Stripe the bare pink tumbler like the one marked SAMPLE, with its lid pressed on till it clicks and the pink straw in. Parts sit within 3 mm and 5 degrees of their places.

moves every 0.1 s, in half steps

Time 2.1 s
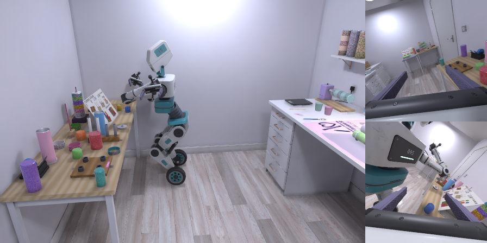C522 R379661904524524406415459467128e406706966 L439630703494517402402517509128e378654780

hold
R500496500 L500496500
R500486500e500488500 L500488500e500488500
R500474500e502474500 L500476500e500474500
R500464500e502462500 L500464500e500462500
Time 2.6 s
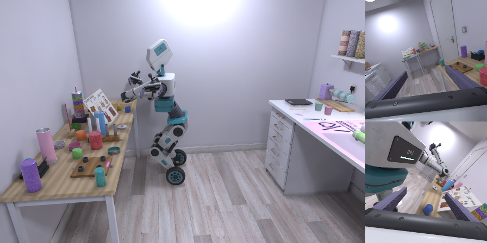C522 R379657904524524406415459468128e406703966 L439626703494517402402517509128e378651780

R500456500e498456500 L500454500e500454500
R500448500e494452501 L500448500e502450498
R500450500e494452501 L500450500e501452496
R500456500e498456500 L500454500e500458498
R500458500e500458500 L500458500e500460500
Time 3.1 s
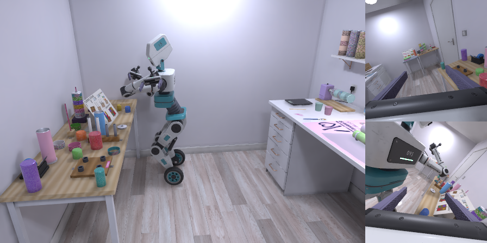C522 R379644904524524406415459467128e405691966 L439612703494517402402517509128e378638780

R500458500e500458500 L500460500e500460500
R500460500e500460500 L500460500e500458500
R500464500e502462500 L500462500e500460502
R500460500e500460500 L500460500e500460500
R500460500e500460500 L500460500e500460500
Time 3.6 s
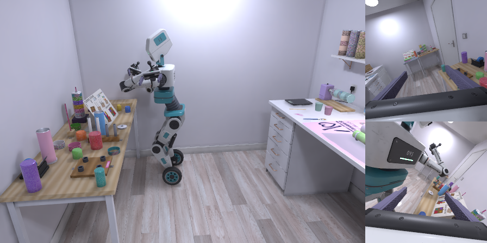C522 R379633904524524406415459467128e405679966 L439601703494517402402517509128e378627780

R500460500e500460500 L500460500e500460500
R500462500e502462500 L500462500e500462500
R500462500e502460500 L500462500e500462500
R500464500e504462500 L500464500e498462502
R500472500e508466499 L500472500e499466504
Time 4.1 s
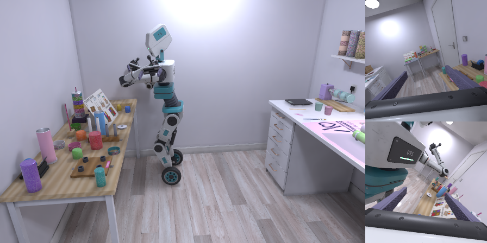C522 R379622904524524406415459467128e405669966 L439591703494517402402517509128e378616780

R500484500e506480499 L500484500e499480504
hold
hold
hold
hold
hold
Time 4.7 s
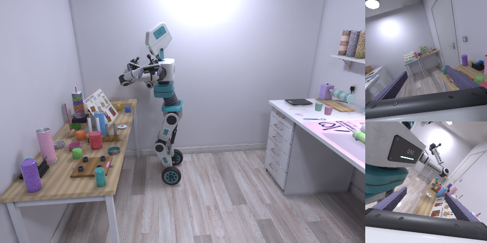C522 R379621904524524406415459467128e406666966 L439590703494517402402517509128e378614781

B500500503
B500500512
B500500525
L502500500 B500500539
R500500498 B500500551
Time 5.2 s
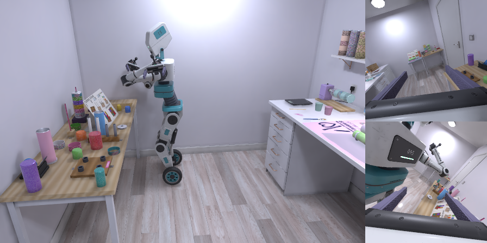C522 R377621898531524408417459462128e400666962 L451590702501517401401517502128e385614775

L504500500 B500500561
R500498498 B500500568
B500500573
B500500574
B500500572
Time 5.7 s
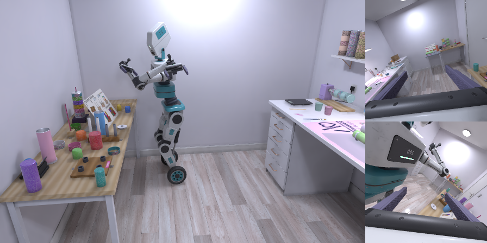C522 R374621875553524419430459442128e380666943 L497590705526517405404517477128e414613758

R500500500 B500500568
B500500561
B500500551
B500500539
R500500502 L498498500 B500500526
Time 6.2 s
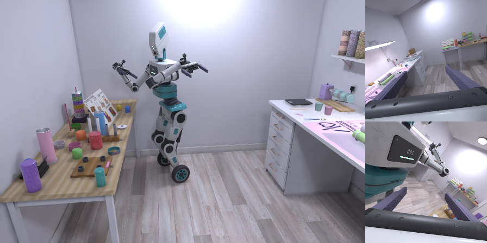C522 R377621857569524432444459428128e368666925 L532590717545517412411517458128e440613751

B500500512
R498500502 L496500499 B501500505
B503500509
B506500518
L502500500 B508500528
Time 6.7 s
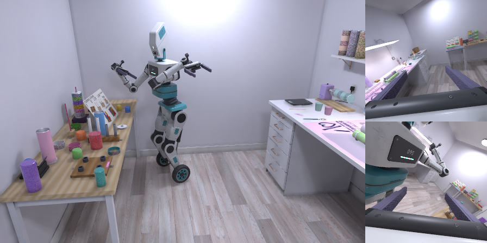C522 R377621852573524435448459426128e364666919 L538590720550517415413517453128e444614750

L502500500 B511500536
B513501544
R500500498 B516501551
L502502500 B517501557
B519501563
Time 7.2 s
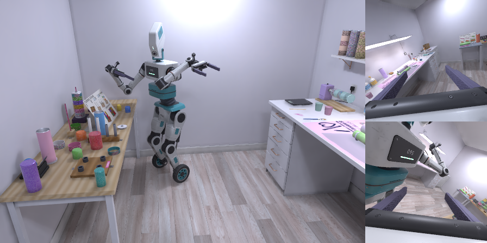C522 R376621833583524449461459418128e352666898 L558590731563517425423517439128e461613744

B521501568
B522501573
B523502576
R502500500 L502500502 B524502579
B524502581
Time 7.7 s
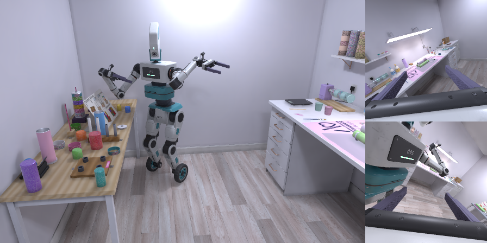C522 R382621804594524474486459410128e341666859 L585590756582517445443517420128e488613742

B525502582
B525502582
B524502581
R500500500500500500500 B523502579
L500500502500498500500 B523501576
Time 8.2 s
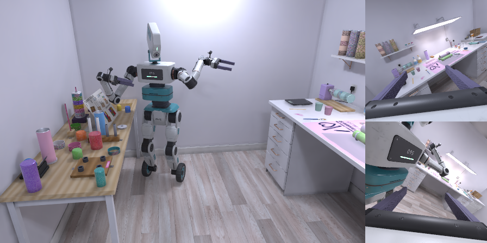C522 R397621775597524504514459410128e342666815 L606590792595517472470517406128e518613748

L500500500 B522501573
B521501568
B519501563
B517501557
L500498500 B515501550
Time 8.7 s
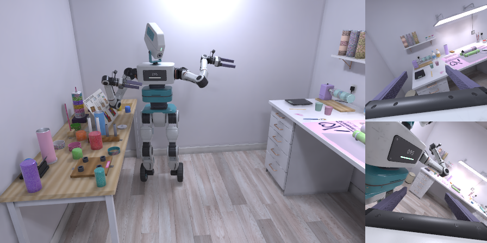C522 R416621755593524528536459416128e352666780 L613590824599517498495517402128e539613759

B513501543
L500500498 B511500536
R498500500 B508500528
B506500519
B503500510
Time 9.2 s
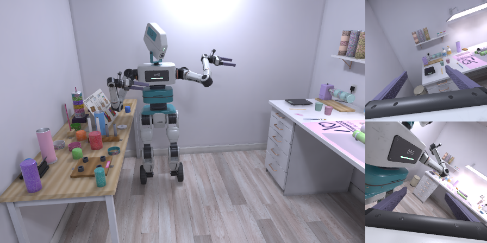C522 R427621748589524539546459421128e360666764 L614590840598517510507517402128e548614767

L500500498
hold
hold
R500500500 L500500500500502500500
hold
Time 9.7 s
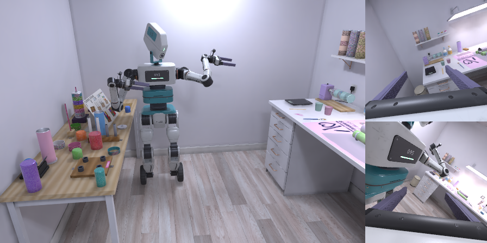C522 R427621747589524540546459422128e361666764 L614590840598517510507517402128e548613767

hold
hold
hold
Re467490506
Re429478511
Re415468515
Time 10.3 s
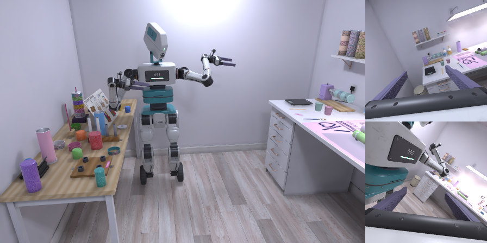C522 R427621748588524540547459422128e353664765 L614590840598517510507517402128e548613767

Re419460514
Re423454516
Re427450515
Re433446514
Re441444513
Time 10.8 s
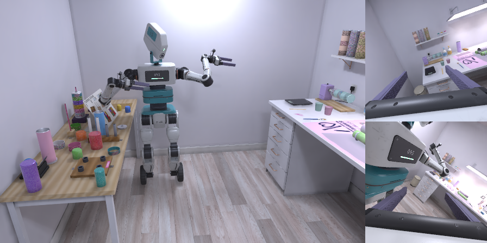C522 R427621748588524540547459422128e333651769 L614590840598517510507517402128e548613767

Re449442512
Re455438510
Re461440509
Re465442510
Re473446507
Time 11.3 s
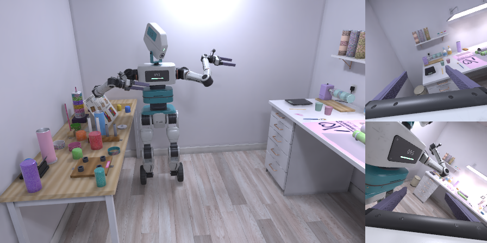C522 R427621747589524540546459422128e321635772 L614590840598517510507517402128e548613767

Re479452507
hold
hold
hold
R489506479505510505500
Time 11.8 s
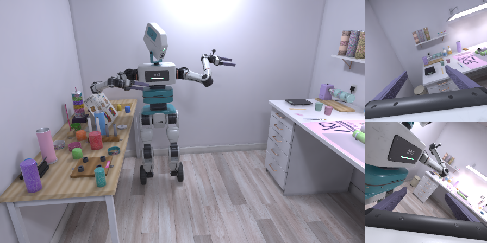C522 R427621747589524540546459422128e318629773 L614590840598517510507517402128e548613767

R477514459511520509500
R464520440511528511500
R459524431511534511500
R458524425509538511500
R456524425509538509497
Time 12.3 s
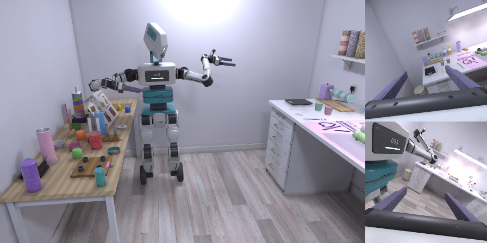C522 R418627731594530518526471408128e313625780 L614590840598517510507517402128e548613767

R454524425509536507500
R454526425509536507496
R455526427509538507500
R453526427509538507500
R451526428509538507500
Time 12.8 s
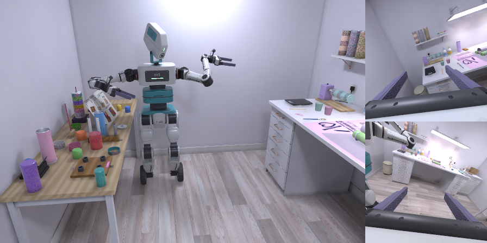C522 R405633711593535488495480402124e310621786 L614590840598517510507517402128e548613767

R449526428509538505500
R449524432511538505500
R449524432511538505497
R447524432508538503500
R447524434508538503496
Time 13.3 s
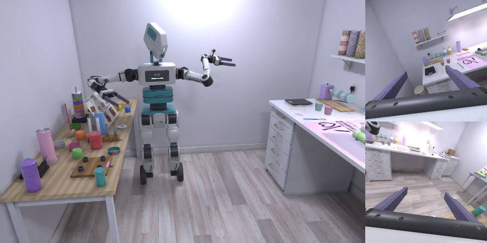C522 R391640692582541460461488409124e308619789 L614590840598517510507517402128e548613767

R446524438508538503500
R442524439508538501500
R440526441510538501500
R441524445510538501500
R437524449508538501500
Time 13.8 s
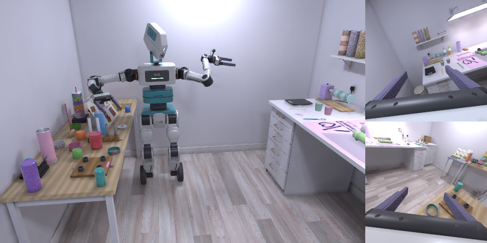C522 R375647676563547438432495427120e308619789 L614590840598517510507517402128e548613767

R434524454508538501497
R431526462508538499500
R430524469508540499496
R426524473508540501500
R423522478506538501500
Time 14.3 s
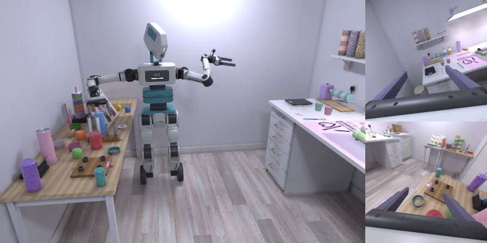C522 R357653666538552423410500455116e308618789 L614590840598517510507517402128e548613767

R419524482506536501500
R420526486506536501500
R418526490506538501500
R417526494506538501497e500496498
R415524497506538501500e500494498
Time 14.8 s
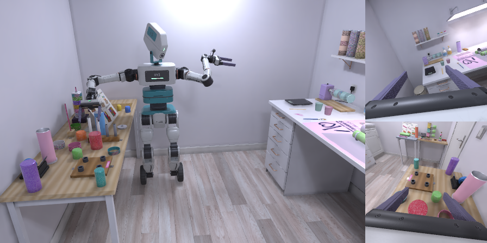C522 R335660662510557418401500488116e308617790 L614590840598517510507517402128e548613767

R413522499506536501500
R414524503506536501500
R414526505506538499500
R414526507506538499500
R412526509506536499500
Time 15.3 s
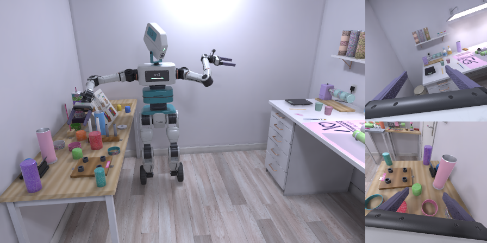C522 R311667663482561423403500523113e309618788 L614590840598517510507517402128e549613767

R411526511506536499500
R411528511506536497497
R413530511506536497500
R413534513506538497500
R415542513506538497497
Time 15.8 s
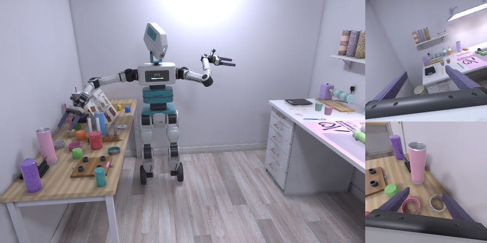C522 R287675666460566437416500554110e311622784 L614590840598517510507517402128e549613767

R417552512504536498500
R423566514504532498500
R433578512504528498500
R457572507502518500500
R482556502502508500500
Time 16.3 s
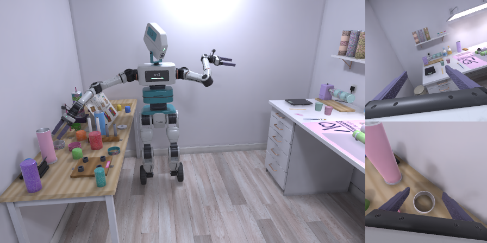C522 R268693669446569452434500575109e318630774 L614590840598517510507517402128e549613767

R494530501
hold
hold
hold
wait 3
R506520499
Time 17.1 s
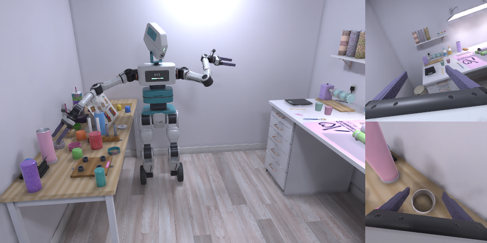C522 R267696669446570453434500575109e319632773 L614590840598517510507517402128e549613767

R510538499
R508550499500502502500
R502548500
R502538500500500500500
R500526500
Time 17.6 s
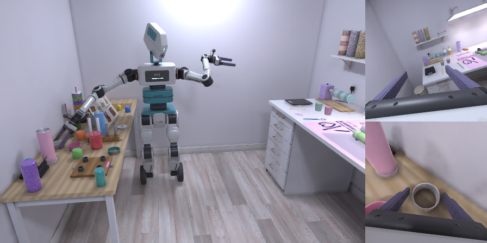C522 R269708669445569453435500576109e323637770 L614590840598517510507517402128e549613767

R500514500
hold
hold
R498500502500500500473
hold
R500500500
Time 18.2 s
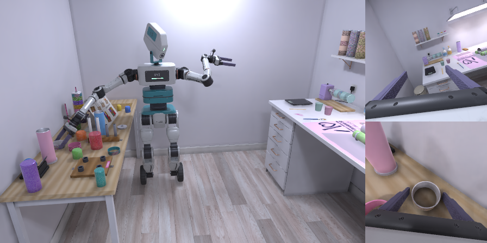C522 R269710669445569453435500576109e324638769 L614590840598517510507517402128e549613767

hold
hold
hold
hold
hold
R500474500500500500496
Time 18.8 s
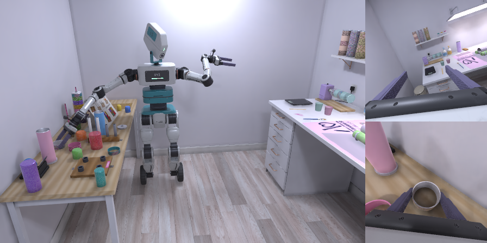C522 R269709669445569453435500576085e324638769 L614590840598517510507517402128e549613767

R500446500
R502422500
R504410498500498500500e472456518
R503402496500496500500
R502402498500496500500
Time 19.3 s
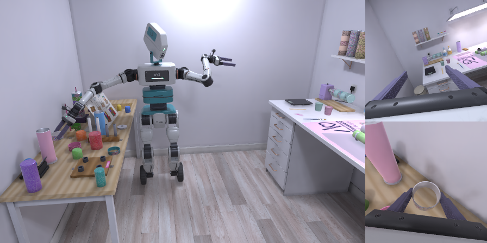C522 R269689669446569452434500575085e317628774 L614590840598517510507517402128e548613767

R503402496500496500500
R507402493500494500500
R509402491500492500500
R509404491500490500500
R511404489500486500500
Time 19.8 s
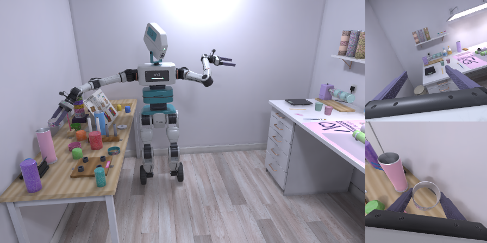C522 R271662667449569449429500570085e314620776 L614590840598517510507517402128e549613767

R514404486500484500500
R518406484500482500500
R520412481500480500500
R518430484500482500500
R514452486498486500500
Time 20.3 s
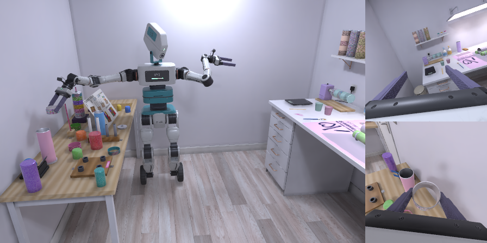C522 R276638663459570441418500557085e316614773 L614590840598517510507517402128e549613767

R509478491498492500500
hold
R500500500
R498500500
B501500500
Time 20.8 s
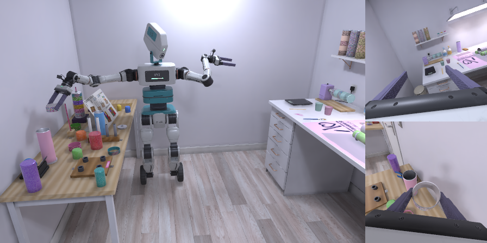C522 R277635662461569439416500554085e316614773 L614590840598517510507517402128e549613767

B508500499
B520500499
B535500498
B547500497
B555500496
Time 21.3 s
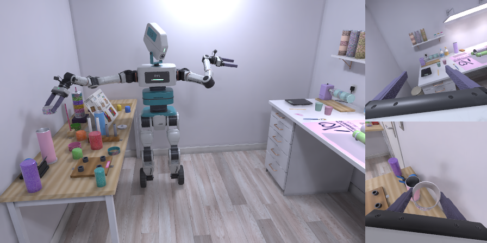C522 R278635647460569440416500555085e317614760 L616590823598517509506517402128e550613753

B559500496
B560500496
B556499496
B548499497
B537500498
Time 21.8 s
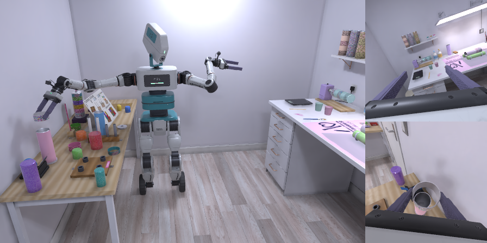C522 R278636619459569441417500556085e320614731 L619590790598517508505517402128e552613721

B523500498
B509500499
hold
hold
hold
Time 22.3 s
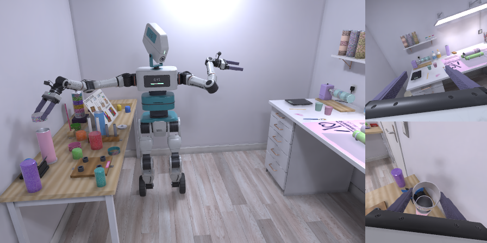C522 R278635616459569440417500556085e320614726 L620590787598517508505517402128e552613715

hold
hold
hold
R500518502
R500538502
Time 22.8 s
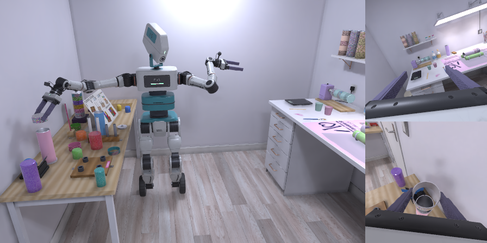C522 R279638616459569440417500556085e320614726 L620590786598517507505517402128e552613715

R498552500
R498556500
R500548502
R500534502
R500518500
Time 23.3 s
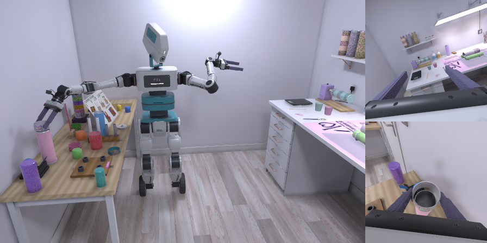C522 R278650616459569440417500556085e318618729 L620590786598517507505517402128e552613715

hold
hold
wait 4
R500500504
R501500508
R499502508
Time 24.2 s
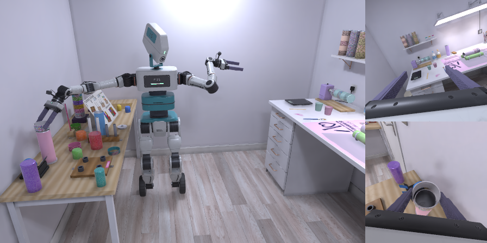C522 R278650617459569440417500556085e318618730 L620590786598517507505517402128e552613715

R500506502
R500514500
R500522500
R500532500
R500542500
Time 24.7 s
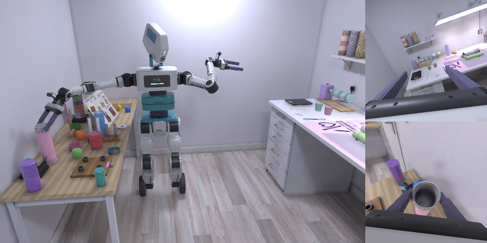C522 R278655617459569440417500556085e317619731 L620590786598517507505517402128e552613715

R500562500
R500578500
R502588500
R500592500
R500592500
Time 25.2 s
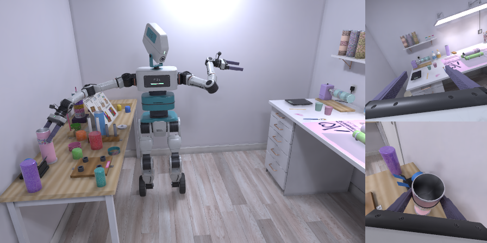C522 R278676617459569440417500556085e318624731 L620590786598517507505517402128e552613715

R500590500
R500590502
R500588502
R500578500
R500562500
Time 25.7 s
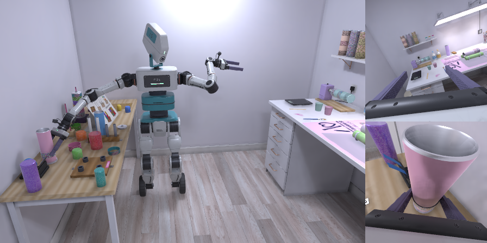C522 R278700617459569440417500556085e322633728 L620590786598517507505517402128e552613715

R500542500
R502526500500500500519
R500510500
R500502500
hold
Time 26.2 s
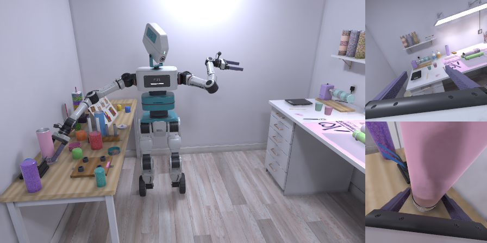C522 R278706617459569440417500556104e325636726 L620590786598517507505517402128e552613715

hold
hold
R500470500
R500436500
R500408500
R500398500
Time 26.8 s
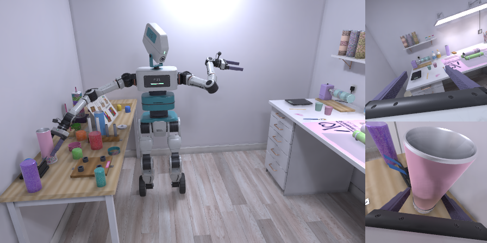C522 R278694617459569440417500556104e321631729 L620590786598517508505517402128e552613715

R502390502
R502390504500498500500
R505390505500494500500
R507390509500492500500
R512394519502488498500
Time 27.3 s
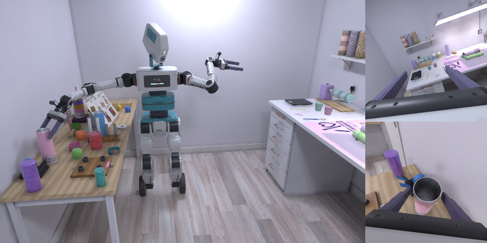C522 R279664619461569439415500553104e316621734 L620590786598517508505517402128e552613715

R518400528504482498500
R525428539504472498500
R532462548504466498500
R535500554506464497500
R537530556506462497500
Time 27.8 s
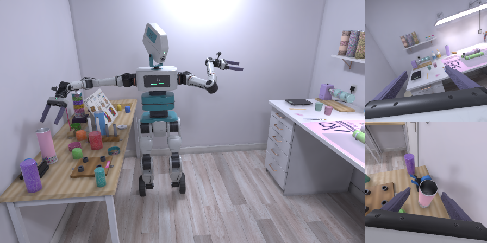C522 R287649630479572434405500530104e311612748 L620590786598517507505517402128e552613715

R537556556506462497500
R538570558506462499503
R538578558506464499500e496476545
R536582558506464499500e498486534
R536586558506462499500
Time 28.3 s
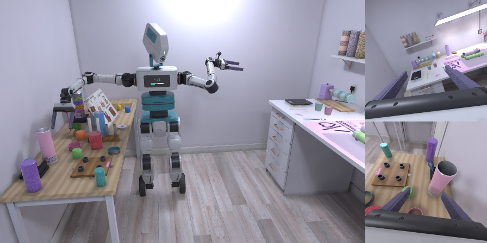C522 R297667645502575434400499496104e309604763 L620590786598517508505517402128e552613715

R536590560508462499504
R535592556506464501500
R530590549504468501500
R521576536504478500500
R512556519502488500500
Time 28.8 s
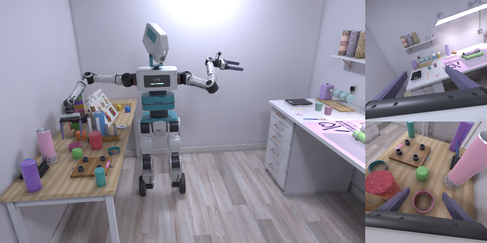C522 R305691659521578441406500467108e309605764 L620590786598517507505517402128e552613715

R505532509
hold
R500500500
hold
hold
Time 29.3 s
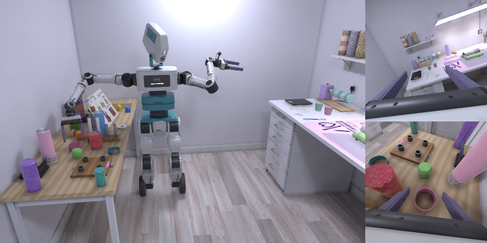C522 R306695660522578442406500465108e309606763 L620590786598517507505517402128e552613715

hold
hold
R500522500
R498544500
R498556500
R498554498
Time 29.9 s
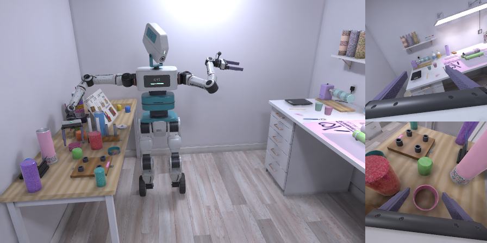C522 R305704660522578442406500465108e309609760 L620590786598517507505517402128e552613715

R500544500
R500530500
R498516502
hold
R500500500
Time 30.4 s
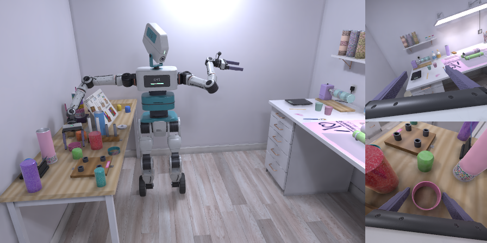C522 R305710660522578442406500465108e309611756 L620590786598517507505517402128e552613715

R500500500502500502474
hold
hold
hold
hold
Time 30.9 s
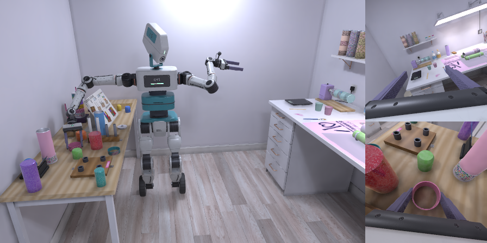C522 R305710660521579443406500465085e309611756 L620590786598517507505517402128e552613715

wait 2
R500500500498500500496
hold
R500500500
hold
R500496500
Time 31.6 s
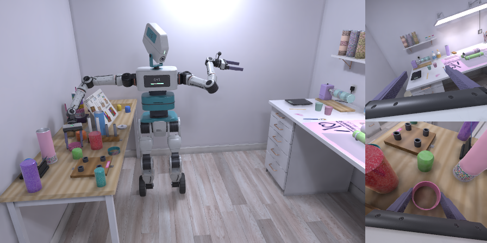C522 R305710660521579442406499465085e309611756 L620590786598517507505517402128e552613715

R502470500500500498500
R502438498
R501410494500502500500
R505396489500504500500
R508392481502506500500e500482530
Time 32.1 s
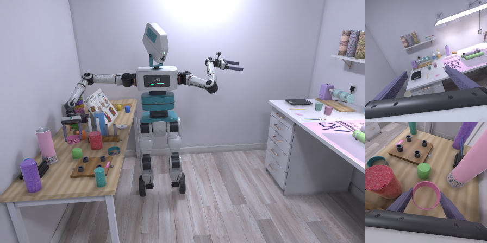C522 R306692659520579442406500467085e309605763 L620590786598517508505517402128e552613715

R510394470500510498500e502486518
R515400456500516498500e500494502
R523412445500522500500
R529424424500528500500
R528442416500534500500
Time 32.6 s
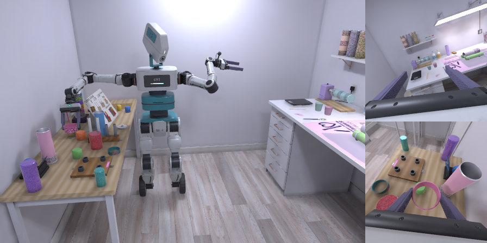C522 R311666646511579440401500483085e309605761 L620590786598517507505517402128e552613715

R517444413498538500500
R504442419498538500500
R483442430500538500500
R462442440500538500500
R438442455498538500500
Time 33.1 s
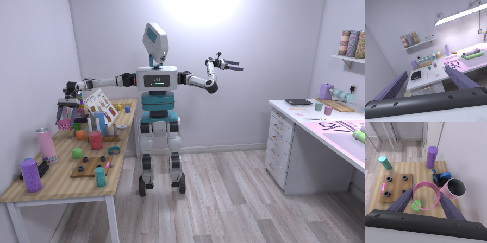C522 R309651625490579440402501518085e314615739 L620590786598517507505517402128e552613715

R419444466498538502500
R404448474498538502500
R401458478500536502500
R405496484500532502500
R418534488498528502500
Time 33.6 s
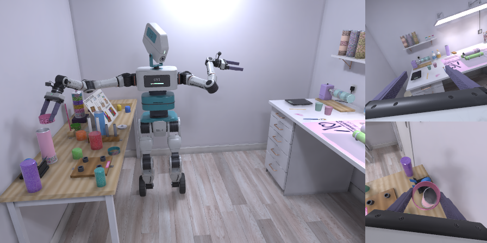C522 R286640618471580447413501549085e322613722 L620590786598517507505517402128e552613715

R447554493498518502500
R476554499
R492534501
R498510500500500502500
R500500500
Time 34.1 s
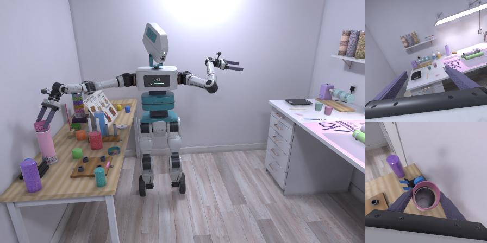C522 R278650617466579449417500556085e323616721 L620590786598517507505517402128e552613715

hold
hold
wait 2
R500502500
R500506498
R500514498
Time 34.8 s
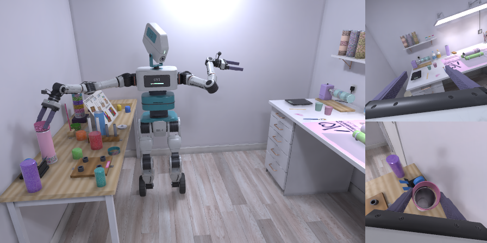C522 R278651617465579449417500556085e323616721 L620590786598517507505517402128e552613715

R500522500
R500530500
R500540500
R500562500
R500580500
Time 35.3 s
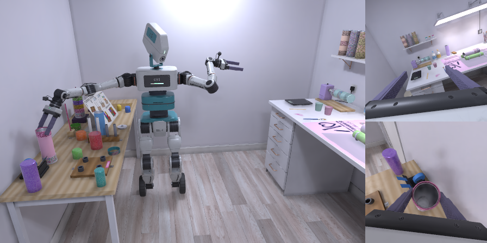C522 R278663617465579449417500556085e322619723 L620590786598517507505517402128e552613715

R500590500
R500592500
R502594500
R500590500
R500578500
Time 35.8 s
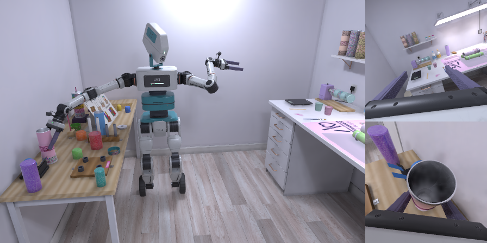C522 R278688617465579449417500556085e324628723 L620590786598517507505517402128e552613715

R500564500
R500544500
R500528500500500500519
hold
hold
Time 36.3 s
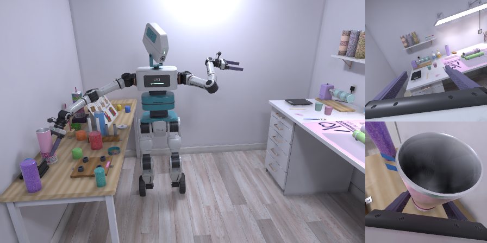C522 R278697617466579449417500556101e326632721 L620590786598517507505517402128e552613715

R500500502
hold
hold
hold
R500470500
R502440502
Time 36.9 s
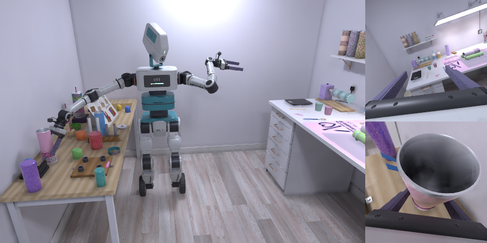C522 R278695617466579449417500556104e325631722 L620590786598517508505517402128e552613715

R502412504
R505400505
R505394511
R508394515500502500500
R511396521
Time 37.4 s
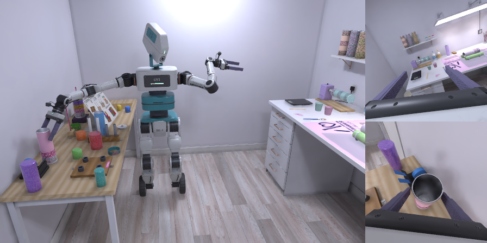C522 R280668620465579449418500557104e320622727 L620590786598517508505517402128e552613715

R515398524500502500500
R518400532500504500500
R521404538500504500500
R524408545500504500500
R529412551498506500503
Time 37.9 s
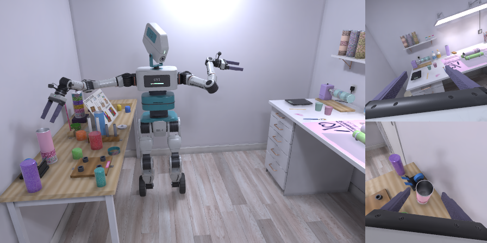C522 R285641629463578450419500559104e316614733 L620590786598517508505517402128e552613715

R534420558498506500500
R536426564500506500500
R541434569500506500500
R541444571500508500500
R534460560
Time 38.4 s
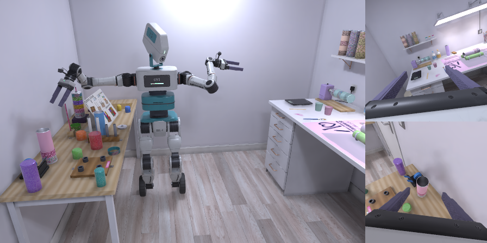C522 R295622647459577451423500564107e312610743 L620590786598517508505517402128e552613715

R526476543502504498500
R515490522
R505498507
hold
hold
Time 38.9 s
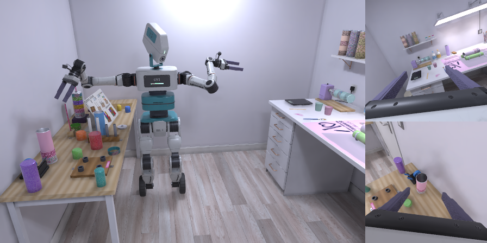C522 R299618653458577452425500566107e312609745 L620590786598517507505517402128e552613715

B499500498
B499500493
B499500486
B500500478
R498500500 L500500498 B499500470
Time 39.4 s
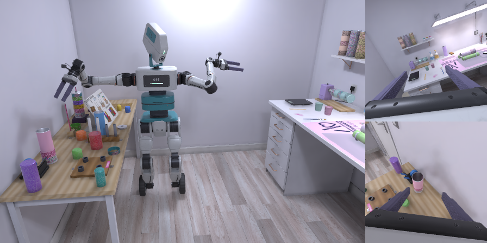C522 R294618659457577454427500569107e310609751 L620590780599517504501517401128e550613711

B499500463
R498500502 B499500456
R498500502 L500500498 B499500450
B498500444
R500500502500502500500 B498500438
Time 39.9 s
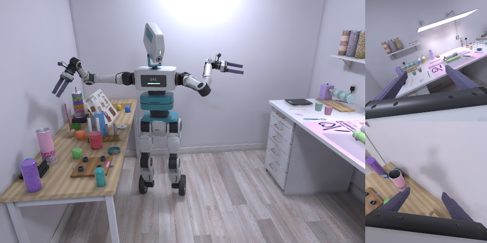C522 R274618688449577462440500580107e306609776 L616590750598517487484517403128e535613694

R500500502 B498500433
B498500429
R498502500 L498500498 B497500426
B497500423
R500500502 B497501420
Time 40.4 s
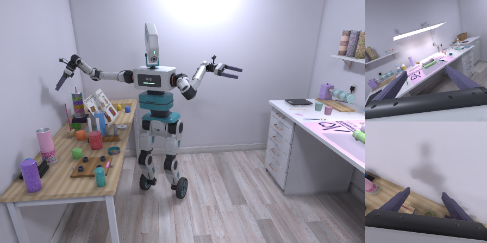C522 R254618740441577478465500594107e309609815 L601590706590517461458517411128e507614675

B498501418
L502500500 B498500417
B497500416
B497500417
B497500418
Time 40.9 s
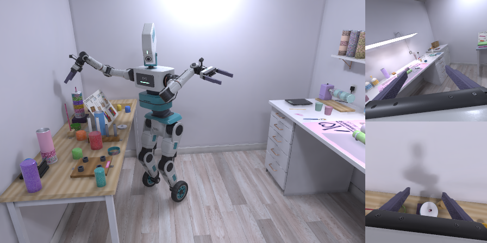C522 R251618803437577497496500600107e326609857 L569590663574517435433517428128e470614662

L500500500500502500500 B498500420
B498500423
L500500500 B498500427
B497500430
B498500434
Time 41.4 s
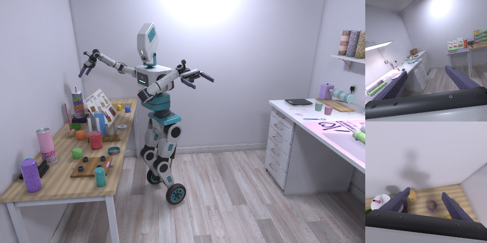C522 R264618859439577515524500597107e352609889 L529590634552517416415517451128e435613662

B498500439
L500500500 B498501445
R500500498 B498501452
B499500458
L502502500 B499500465
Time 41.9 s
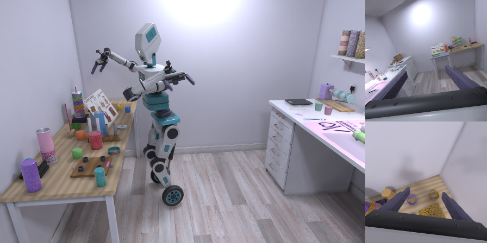C522 R283618894443577527543500590107e375609907 L498590621534517407406517469128e411613667

R498500500 L500500500500500500500 B499500472
R500500498 L502500500 B499500479
B500500487
R498500498 L502500500 B500500494
R498500498
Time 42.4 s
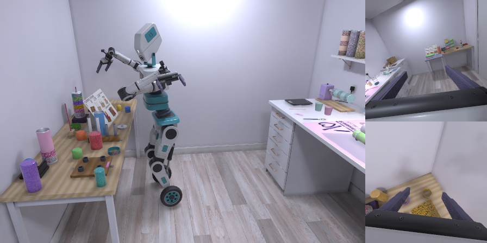C522 R291618906445577531549500587107e383609911 L487590618527517405405517475128e403613670

hold
hold
R500500500500498500500
hold
hold
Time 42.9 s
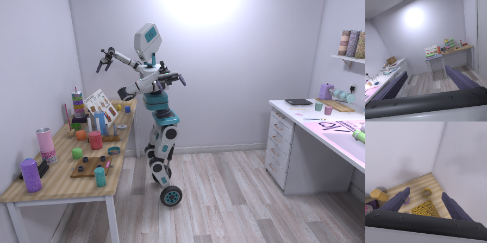C522 R291618905445577531549500587107e383609911 L487590618527517405405517476128e403613670

hold
R487524512
R473550524
R462572535
R456582538
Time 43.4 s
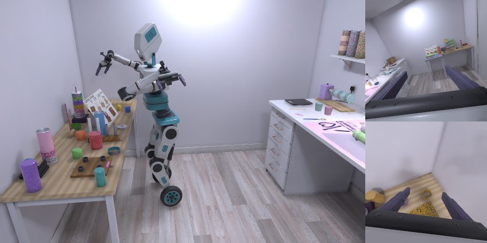C522 R286628910445578531549500587107e385610912 L487590618527517405405517476128e403613670

R457590540
R456592538500500502500
R460594535
R462598531
R466600531
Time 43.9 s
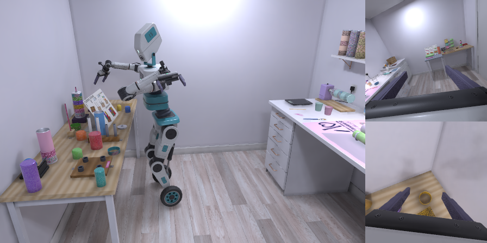C522 R274653920445577531549500587107e385612912 L487590618527517405405517476128e403613670

R469600526502500502500
R473602524
R476604519
R482604514
R487602510
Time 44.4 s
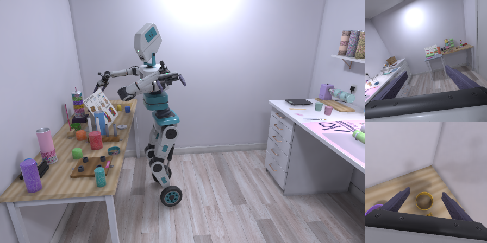C522 R267681926444577531549500587107e379620909 L487590618527517405405517476128e403613670

R493582505
R498558502
R500530500
hold
hold
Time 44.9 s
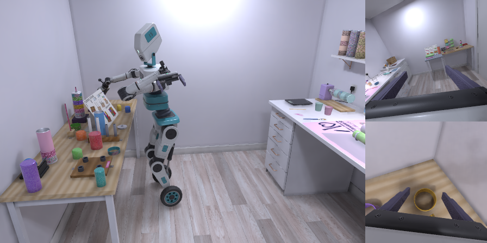C522 R267695927444577531549500587107e377625906 L487590618527517405405517476128e403613670

hold
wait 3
R502522502
R502546504
R502558502e489514489
R502556500
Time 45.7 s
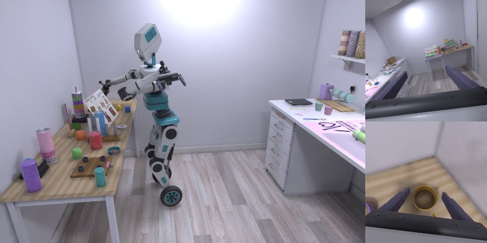C522 R267703927444577531549500587107e376627905 L487590618527517405405517476128e403613670

R500542500
R502532500
hold
R500504500
hold
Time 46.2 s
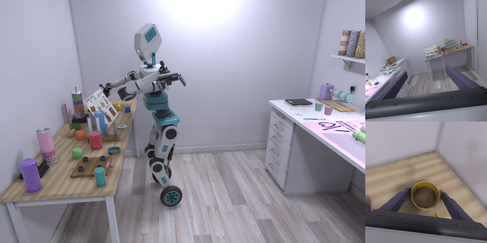C522 R267710927444577532549500587107e375630903 L487590618527517405405517476128e403613670

R500500498500500500475
hold
hold
hold
hold
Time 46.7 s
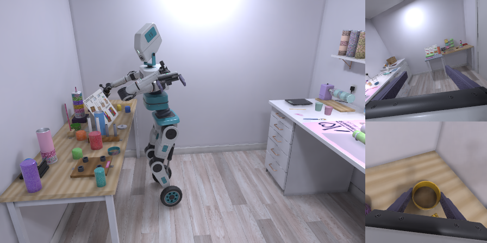C522 R267710927444577532549500587085e375630903 L487590618527517405405517476128e403613670

hold
hold
R500500500500500500496
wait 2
R502472500
R504440498
R507414493
R512404486498498500500
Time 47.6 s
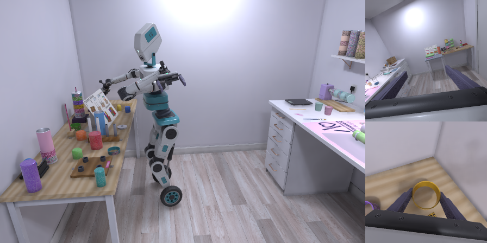C522 R268696926444577532549500587085e378625907 L487590618527517405405517476128e403613670

R518398482
R524398479500498500500
R527402474500496500500
R529404472
R532406470500496498500
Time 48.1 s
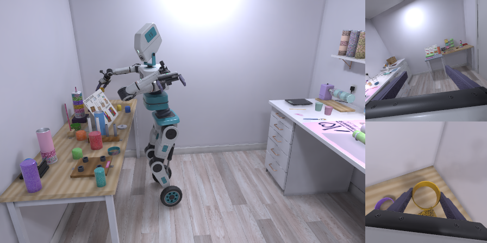C522 R275669919443576530547500588085e387613913 L487590618527517405405517476128e403613670

R536408465500496498500
R538408463500496500500
R539410461498496500500
R541412461498496500500
R543414458500496500500
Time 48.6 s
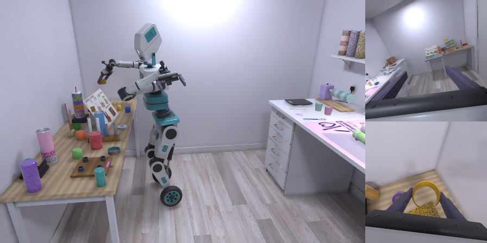C522 R286644909442576528543500590085e395607916 L487590618527517405405517476128e403613670

R545416456500496498500
R547418456500496498500
R547420454500494500500
R545422456500494500500
R536438463
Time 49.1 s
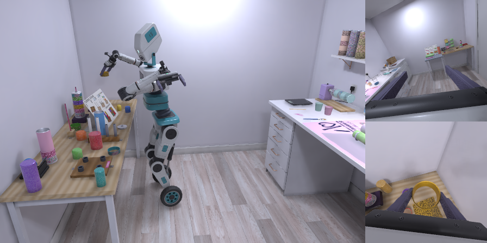C522 R299622897440576525539500592085e396605916 L487590618527517405405517476128e403613670

R525458473498498498500
R512480484
R503492496
hold
hold
hold
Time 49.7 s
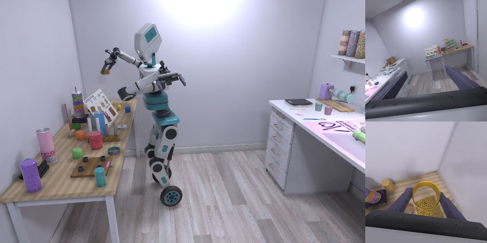C522 R302618895441577524538500592085e393607915 L487590618527517405405517476128e403613670

hold
B500500502
B500500507
B500500514
B501500522
R500500498 L502500500 B501500530
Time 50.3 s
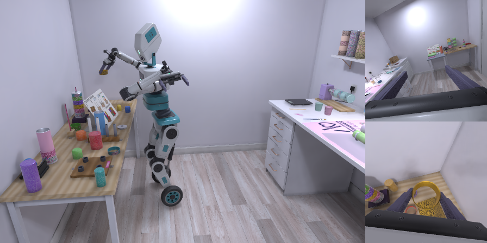C522 R297618889440577522535500594085e388607913 L494590620531517406406517472128e408613668

B501500537
R500500498 B502500543
L502500500 B502500550
R498500498 B502500556
B502500561
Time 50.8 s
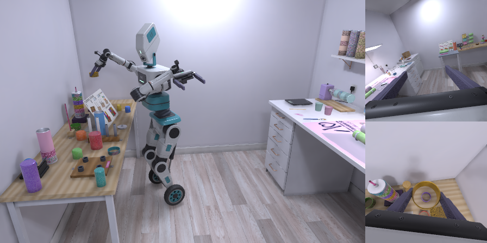C522 R281618860437577511518500598085e366607900 L521590630547517413412517456128e429612662

R500498500500498502500 B502500566
L502500502 B502500571
B502500575
R500500498 B502501578
B503501580
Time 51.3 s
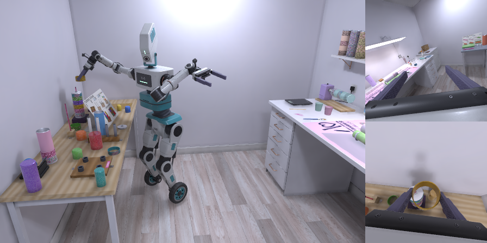C522 R267618812436577493490500599085e338607874 L561590655568517429427517434128e463612661

R502500498 B503500581
B503500583
R500500500 B502500583
L502502500500498500500 B502500583
B503500582
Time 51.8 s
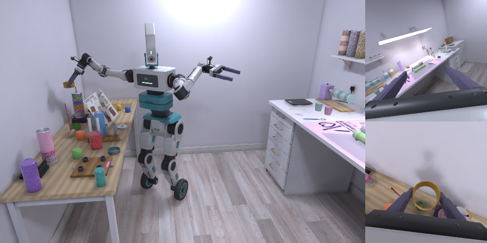C522 R267618754441577474460500591085e316607834 L596590696587517454451517414128e500612671

L498500500 B503500580
B503500577
B502500574
B502500571
B502501567
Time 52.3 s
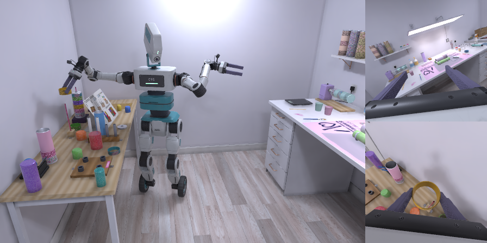C522 R284618703451577458435500576085e307607794 L614590741597517481478517404128e530612690

B502501561
R500500502 B502500555
L500500500 B502500550
L500498498500500500500 B501500544
B501500537
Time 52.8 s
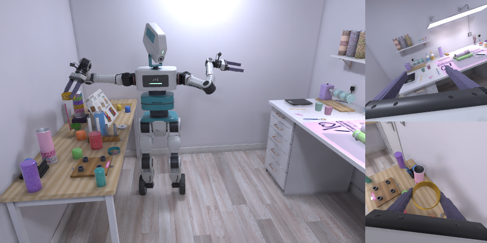C522 R304618671461577449421500561085e308606765 L620590775599517501498517401128e548613708

R498498500 B501500529
B501500522
R498500500 L498500498 B500500514
R498500502 B500500507
L500500498
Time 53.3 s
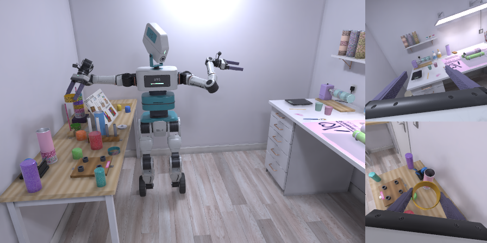C522 R312618660465576446417500555085e310606755 L620590788598517508505517402128e553613716

hold
R500500500
R500500502500502500500
hold
hold
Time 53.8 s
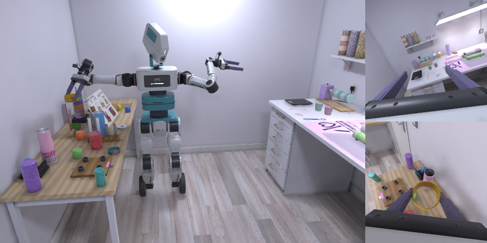C522 R312618661464576446417500556085e310606755 L620590788598517508505517402128e553613715

R486512484
R471526465
R461540448
R454546437
R449548434
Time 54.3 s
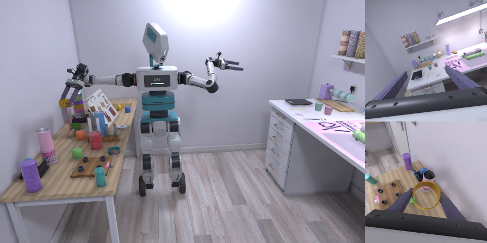C522 R304626650465577447417500556085e310608751 L620590788598517508505517402128e553613715

R447546434
R447546434
R449548434498502502500
R449548432
R447548432
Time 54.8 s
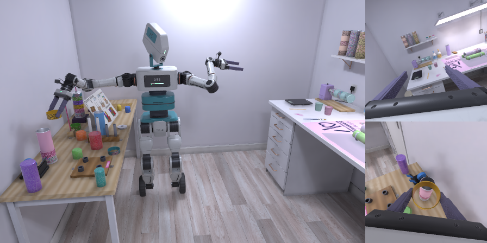C522 R290639632464577447417500556085e314615738 L620590788598517508505517402128e553613715

R449546434
R452544438
R462534450
R473522465
R486508484
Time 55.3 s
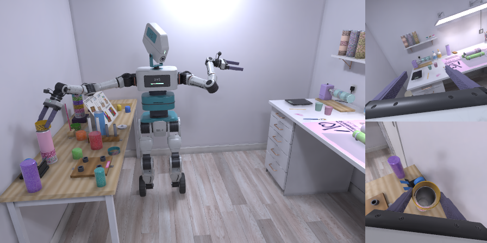C522 R279650618464577447417500556085e322620724 L620590788598517508505517402128e553613715

R497500494
hold
R500500500
hold
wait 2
R500504500
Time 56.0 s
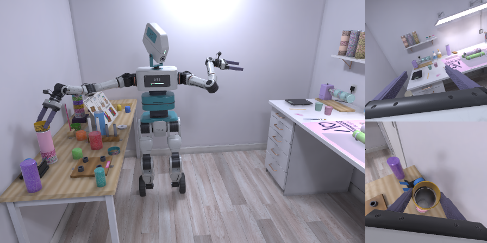C522 R279650617464576446417500556085e322620723 L620590788598517508505517402128e553613715

R498508500
R498514500
R498520500
R500532500
R500544500
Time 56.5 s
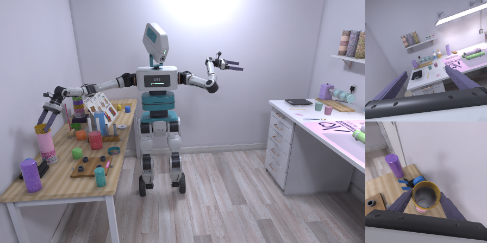C522 R278657617464576447417500556085e322621724 L620590788598517508505517402128e553613715

R500564500
R500582500
R500592500
R500590500
R500578500
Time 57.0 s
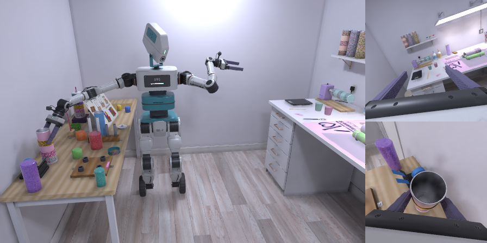C522 R278679617464576447417500556085e322628726 L620590788598517508505517402128e553613715

R500564500
R500544500
R500526502502500500519
R500512502
hold
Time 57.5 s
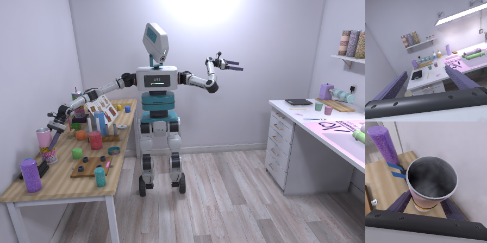C522 R278688617464577447417500556093e323631725 L620590788598517508505517402128e553613715

hold
hold
hold
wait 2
R502474502
R502444504
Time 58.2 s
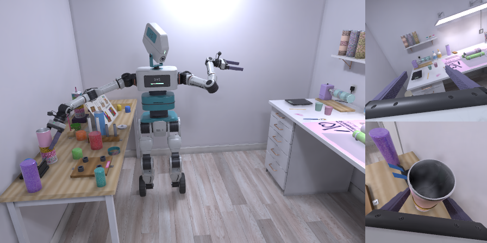C522 R279684618464577447417500556104e323631726 L620590788598517508505517402128e553613715

R507418511
R512408519
R517404526
R522406531
R525408535
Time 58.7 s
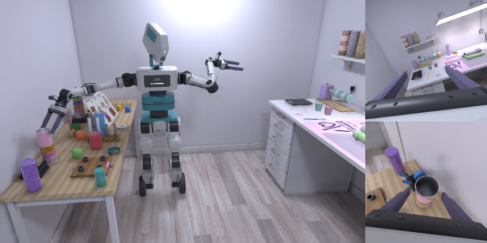C522 R283659624463576447417500556104e317622732 L620590788598517508505517402128e553613715

R527410537500500498503
R531410538
R532414542
R534414544
R534416546
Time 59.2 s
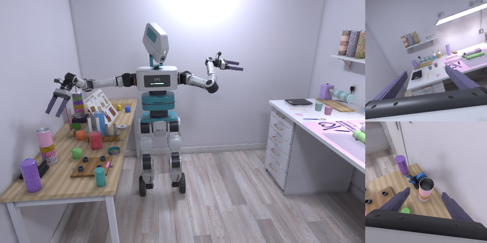C522 R292635635464576447417500556107e314615739 L620590788598517508505517402128e553613715

R534420548
R534426546
R529440537
R521458526
R512478513
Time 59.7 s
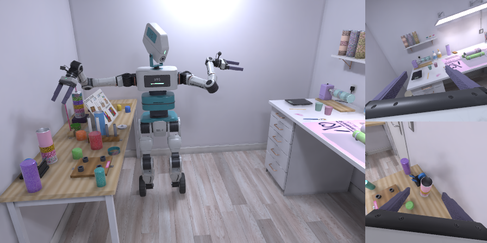C522 R299618646464577447417501556107e313612741 L620590788598517508505517402128e553613715

hold
hold
hold
B500500499
B496500493
B490500483
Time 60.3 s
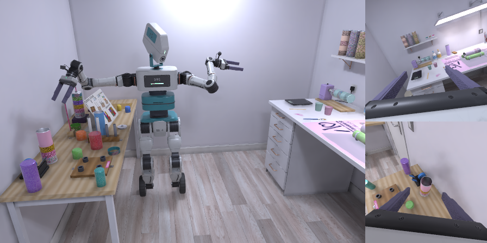C522 R298618647464577447418500557107e313612742 L620590786598517508505517402128e552613715

B483500470
R497498506 L498498502 B477501457
L500500498 B471502447
R499500504 B466502439
L500500500 B462502432
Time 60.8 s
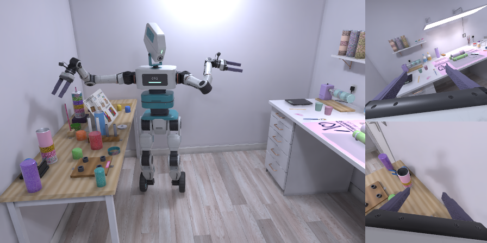C522 R277618687455577454429500570107e307611779 L618590770598517491488517402128e538613711

R498498502 B459503427
B458503424
R500498502 B459503424
B460503426
B462503430
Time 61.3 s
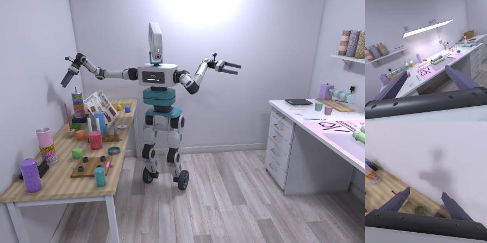C522 R257618762444577468451501587107e312611841 L608590745592517464461517409128e515613710

R502500498 B465502437
B470501445
B475501455
R500502496 B481501466
R501500496 L502502500 B488500478
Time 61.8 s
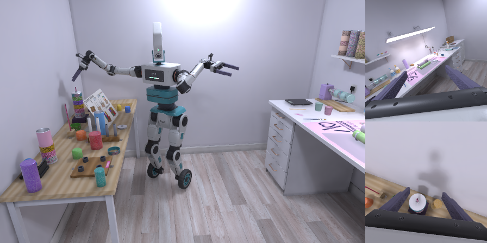C522 R256618814439577479469501595107e326611881 L597590730583517447444517419128e499613714

R501500496 L502502500 B495500490
R499502494 L500500500 B493500496
B482500495
B467500490
B455501486
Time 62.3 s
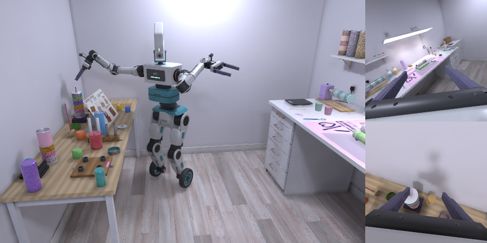C522 R260619826439577482472500596107e332612891 L598590732581517444442517421128e500613720

B446501483
B441501482
B439501481
B442501482
B449501484
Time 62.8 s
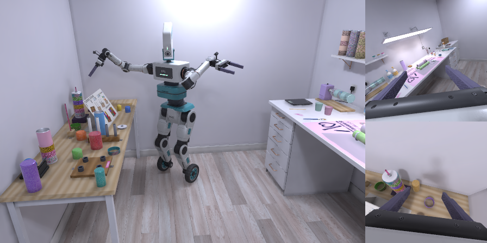C522 R278618866437577486479501598107e354611926 L609590749577517439436517425128e510613743

B459500487
B472500491
B486500495
hold
hold
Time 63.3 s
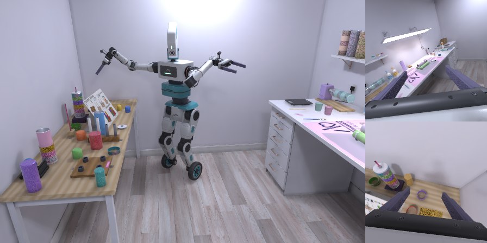C522 R287618883437577488481501598107e364611940 L614590756575517436434517427128e515613752

hold
hold
hold
hold
R498504498
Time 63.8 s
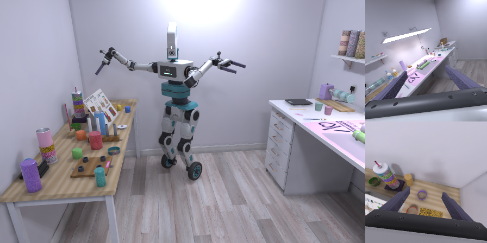C522 R286618882437577488481501598107e363612940 L613590756575517436434517427128e515613752

R485524496
R468546490502500498500
R456570485501500496500
R449584480501500496500
R451592482500500496500
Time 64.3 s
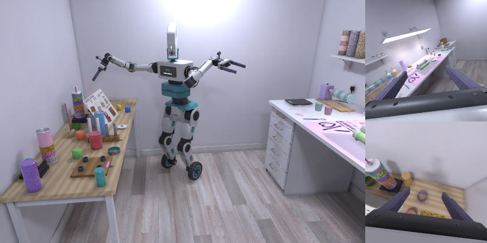C522 R276635879440579489482500598107e362615937 L613590756575517436434517427128e515613752

R456594483500500498500
R460596487502500498500
R464598486
R470600488500500498500
R475602491
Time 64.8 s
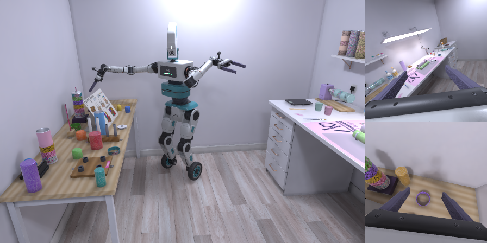C522 R266662875442581489482500598107e361622932 L613590756575517436434517427128e515613752

R477602493
R483604494500500500500
R487604496
R492598497500500500500
R496580499
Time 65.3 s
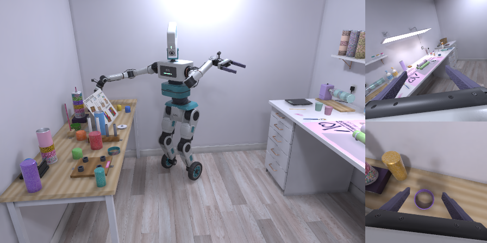C522 R262690874442581489482500598107e361630927 L613590756575517436434517427128e515613752

R498556500
R500528500
hold
hold
hold
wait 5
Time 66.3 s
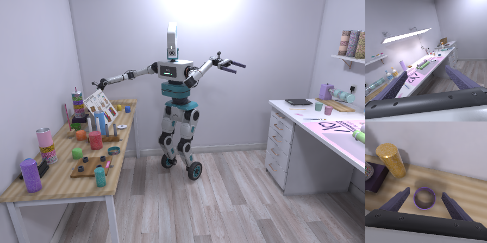C522 R262695874442581489482500598107e361633926 L613590756575517436434517427128e515613752

hold
R500500498
hold
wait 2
R500522500
R500546498
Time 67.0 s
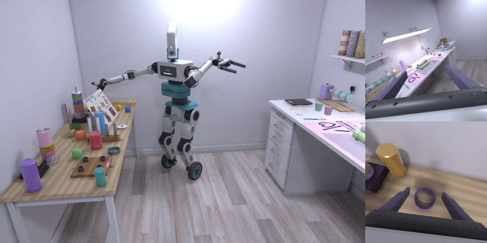C522 R262696874442581489482500598107e361634925 L614590756575517436434517427128e515613752

R500558498
R500554500
R502544500
R502530500
R500516500
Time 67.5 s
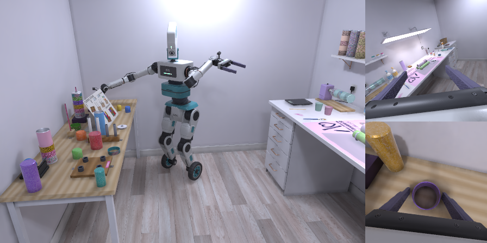C522 R262709873442581489482500598107e362639922 L613590756575517436434517427128e515613752

hold
hold
R500498500500500500475
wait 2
R500500500
hold
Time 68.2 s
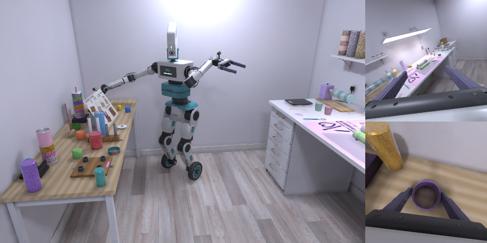C522 R262710873442581489482500598086e362639922 L613590756575517436434517427128e515613752

hold
hold
R500500500500500500496
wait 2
R500470498
R501438496
R505410493500498500500
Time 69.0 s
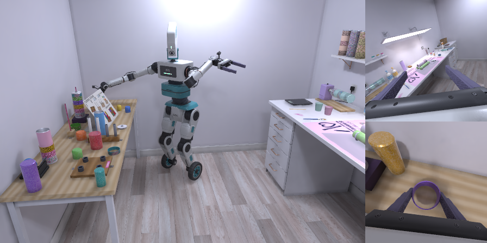C522 R263701873442581489482500598085e362636924 L613590756575517436434517427128e515613752

R510398487500496498500
R514394480500496498500
R517396474500496500500
R522398467500494500500
R526400463500492500500
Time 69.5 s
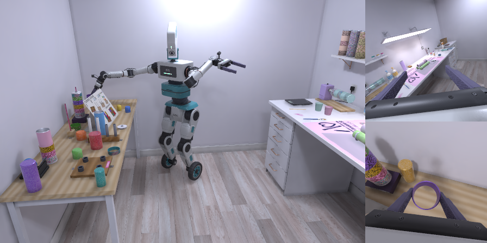C522 R267672866443581486477500597085e360628927 L613590756575517436434517427128e515613752

R529404458500492500500
R532408452500492500500
R536410447500490498500
R537412445500488498500
R539416441500488500500
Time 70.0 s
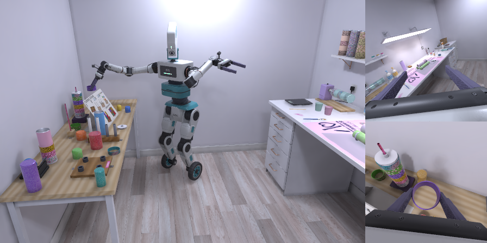C522 R277647852445581481468500595085e358622921 L613590756575517436434517427128e515613752

R543420438500488500500
R542422436500488500500
R543428438500488500500
R536442447500490500500
R526460463500494500500
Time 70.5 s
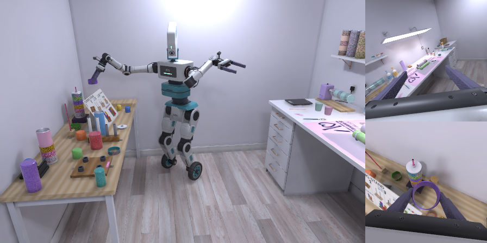C522 R288629837447581476458500591085e355617908 L614590756575517436434517427128e515613752

R512480480
hold
R500500500
hold
hold
B504500505
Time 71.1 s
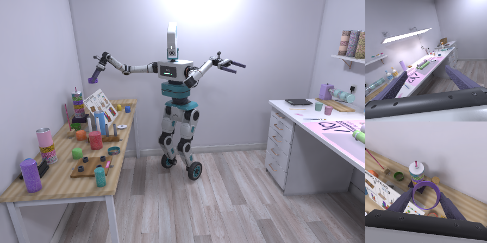C522 R289627835447581475458500591085e355616905 L614590756575517436434517427128e515613752

B509500515
B515500525
R500502496 L500502498 B520501535
R500500496 L502500500 B525501545
R501500496 L502500500 B530501553
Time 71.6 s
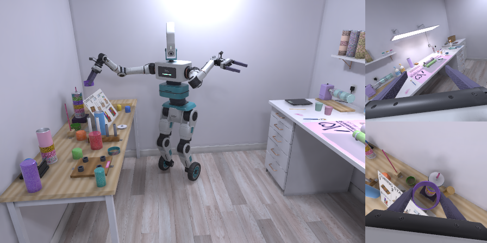C522 R289627802451581469447500585085e348616884 L622590765583517446444517419128e523613749

B535502560
R500502498500498500500 L500500500 B538503567
R501500496 B541503572
B543503576
B545503579
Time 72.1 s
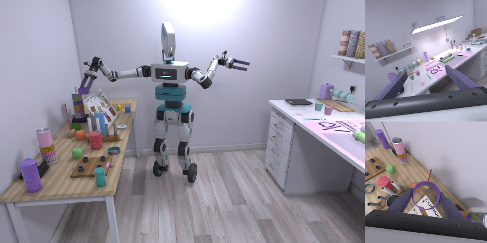C522 R305627733461581456426500567085e339615830 L635590786594517470467517407128e544612744

L500502500 B545503580
B545503579
B544503577
B542503575
B540503571
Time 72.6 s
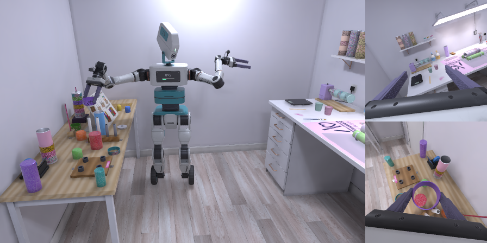C522 R342628665475581447410500543085e347615768 L643590812599517499496517402128e568612746

B537503565
B533502558
R498500502 B528501550
R498500502498500500500 L500498500 B523501541
R498498502 B518501532
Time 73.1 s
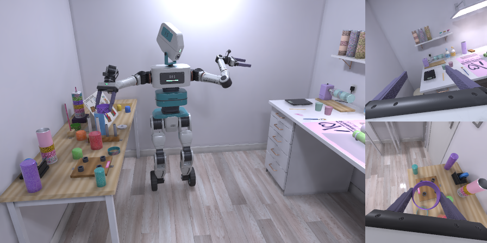C522 R377628628486581443403500524085e363616727 L644590830597517518515517403128e584612751

R498498502 L500500500 B513500522
R496498502 B507500512
R494500503 L498500498 B504500500
B509500488
B519499475
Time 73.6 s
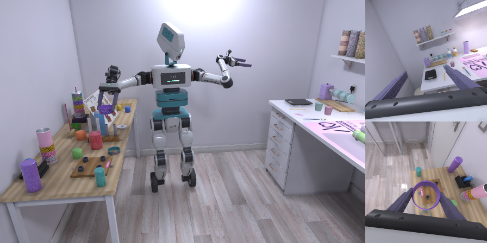C522 R379627624486580442403500524085e367616719 L645590827597517518516517403128e586613749

R498504496 B530499462
L501498492 B540498451
R498500500502502500500 B548498441
R498500500 L500500496 B553497434
L500500496 B557496428
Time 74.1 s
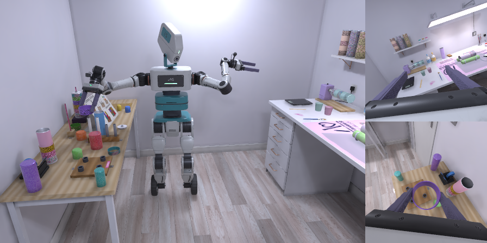C522 R346627623474581447410500544085e355616719 L649590764599517498495517402128e576613706

B559496425
B560496424
B559496426
B556496430
B550497436
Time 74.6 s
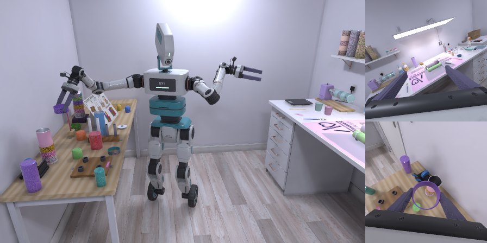C522 R303627633461581457426500567085e338616723 L634590685594517471468517407128e546613648

B543497444
B536498455
L500500504 B527499466
R502500500 L502500504 B517500479
R504498500 B506500491
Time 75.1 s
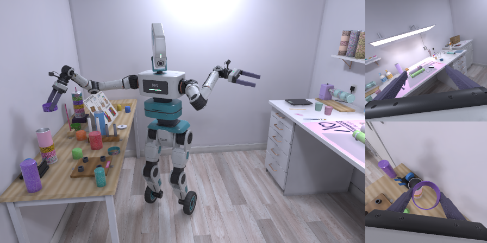C522 R284628642455581462436500577085e330616727 L618590649590517459456517412128e524613621

R504496500 L505500507
hold
hold
L498500496
hold
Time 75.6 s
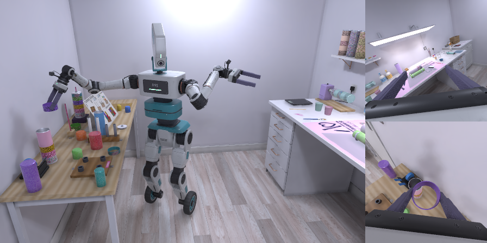C522 R284627642455581462436500577085e330615727 L619590651589517458456517412128e524613621

hold
hold
R496518480500498500500
R489538459500496500500
R484556439500494500500
R483562432500492500500
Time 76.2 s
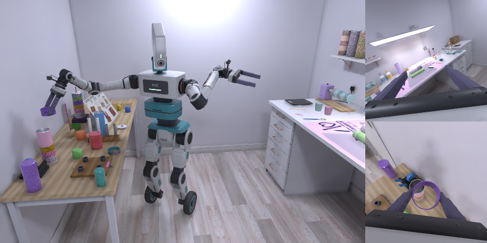C522 R282635634457582462434500575085e331617722 L619590650589517458456517412128e524613621

R483566428498492502500
R483564430498492502500
R487552443498492502500
R491536461
R496518480
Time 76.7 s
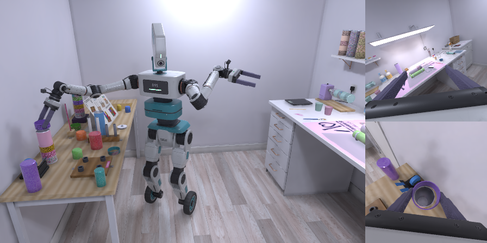C522 R278650618459581459429500571085e337619710 L619590650589517458456517412128e524613621

hold
hold
hold
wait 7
R500502502
R498506502
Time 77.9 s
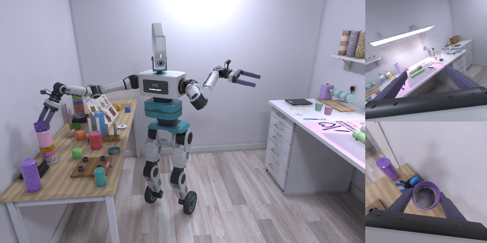C522 R278651618458581458429500570085e337620710 L619590650589517458456517412128e524613621

R498514502
R500524500
R500534500
R500544500
R500566500
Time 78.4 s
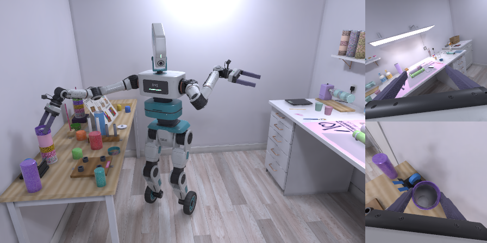C522 R278660618458581458429500570085e337623712 L619590650589517458456517412128e524613621

R500582500
R500580500
R500566502
R500546502
R500530500500500500519
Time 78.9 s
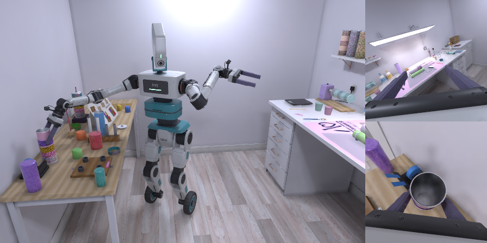C522 R278677618458581458429500570085e338631714 L619590650589517458456517412128e524613621

R500514500
hold
hold
hold
hold
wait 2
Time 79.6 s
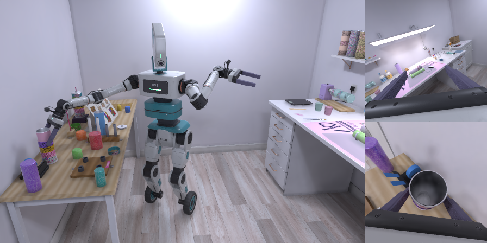C522 R278678618458581458429500570104e338632714 L619590650589517458456517412128e524613621

R500472500
R500440502
R500412504
R503402508500502498500
R510408531504506498500
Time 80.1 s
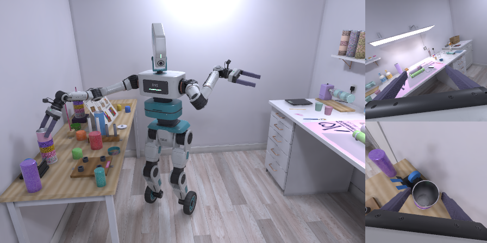C522 R278661619459581458429500571104e336625713 L619590650589517458456517412128e524613621

R520426560505512495500
R527452583505516493500
R533476599507518491500
R535490604507520491500
R536492606507520491500e485506570
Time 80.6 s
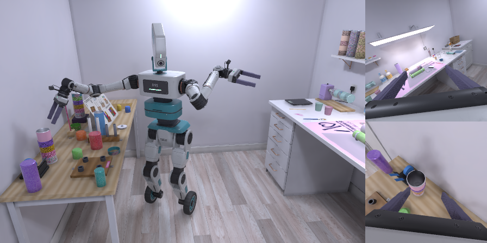C522 R286649641458585468440500580104e330623729 L619590650589517458456517412128e524613621

R534490607507520491500
R534490607507520489500
R530490609507522489500
R524490610506522487500
R518490611506522487500
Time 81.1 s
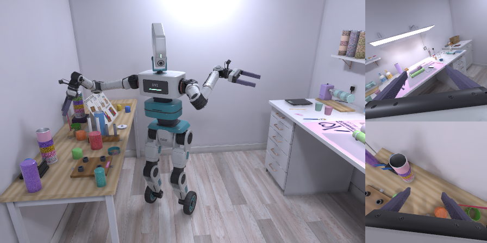C522 R294645670460589480457501590104e328620749 L619590650589517458456517412128e524613621

R514488611506522487503
R506488610506522487500
R496488609504522487500
R483488609504522487500
R477486608504520487500
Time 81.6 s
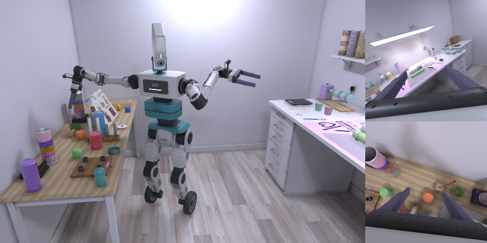C522 R294642699467594492476500597107e332609772 L619590650589517458456517412128e524613621

R471486602503520490500
R464486599503522490500
R458488600503520490500e525470539
R454488599501520490500e522482533
R452488597501520490500
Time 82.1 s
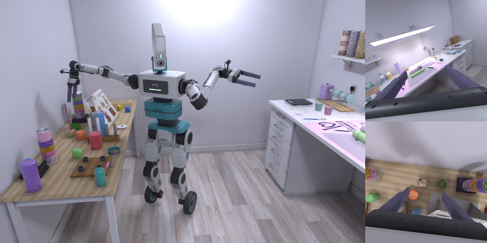C522 R284638727476597498495500600107e340598787 L619590650589517458456517412128e524613621

R451486595501520490500
R451488593501520490500
R453496591501520490500e504482500
R457526578501516494500
R467558561501514496500
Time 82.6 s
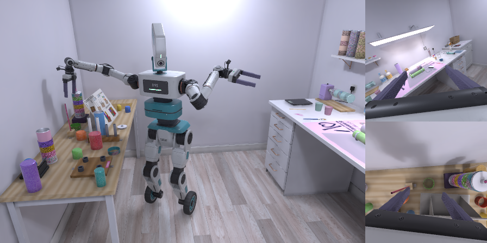C522 R271638751485599501513500599107e341595788 L619590650589517458456517412128e524613621

R480584533
R491600511
R500606500
R502606498
R500606498
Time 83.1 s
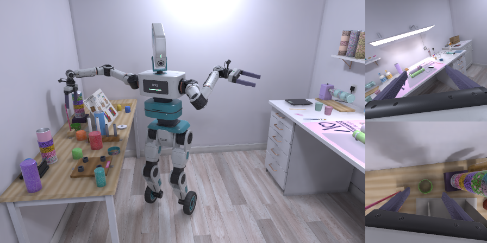C522 R269665756486599502516500599107e343596791 L619590650589517458456517412128e524613621

R500606500
R500606500
R500600500
R500580500
R500556500
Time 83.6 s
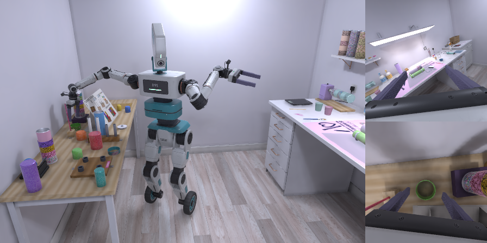C522 R268692756487599502516500599107e340600788 L619590650589517458456517412128e524613621

R500528500
R500508500
hold
hold
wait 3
R500522500
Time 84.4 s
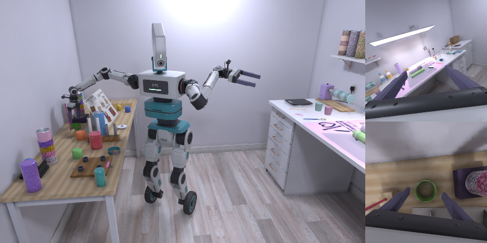C522 R268695756486599502516500599107e339600787 L619590650589517458456517412128e524613621

R500546502
R500558500
R498554500
R500544500
R500530500
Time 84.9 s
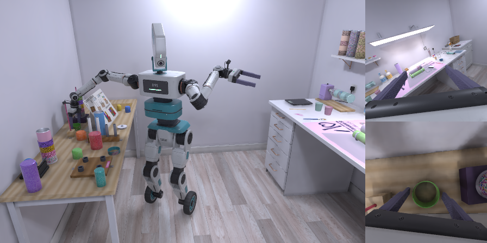C522 R268709756486599502516500599107e336605783 L619590650589517458456517412128e524613621

R500514502
R500504500
hold
R500500500500500500475
hold
hold
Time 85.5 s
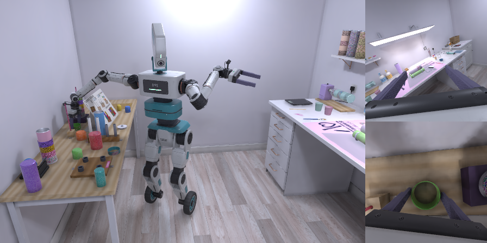C522 R268710756486599502516500599088e336605782 L619590650589517458456517412128e524613621

hold
hold
hold
R500472500500500500496
R500440500e515482524
R500412500e520480532
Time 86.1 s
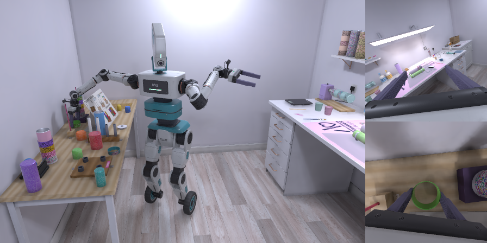C522 R268702756486599502516500599085e338603785 L619590650589517458456517412128e524613621

R500400500
R500394502
R500394500
R501394496
R503394494
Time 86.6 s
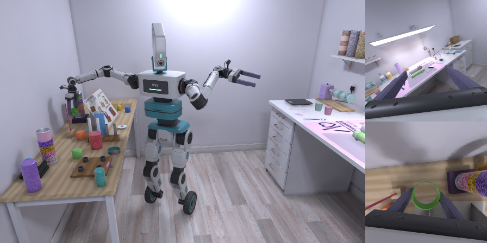C522 R269673755486599502516500599085e343597791 L619590650589517458456517412128e524613621

R505394491500498498500
R508396487500496498500e500496498
R511398478500494500500e497498494
R515400472500494500500e490502487
R522406463500492500500e485498480
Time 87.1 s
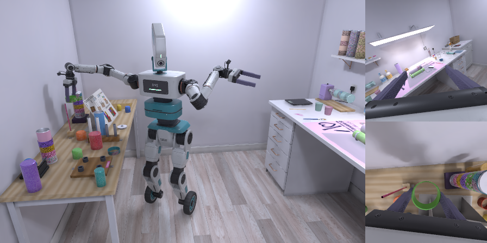C522 R272644750486599501512500599085e342595790 L619590650589517458456517412128e524613621

R528414452500488500500e487486477
R536430437500484500500e491468475
R543446422500482500500e499454476
R549472411500480498500e505448477
R553492407498478498500e507448479
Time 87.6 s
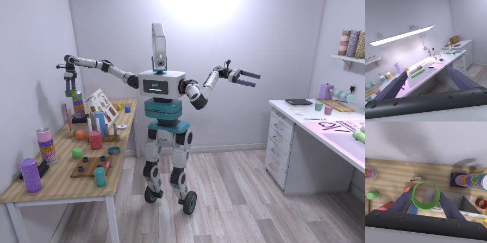C522 R283630731486599501496499600085e341586784 L619590650589517458456517412128e524613621

R553510407498478498500e499470478
R553522407496478500500
R551530407496478500500
R551532409498480498500
R550540413498480498500
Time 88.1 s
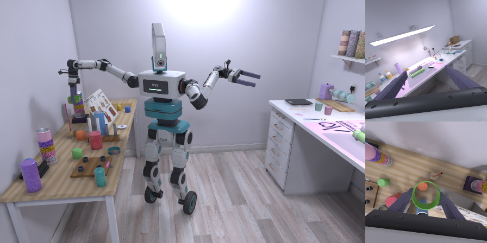C522 R297637706487599498476499597085e339582776 L619590650589517458456517412128e524613621

R544546420498480498500
R531546444498486500500
R518542467
R506526485496498499500
hold
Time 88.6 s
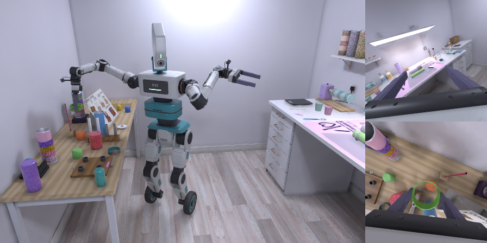C522 R303647696487599496468500595085e337581770 L619590650589517458456517412128e524613621

hold
hold
hold
B502500505
B506500513
B511500523
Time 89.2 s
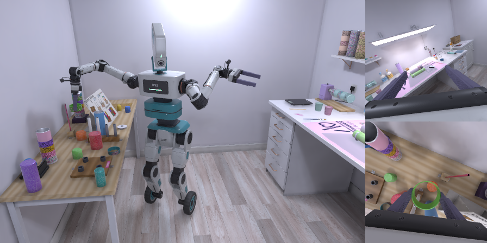C522 R304646692488599495466501594085e335582767 L620590653590517460457517411128e526613621

R501500496 B515500532
L500500500 B519501540
L502500502 B523501548
B527501555
B530502562
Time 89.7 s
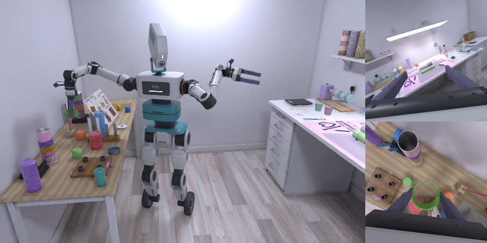C522 R309646656488599493451500587085e328581735 L627590668595517475472517405128e540612622

R500500498500498500500 L500500500 B532502568
R502500498 B534502573
R502500498 B536503576
L500500500 B538503579
B538503581
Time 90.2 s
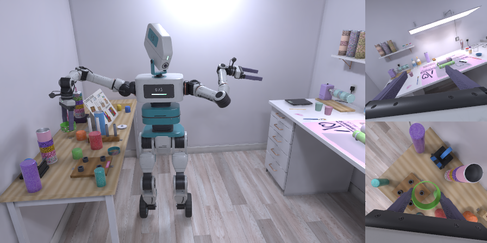C522 R331647597491599491429500570085e328581678 L634590697599517502499517401128e563612629

L500502502500498500500 B538503581
R500498500498500500500 B538503580
B538503579
B536503576
L502500500 B534502572
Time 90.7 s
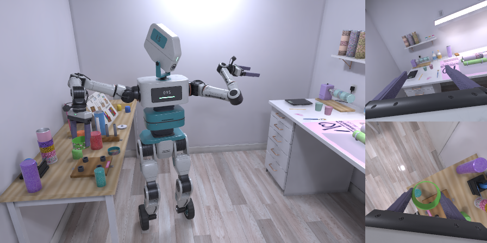C522 R373647544494599488411500545085e346581620 L632590729593517532529517406128e585612643

R500498502 B532502568
B529502562
B526501555
L500500500 B523501548
R498500502 L498500500500500500500 B519501540
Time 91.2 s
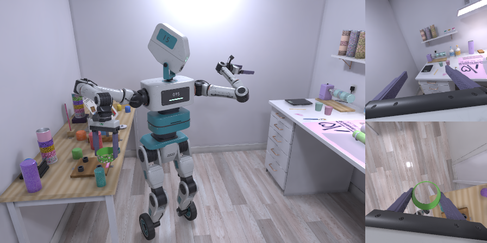C522 R414646513497599487403500524085e370581582 L624590752584517552550517415128e597612657

R498500500 L500500500 B515500532
B510500523
R496500500 L498498498 B506500513
R496500502500502500500 L500500498
B502500496
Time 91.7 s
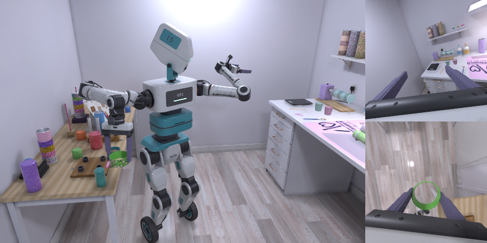C522 R428646505498599486402500517085e379582571 L621590759580517558556517419128e601612662

L500500500 B503500489
B506500482
B508500476
R498500500 L502500498 B511500469
B513499463
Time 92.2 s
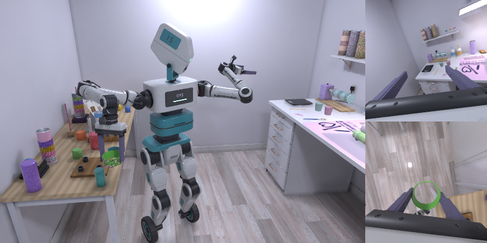C522 R418646507497599487403500525085e374582575 L630590745584517552549517415128e602613649

B514499457
L500498498 B516499452
R498500500 L500498500500502500500 B518499446
L500500498 B520499441
B521499437
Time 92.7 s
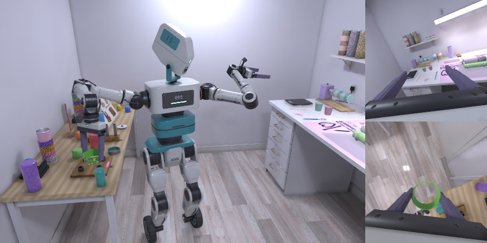C522 R393646512494599487410500543085e363582588 L647590705592517534532517407128e601612617

L500500498 B522499432
B523498428
R498500502 B525498425
B526498422
B526498420
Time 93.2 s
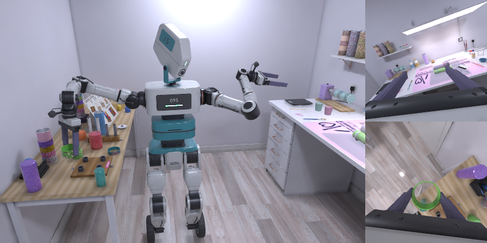C522 R361646529491599489425500566085e353582610 L657590645598517508505517402128e589613573

B527498418
B528498417
L500500498 B528498416
B528498415
B527498415
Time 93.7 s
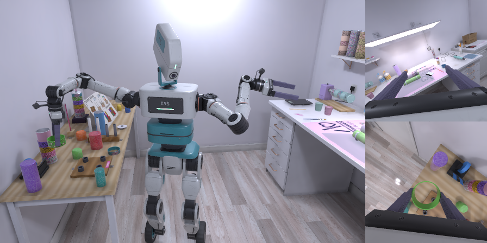C522 R331647558488599493449500586085e349582637 L649590575596517477474517405128e562613528

B527498417
B527498419
B527498420
B526498422
B525498425
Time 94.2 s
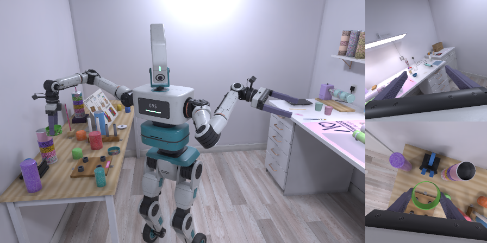C522 R312647593487599497478500598085e353582664 L620590513584517449446517417128e522613494

B523498429
L500500502 B522499433
R500498500 B521499437
B519499441
B517499447
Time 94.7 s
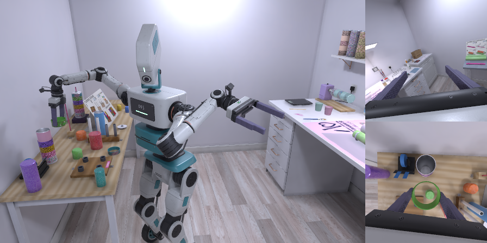C522 R305646625486599500503500600085e362582683 L583590471569517429427517433128e484613477

R500500500 B516499452
L502500502 B514500458
B512500464
B510500470
R500500500 L502500502 B508500477
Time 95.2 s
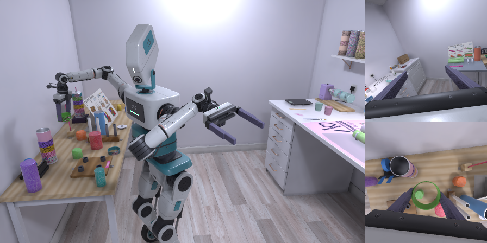C522 R305646645487599502518500598085e370582694 L557590450557517420418517445128e460612472

R500500498 B505500483
L504500500 B503500490
hold
R500500500
hold
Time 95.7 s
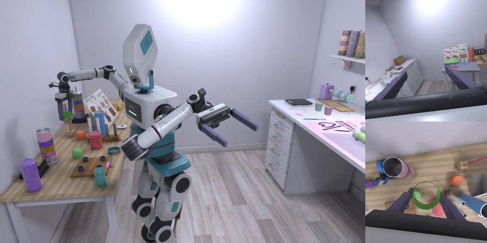C522 R305646649487599503522500598085e372582696 L551590447554517418416517448128e455612471

hold
R498500498
R484498484500498500500
R467494464500496500500
R453492443500492500500
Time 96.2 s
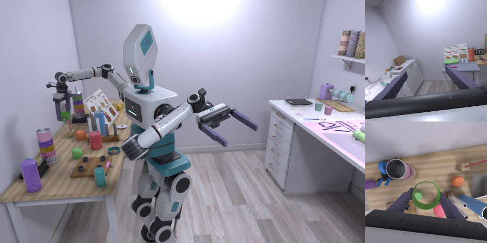C522 R302646646487599503520500598085e369578691 L551590447554517418416517448128e455612471

R441494433500490500500
R436498427498490502500
R436502425498490502500
R438508427498490502500
R443516435498492502500
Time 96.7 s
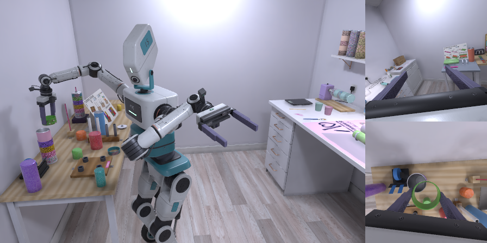C522 R285646627487599502511500599085e356572667 L551590447554517418416517448128e455612471

R460524455498494502500
R477526475
R489516491500498502500
hold
hold
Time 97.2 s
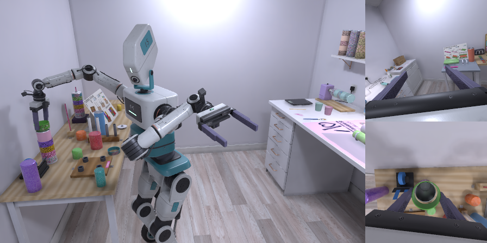C522 R279651620486599501508500600085e352574658 L551590447554517418416517448128e455612471

R500500502
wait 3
R500502500
R500506500
R500512500
R500518500
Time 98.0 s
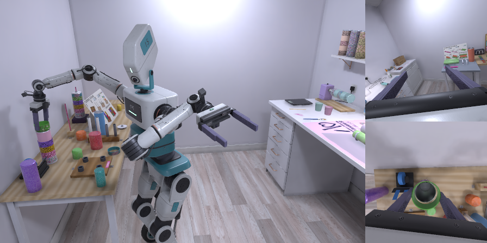C522 R279652620486599501508500600085e352575659 L551590447554517418416517448128e455612471

R500524500
R500528500
R500542502
R500552502
R500552502
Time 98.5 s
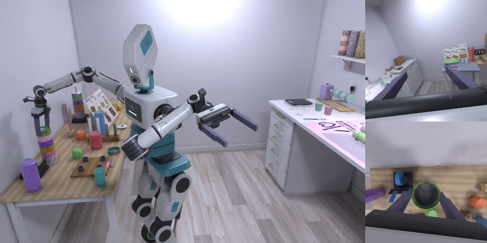C522 R279662620486599501508500600085e350578658 L551590447554517418416517448128e455612471

R500542502e492520503
R500532502
R500520500500500500519
R500510500
hold
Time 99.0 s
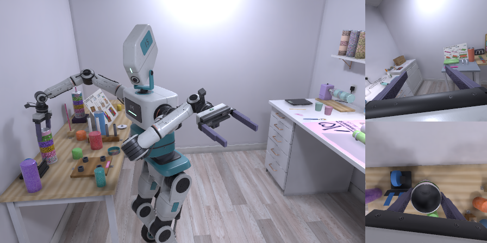C522 R279670620486599501508500600085e349581659 L551590447554517418416517448128e455612471

hold
hold
hold
hold
hold
R508472499500496500500
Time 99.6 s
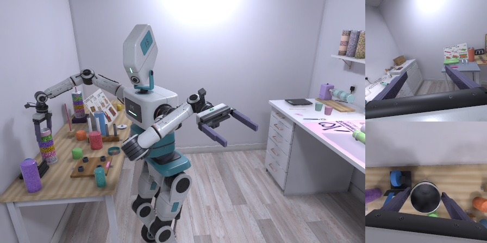C522 R279669620486599501507500600104e349581659 L551590447554517418416517448128e455612471

R518442500500488502500
R532428498500478504500
R544432496500468504503
R548440496499464506500
R550448496499464506500
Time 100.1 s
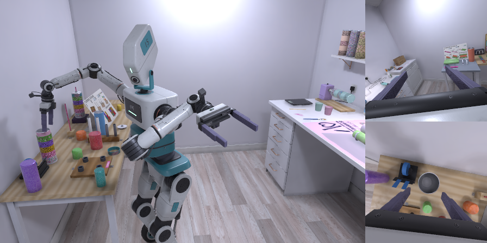C522 R290652619481598496482500598104e356573669 L551590447554517418416517448128e455612471

R552454495499464504500e529498553
R552458494499464504504e526504549
R550468494499464504500e524510545
R548482494499466504500
R536504496498474502500
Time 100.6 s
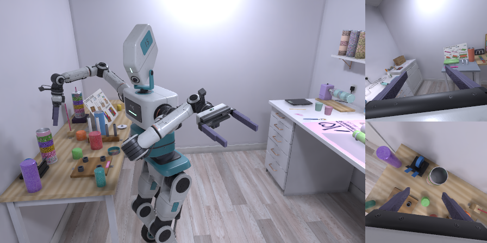C522 R303643617479597488451500587108e364575683 L551590447554517418416517448128e455612471

R522522497498484500500
R510520499
hold
hold
B499500499
B495500490
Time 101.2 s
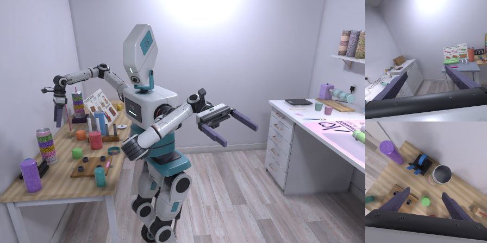C522 R305646618479597487447500585108e365577686 L550590446554517418416517448128e455612471

B488500473
R502500504 L500500502 B480501455
R503500506 L500498502 B474501444
B471501440
L500500500 B473501443
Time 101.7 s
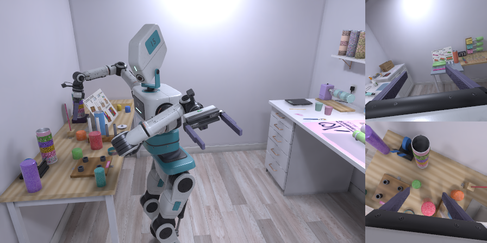C522 R322646653477597491464501593108e390578707 L532589439538517409408517465128e443612480

B479502453
B487501470
R498500496 B495500488
R496500497 L500500498
hold
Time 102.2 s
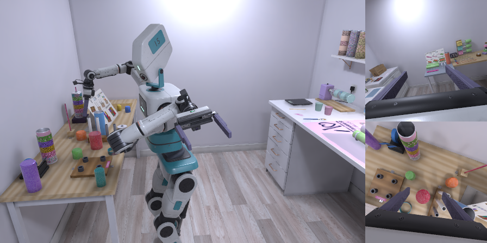C522 R331646666477597492471501596108e407578717 L524589437531517406406517472128e437612485

R500500498
hold
hold
hold
R510512487500492502500
R521528473499482504500
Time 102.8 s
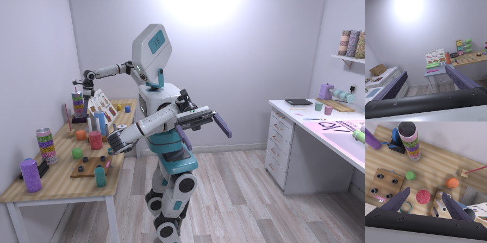C522 R331647664476597492469500595108e406578716 L524589437531517406406517472128e437612485

R528540464499472504500
R533546458497466504500
R539550455497466504500
R539550457497466504500
R539550459497466504500
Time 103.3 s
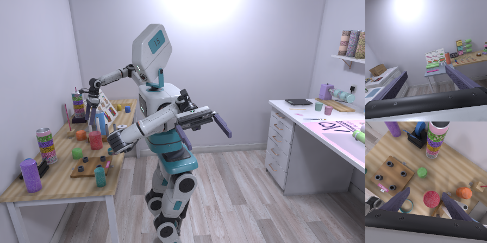C522 R341659653476595483442500582108e407584720 L524589437531517406406517472128e437612485

R541550461495464505500
R544550464495464505500
R545550470496466502500
R548550480496466502500
R551550492494466503500
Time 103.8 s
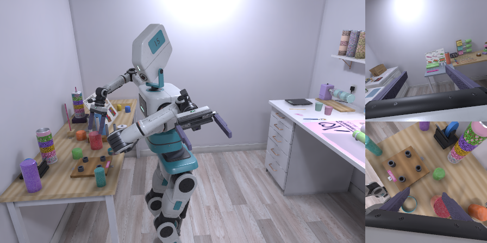C522 R353673645480594472419500558108e408593724 L524590437531517406406517472128e437612485

R554548499492466503500
R557548501494464503500
R557550503494464503500e557636517
R559550505494466501500e563620506
R560550511496466500500
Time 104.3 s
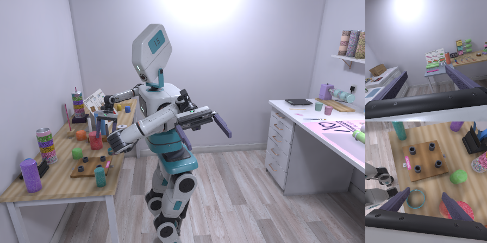C522 R368687645488591461404500529108e423626730 L524589437531517406406517472128e437612485

R558546509496468500500
R545538508496474500500
R533528506498482500500
R516514502500490498500
R506504499
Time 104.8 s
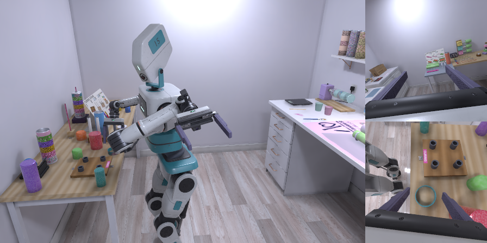C522 R379696647497590457400500508108e433636730 L524589437531517406406517472128e437612485

R500500500500500500500
hold
hold
hold
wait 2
R498522502
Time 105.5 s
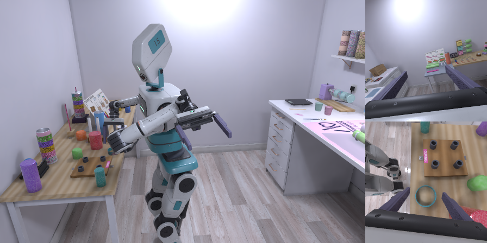C522 R379696647497590457400500508108e433636730 L524590437531517406406517472128e437612485

R496546502
R496556502
R498554500
R500544500
R500530500
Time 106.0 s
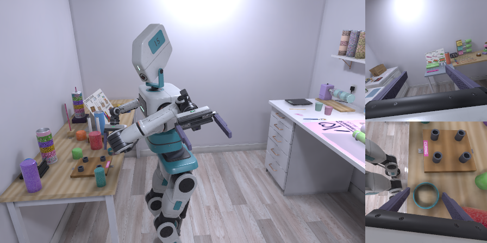C522 R378709647497590456400500508108e433639729 L524590437531517406406517472128e437612485

R500516500
hold
hold
R500498500500500500474
hold
hold
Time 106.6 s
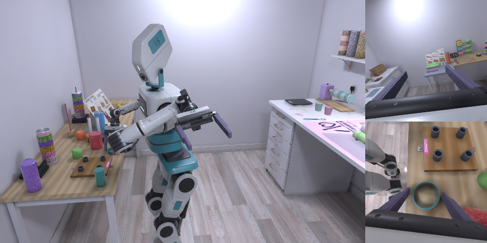C522 R378711647497590456400500508100e433639729 L524590437531517406406517472128e437612485

hold
hold
hold
R500500500500500500496
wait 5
R498500500
hold
hold
hold
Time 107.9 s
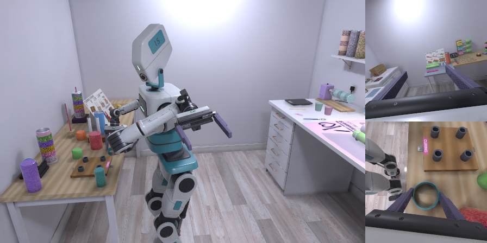C522 R378711647497590456400500508085e433639729 L524590437531517406406517472128e437612485

R498472496
R491442493500504500500
R478422487500508500500
R467416478500512500500
R465434476500512500500
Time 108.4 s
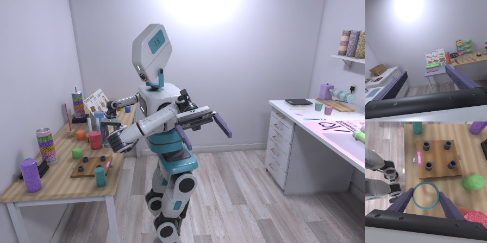C522 R372693644494590457401500515085e427634730 L524589437531517406406517472128e437612485

R469460480500512500500e458462499
R473470481498510500500e462450501
R473472481498510500500e462442499
R472472483500512500500e465458494
R463470480500514500500
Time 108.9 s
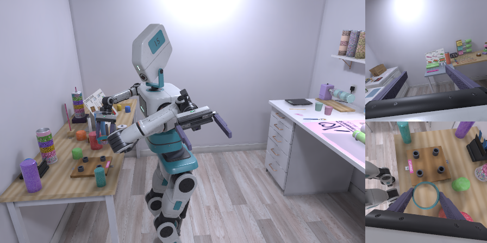C522 R365685639489590458403500525085e416621729 L524590437531517406406517472128e437612485

R456468473498516500500
R454468468498516500500
R443462465500522502500
R428454459500528502500
R420448456500530502500
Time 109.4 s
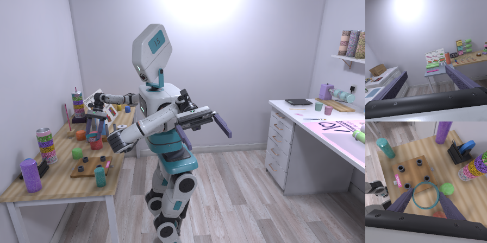C522 R349675629481590461411501545085e404639716 L524589437531517406406517472128e437612485

R416446456500530500500
R413444463500532502500
R411444467500532502500
R410444473500532502500
R407446480498532502500
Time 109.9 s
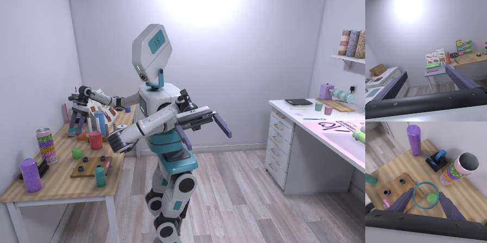C522 R325660620471590468428501569085e384640695 L524590437531517406406517472128e437612485

R406446488498532502500
R406446492500530502500
R407446496500530502500
R405448500500532502500
R402452502500532504500
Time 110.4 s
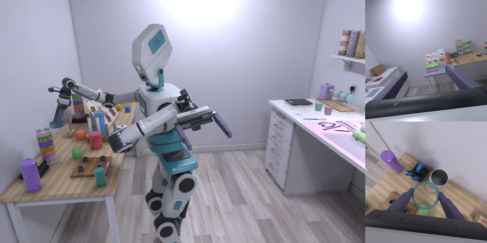C522 R300646618463591478451501587085e372627677 L524589437531517406406517472128e437612485

R400456503499532504500
R404482502499530504500
R412520503500528504500
R436546504500520504500
R466552504500510502500
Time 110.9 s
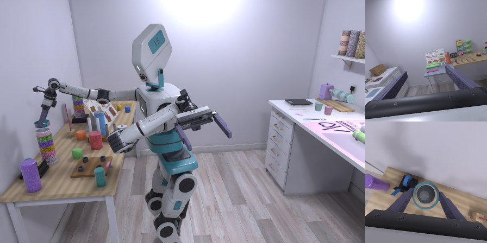C522 R279647619458590488472500596085e368615660 L524590437531517406406517472128e437612485

R486540504
hold
hold
hold
hold
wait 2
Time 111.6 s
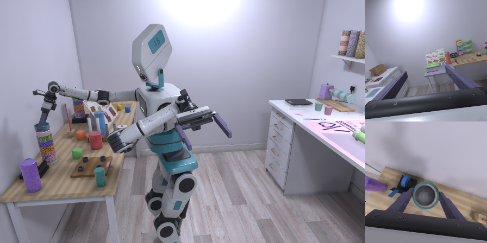C522 R278651619458590488473500596085e369617660 L524590437531517406406517472128e437612485

R500504498
R500508498
R500514498
R500520500
R500528500
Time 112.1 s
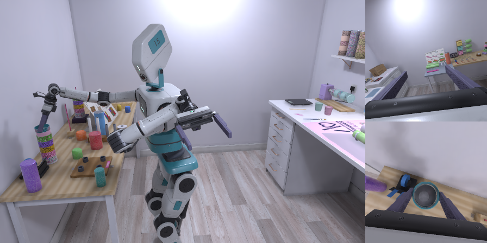C522 R278655619458590488473500596085e369619660 L524590437531517406406517472128e437612485

R500530500
R500528500e504524500
R500524500500500500519e504520500
hold
hold
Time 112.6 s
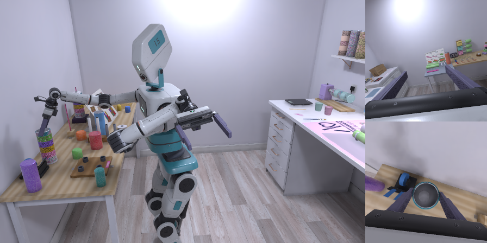C522 R278660619458590488473500596085e369623660 L524589437531517406406517472128e437612485

R500500500
hold
hold
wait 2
R505474511500502500500
R515448524500506500496
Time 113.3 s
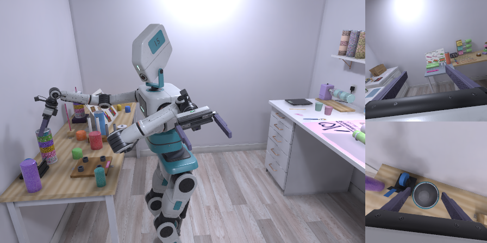C522 R278659620458590488473500596104e369622661 L524590437531517406406517472128e437612485

R533440550500510502500
R548452575500514502493
R554468590498518500500
R558478593498518500497
R560488595500518500500
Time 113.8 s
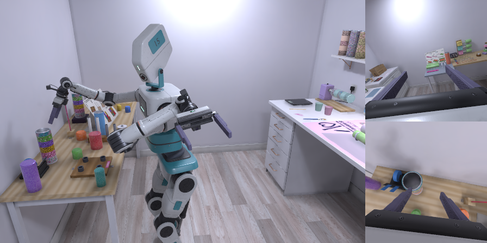C522 R290647639454589493486500599094e373626681 L524589437531517406406517472128e437612485

R561492597500518500497
R561496597500520500500e543504587
R561500597500520500497e552496590
R561504597500518500500
R560506595500518500497
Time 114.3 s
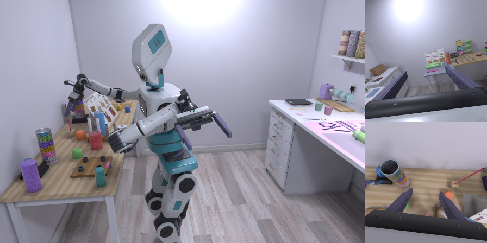C522 R307645665452588502504500600088e387627705 L524589437531517406406517472128e437612485

R561506597500520500500
R561506597500520500497
R558506593500518500500
R556506590500518500497
R555504584502516500500
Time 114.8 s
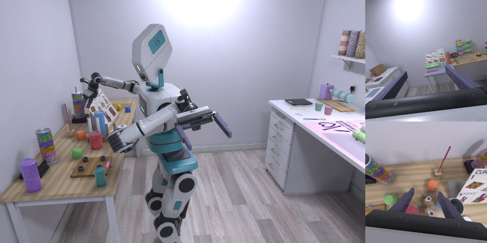C522 R323647691452587510522501598079e411614727 L524589437531517406406517472128e437612485

R554502580502516500500e605372535
R555502586500518500496e601392516
R558506593498518502500e603414505
R561510597500518502497
R561512597500518500500
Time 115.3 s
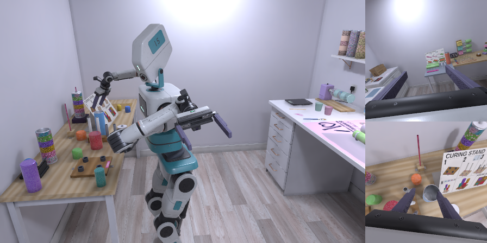C522 R338649714453586518537501593072e439586732 L524589437531517406406517472128e437612485

R560520595502518500497
R560526593502518502500
R560534589502518502500
R555540588502518500500
R553552584502518500495
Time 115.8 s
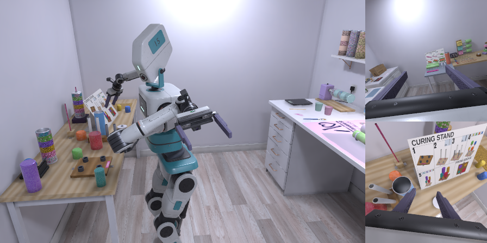C522 R354657739455585527552501585069e456580729 L524590437531517406406517472128e437612485

R550562578502516500500
R545574567500514502500
R536586558500512502500
R528594545502508500500e486530514
R520600530502506500500
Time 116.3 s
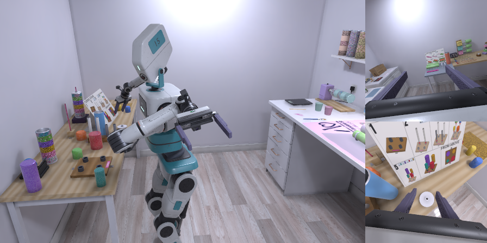C522 R365678757458585532562501579064e458583730 L524590437531517406406517472128e437612485

R512592517502504500497
R507572509
R502544502500502500497
R500518500500502500497
hold
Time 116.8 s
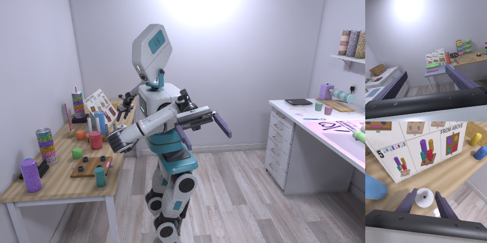C522 R367695759459585534564500577061e453590733 L524589437531517406406517472128e437612485

hold
hold
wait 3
R500520500500500500490
R500542498500500500488
R498550498
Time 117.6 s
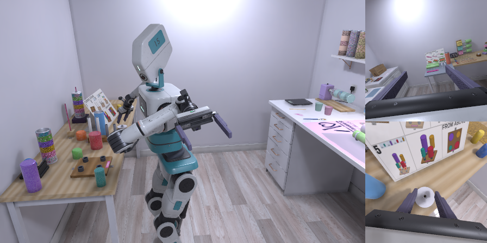C522 R367700759459585534564500577049e451593734 L524590437531517406406517472128e437612485

R500544500500500500488
R502534500
R500522500
R500512500
hold
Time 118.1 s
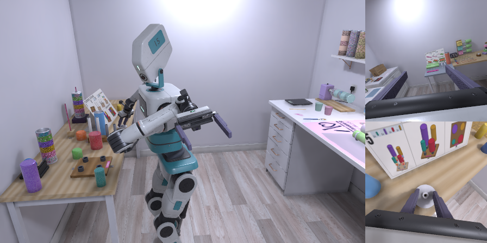C522 R367707759459585534564500577045e448597735 L524589437531517406406517472128e437612485

hold
R500500500500500500469
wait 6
R500500500500500500493
R500500500500500500504
hold
hold
hold
hold
hold
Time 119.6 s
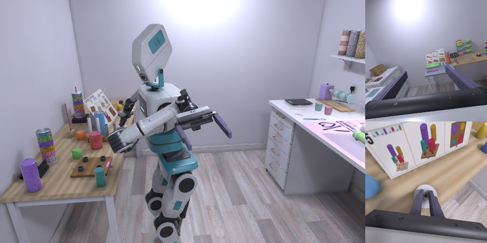C522 R367707759459585534564500577019e448597735 L524590437531517406406517472128e437612485

R500470498
R498436498
R498410496
R495398493500498500500
R491392489
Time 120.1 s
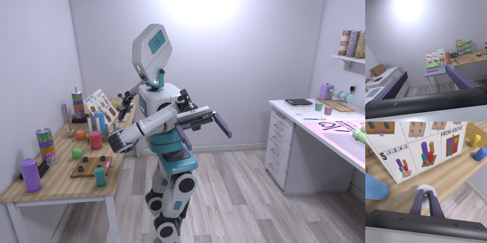C522 R366689758459585534563500577019e454588732 L524589437531517406406517472128e437612485

R484392484500496500500
R477394475500494500500
R472400467500494500500e517480490
R464408456500492500500
R455416447500490500500
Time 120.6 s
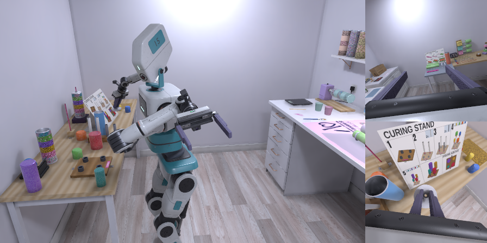C522 R359661750457585532559500581019e459579728 L524589437531517406406517472128e437612485

R444434437500488500500
R436450425500486500500
R431466420500486500500
R429478416498484502500
R429482414498484502500
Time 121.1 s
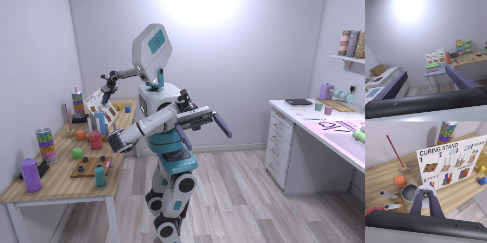C522 R342648730454585526548500588019e446581730 L524590437531517406406517472128e437612485

R430482412500484502500
R432482410500484500500
R434482410500484500500e405576502
R441482419500486502500e411594497
R451484430500486502500
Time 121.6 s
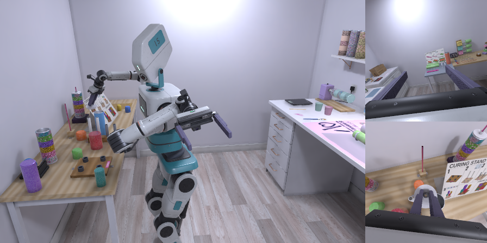C522 R325644706451585519535500594019e422599731 L524590437531517406406517472128e437612485

R455486431500488502500e399640462
R454486419498488500500e391620437
R449482402500486500500
R450480393502484502500
R454480393502482502500e425510429
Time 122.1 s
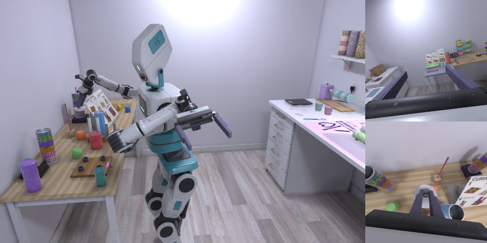C522 R312639683449585512523500597019e394625714 L524590437531517406406517472128e437612485

R456480395500482502500e437492435
R459480396498484502500e446482438
R462482394498484500500e452482438
R464482394498484500500e453482431
R464484394500484502500
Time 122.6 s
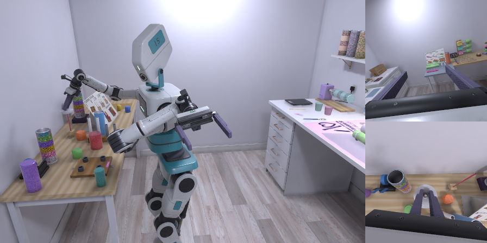C522 R301634654448585504508500600019e379621695 L524590437531517406406517472128e437612485

R464486394500484502500
R466496393498484502500
R469510397498484502500
R472536407500486500500
R476554424500488500500
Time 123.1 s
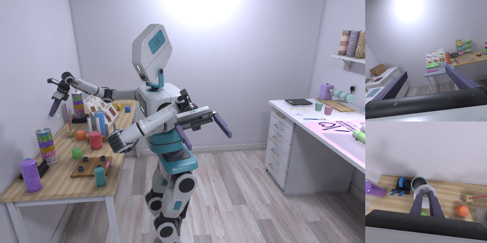C522 R293636626448585497494500600019e371618676 L524590437531517406406517472128e437612485

R486560455
R494550483
R498526498
hold
R502500500500498500500
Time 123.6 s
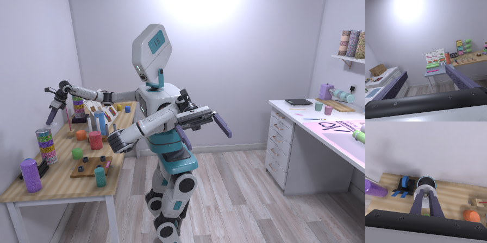C522 R290646620447585495491500600019e371623673 L524589437531517406406517472128e437612485

hold
hold
hold
hold
R478504499
R455508496
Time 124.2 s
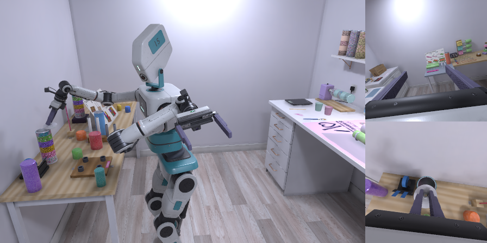C522 R289646620448585495490500599019e371623672 L524589437531517406406517472128e437612485

R449508494
R455506496
R467502496
R478502499
R488504500
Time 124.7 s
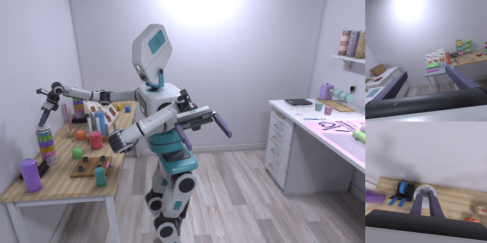C522 R278648619448585495490500599019e369619665 L524590437531517406406517472128e437612485

R496504500
R500506500
R500510500
R500512500
R500512500
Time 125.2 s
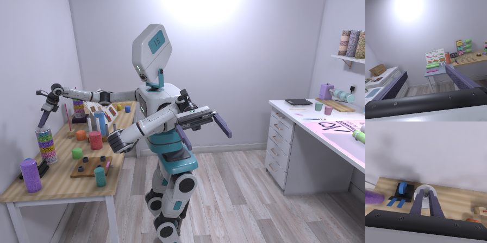C522 R278650619447585495490500599019e369620665 L524590437531517406406517472128e437612485

R500510500
R500508500
hold
hold
hold
R500504500
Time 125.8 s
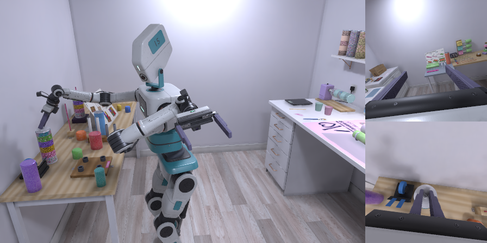C522 R278652619447585495490500599019e369621665 L524590437531517406406517472128e437612485

R500510500
R500514500
R500514500
R500520500
R500524500
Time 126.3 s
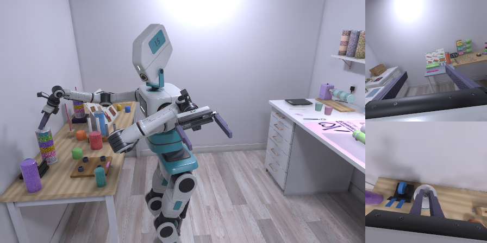C522 R278653619446584494490500599019e370622666 L524590437531517406406517472128e437612485

hold
hold
R500528500
R500534500
R500538500
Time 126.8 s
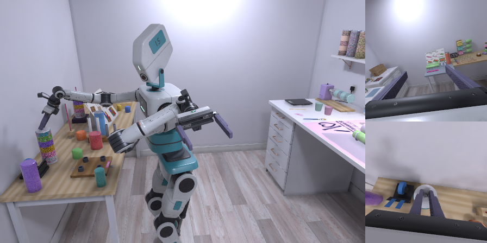C522 R278654619445584494490500600019e370623666 L524590437531517406406517472128e437612485

R500538500
R500542498
R500546498
hold
hold
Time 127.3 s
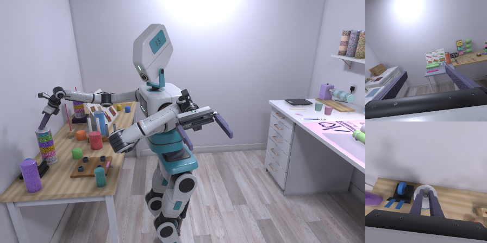C522 R278654619445583494490500600019e370623667 L525590437531517406405517472128e437612485

R500532500
R502520500
R502510500
R502500500499500494523
hold
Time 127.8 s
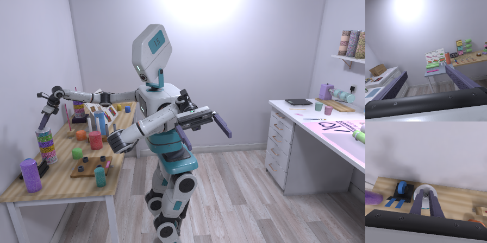C522 R278654619447585494490500600019e370622666 L524590437531517406406517472128e437612485

R502498498
R502498498500500500500
hold
hold
hold
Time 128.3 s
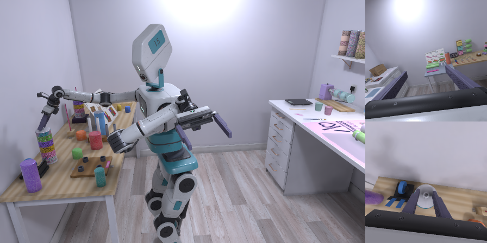C522 R278653619447585495490500600042e370622666 L524589437531517406406517472128e437612485

hold
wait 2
R504478514
R510456531500502502500
R520452560501506506500e508502551
R529466585499508508500
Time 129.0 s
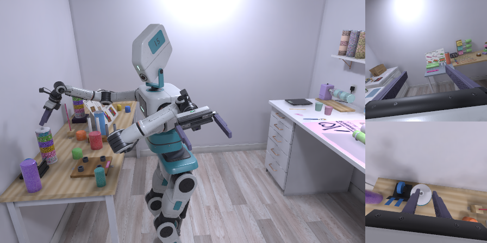C522 R280646626445584496492500600042e370621672 L524590437531517406406517472128e437612485

R531482599499508508500
R533492603499508506500
R531496603499508506500
R527498603501508508500
R519498604501508508500
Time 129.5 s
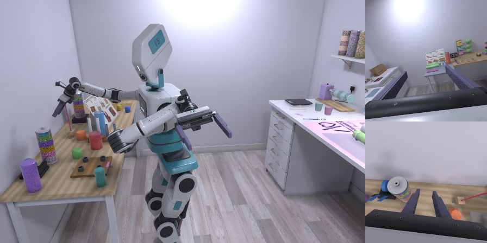C522 R289643653438579500500500600042e380625697 L524589437531517406406517472128e437612485

R513496607501508506500
R506496608501508506500
R495496607501508508500
R485496607501508508500
R481496607501508508500
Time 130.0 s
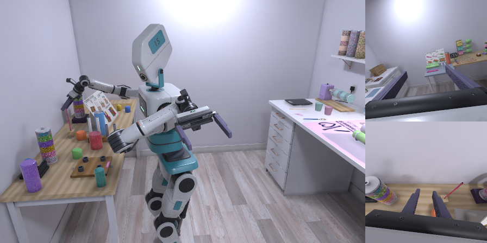C522 R289642682433574505507500600042e393623714 L524589437531517406406517472128e437612485

R479496605501508508500
R477496606501508508500
R473494602501508510500
R474496598501508508500
R480496579501506506500
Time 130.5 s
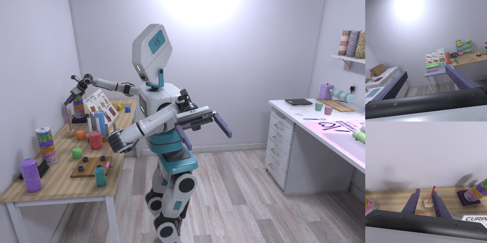C522 R282641711428569510514500599042e400620720 L524589437531517406406517472128e437612485

R485496556501504506500
R492498529
hold
R500500500
hold
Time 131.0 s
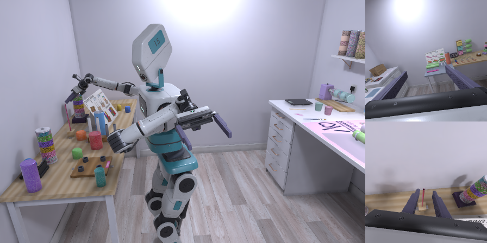C522 R280640718427567511516500599042e400620720 L524590437531517406406517472128e437612485

hold
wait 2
R487514496
R475528491
R467534492
R469530498
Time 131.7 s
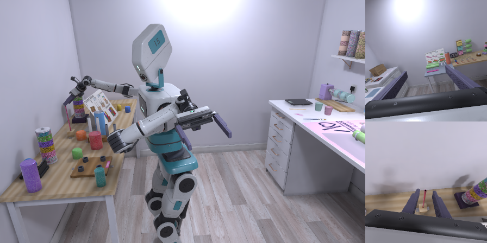C522 R276645717427567511516500599042e397622717 L524589437531517406406517472128e437612485

R476522501
R484516502
R492508501
hold
hold
R500500502500502500465
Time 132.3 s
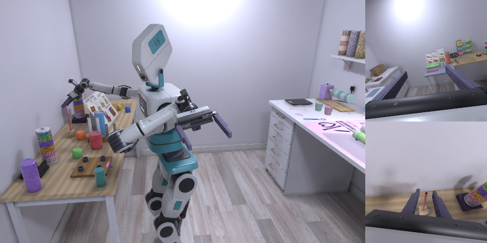C522 R272649717427567512516500599042e394624714 L524590437531517406406517472128e437612485

hold
R500500500
hold
hold
hold
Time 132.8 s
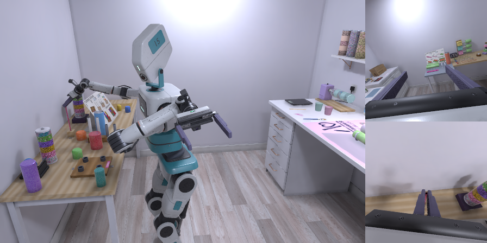C522 R272649718427567512517500599007e394624714 L524589437531517406406517472128e437612485

R500500498500500500497
hold
hold
hold
hold
R500470500
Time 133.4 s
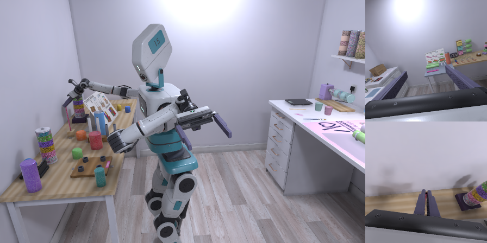C522 R272649718427567513517499599007e394624714 L524589437531517406406517472128e437612485

R500440498
R504416487
R509408473498498500500
R518412449498494500500
R525428430500492500500
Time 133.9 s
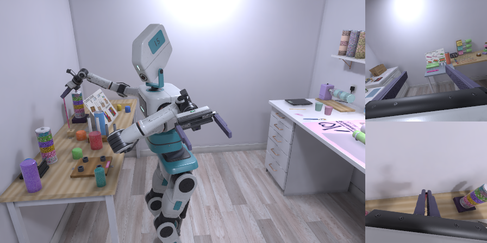C522 R274628712427567511515500599007e390618711 L524590437531517406406517472128e437612485

R530442416500490500500
R531448411498490500500
R531450407498490500500
R530452405500490498500
R526452404500490498500
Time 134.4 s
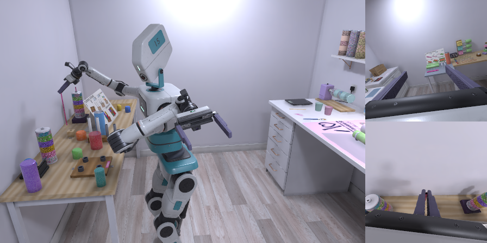C522 R283613687426567504506500600007e386615708 L524589437531517406406517472128e437612485

R520452405500490500500
R514452405500490500500
R508450404500490500500
R500450401500490500500
R494452402500490500500
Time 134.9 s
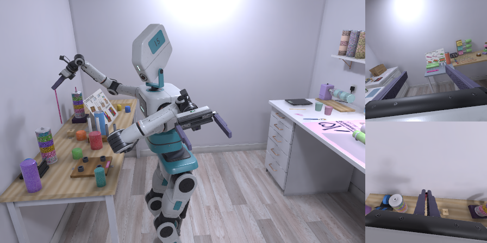C522 R286600661426567498497500600007e377609694 L524589437531517406406517472128e437612485

R488452403500490500500
R482452404500490500500
R480450404498490500500
R478454402498490500500
R476462402500490500500
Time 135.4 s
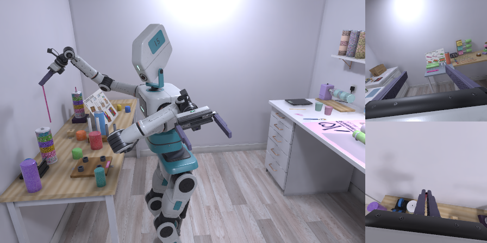C522 R281587635427568490487501599007e371596673 L524589437531517406406517472128e437612485

R476476406500490502500
R483502430500492502500
R489524461
R492522485
hold
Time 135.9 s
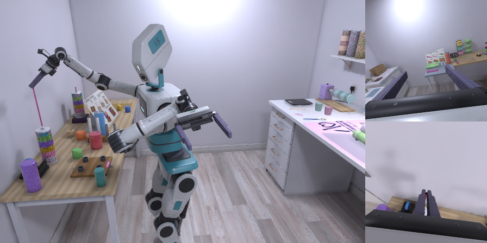C522 R277587619428568487482500598007e371592661 L524589437531517406406517472128e437612485

hold
hold
R500500502
hold
hold
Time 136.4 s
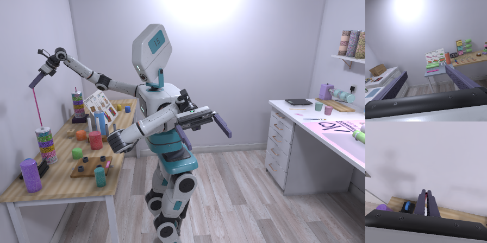C522 R277587619428568487482500598007e370592661 L524590437531517406406517472128e437612485

hold
R500502500
R500506500
R500508502
R500508500
R500508500
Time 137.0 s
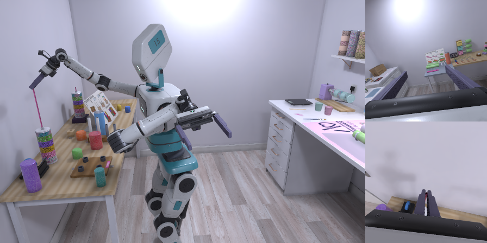C522 R277589619428568487482500598007e370593662 L524589437531517406406517472128e437612485

R500508500
R500508500
R500508500
R500508500
R500510500
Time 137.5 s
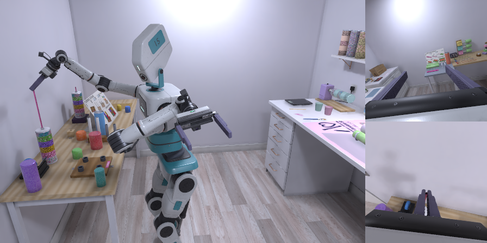C522 R277591619428568487482500598007e370595663 L524590437531517406406517472128e437612485

R500512500
R500512500
R500510500
hold
hold
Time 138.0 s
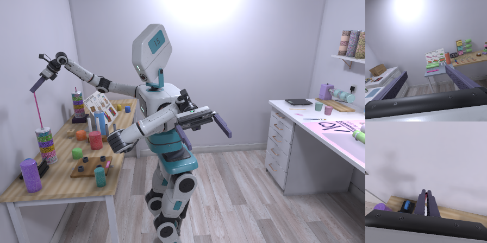C522 R277593619428568487482500598007e370597664 L524589437531517406406517472128e437612485

R502504500
R502526500
R500552500
R498572500e497556521
R500584500
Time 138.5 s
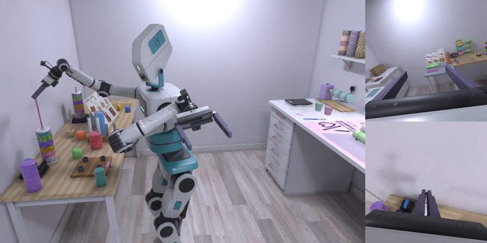C522 R277606619427568487482500598007e369605668 L524589437531517406406517472128e437612485

R500588500
R500588500
R500588500
R500588500
R500588500
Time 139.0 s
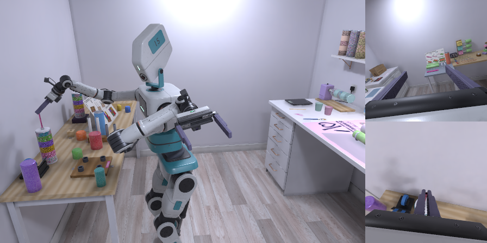C522 R277630619427567487482500598007e371620675 L524590437531517406406517472128e437612485

R500586500
R500576500
R502562498
R502544500
R500528500500498500523
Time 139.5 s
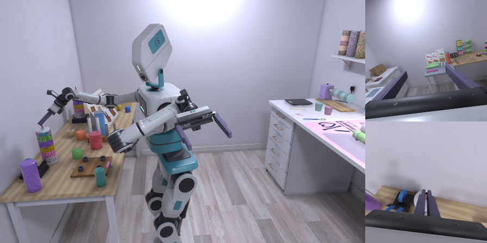C522 R277647619427567487482500598007e374629679 L524589437531517406406517472128e437612485

R500512500
hold
hold
R500500500
hold
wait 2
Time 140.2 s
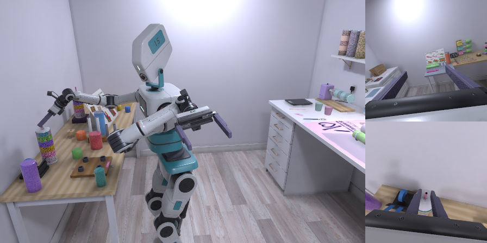C522 R277648619428567486481500598030e374630679 L524590437531517406406517472128e437612485

R517484504
R537466507
R554452511
R566448514
R577450517
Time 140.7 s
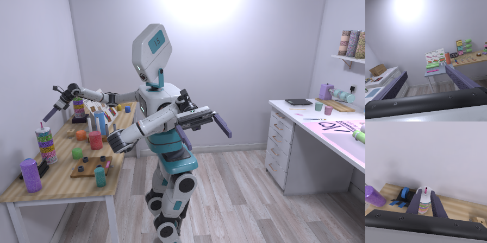C522 R288638621427567486481500598030e375628685 L524590437531517406406517472128e437612485

R581456518
R583466520
R579472518
R565480516
R544486511
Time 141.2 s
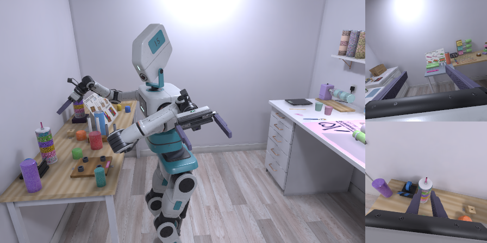C522 R309629626427567486481500598030e379626694 L524590437531517406406517472128e437612485

R523494505
hold
hold
hold
hold
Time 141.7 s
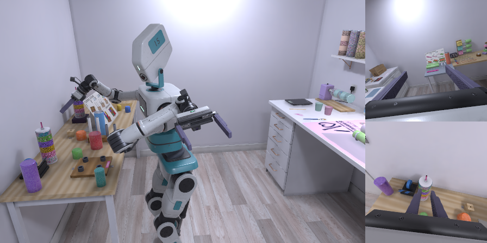C522 R312628626427567486481500598030e379625695 L524590437531517406406517472128e437612485

hold
hold
hold
hold
hold
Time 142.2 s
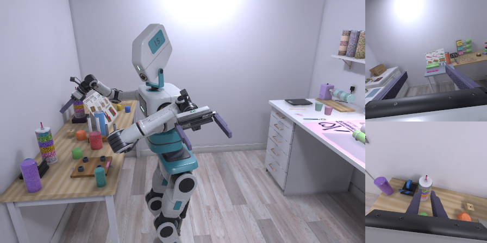C522 R312628626428567486481500598030e379625695 L524590437531517406406517472128e437612485

done
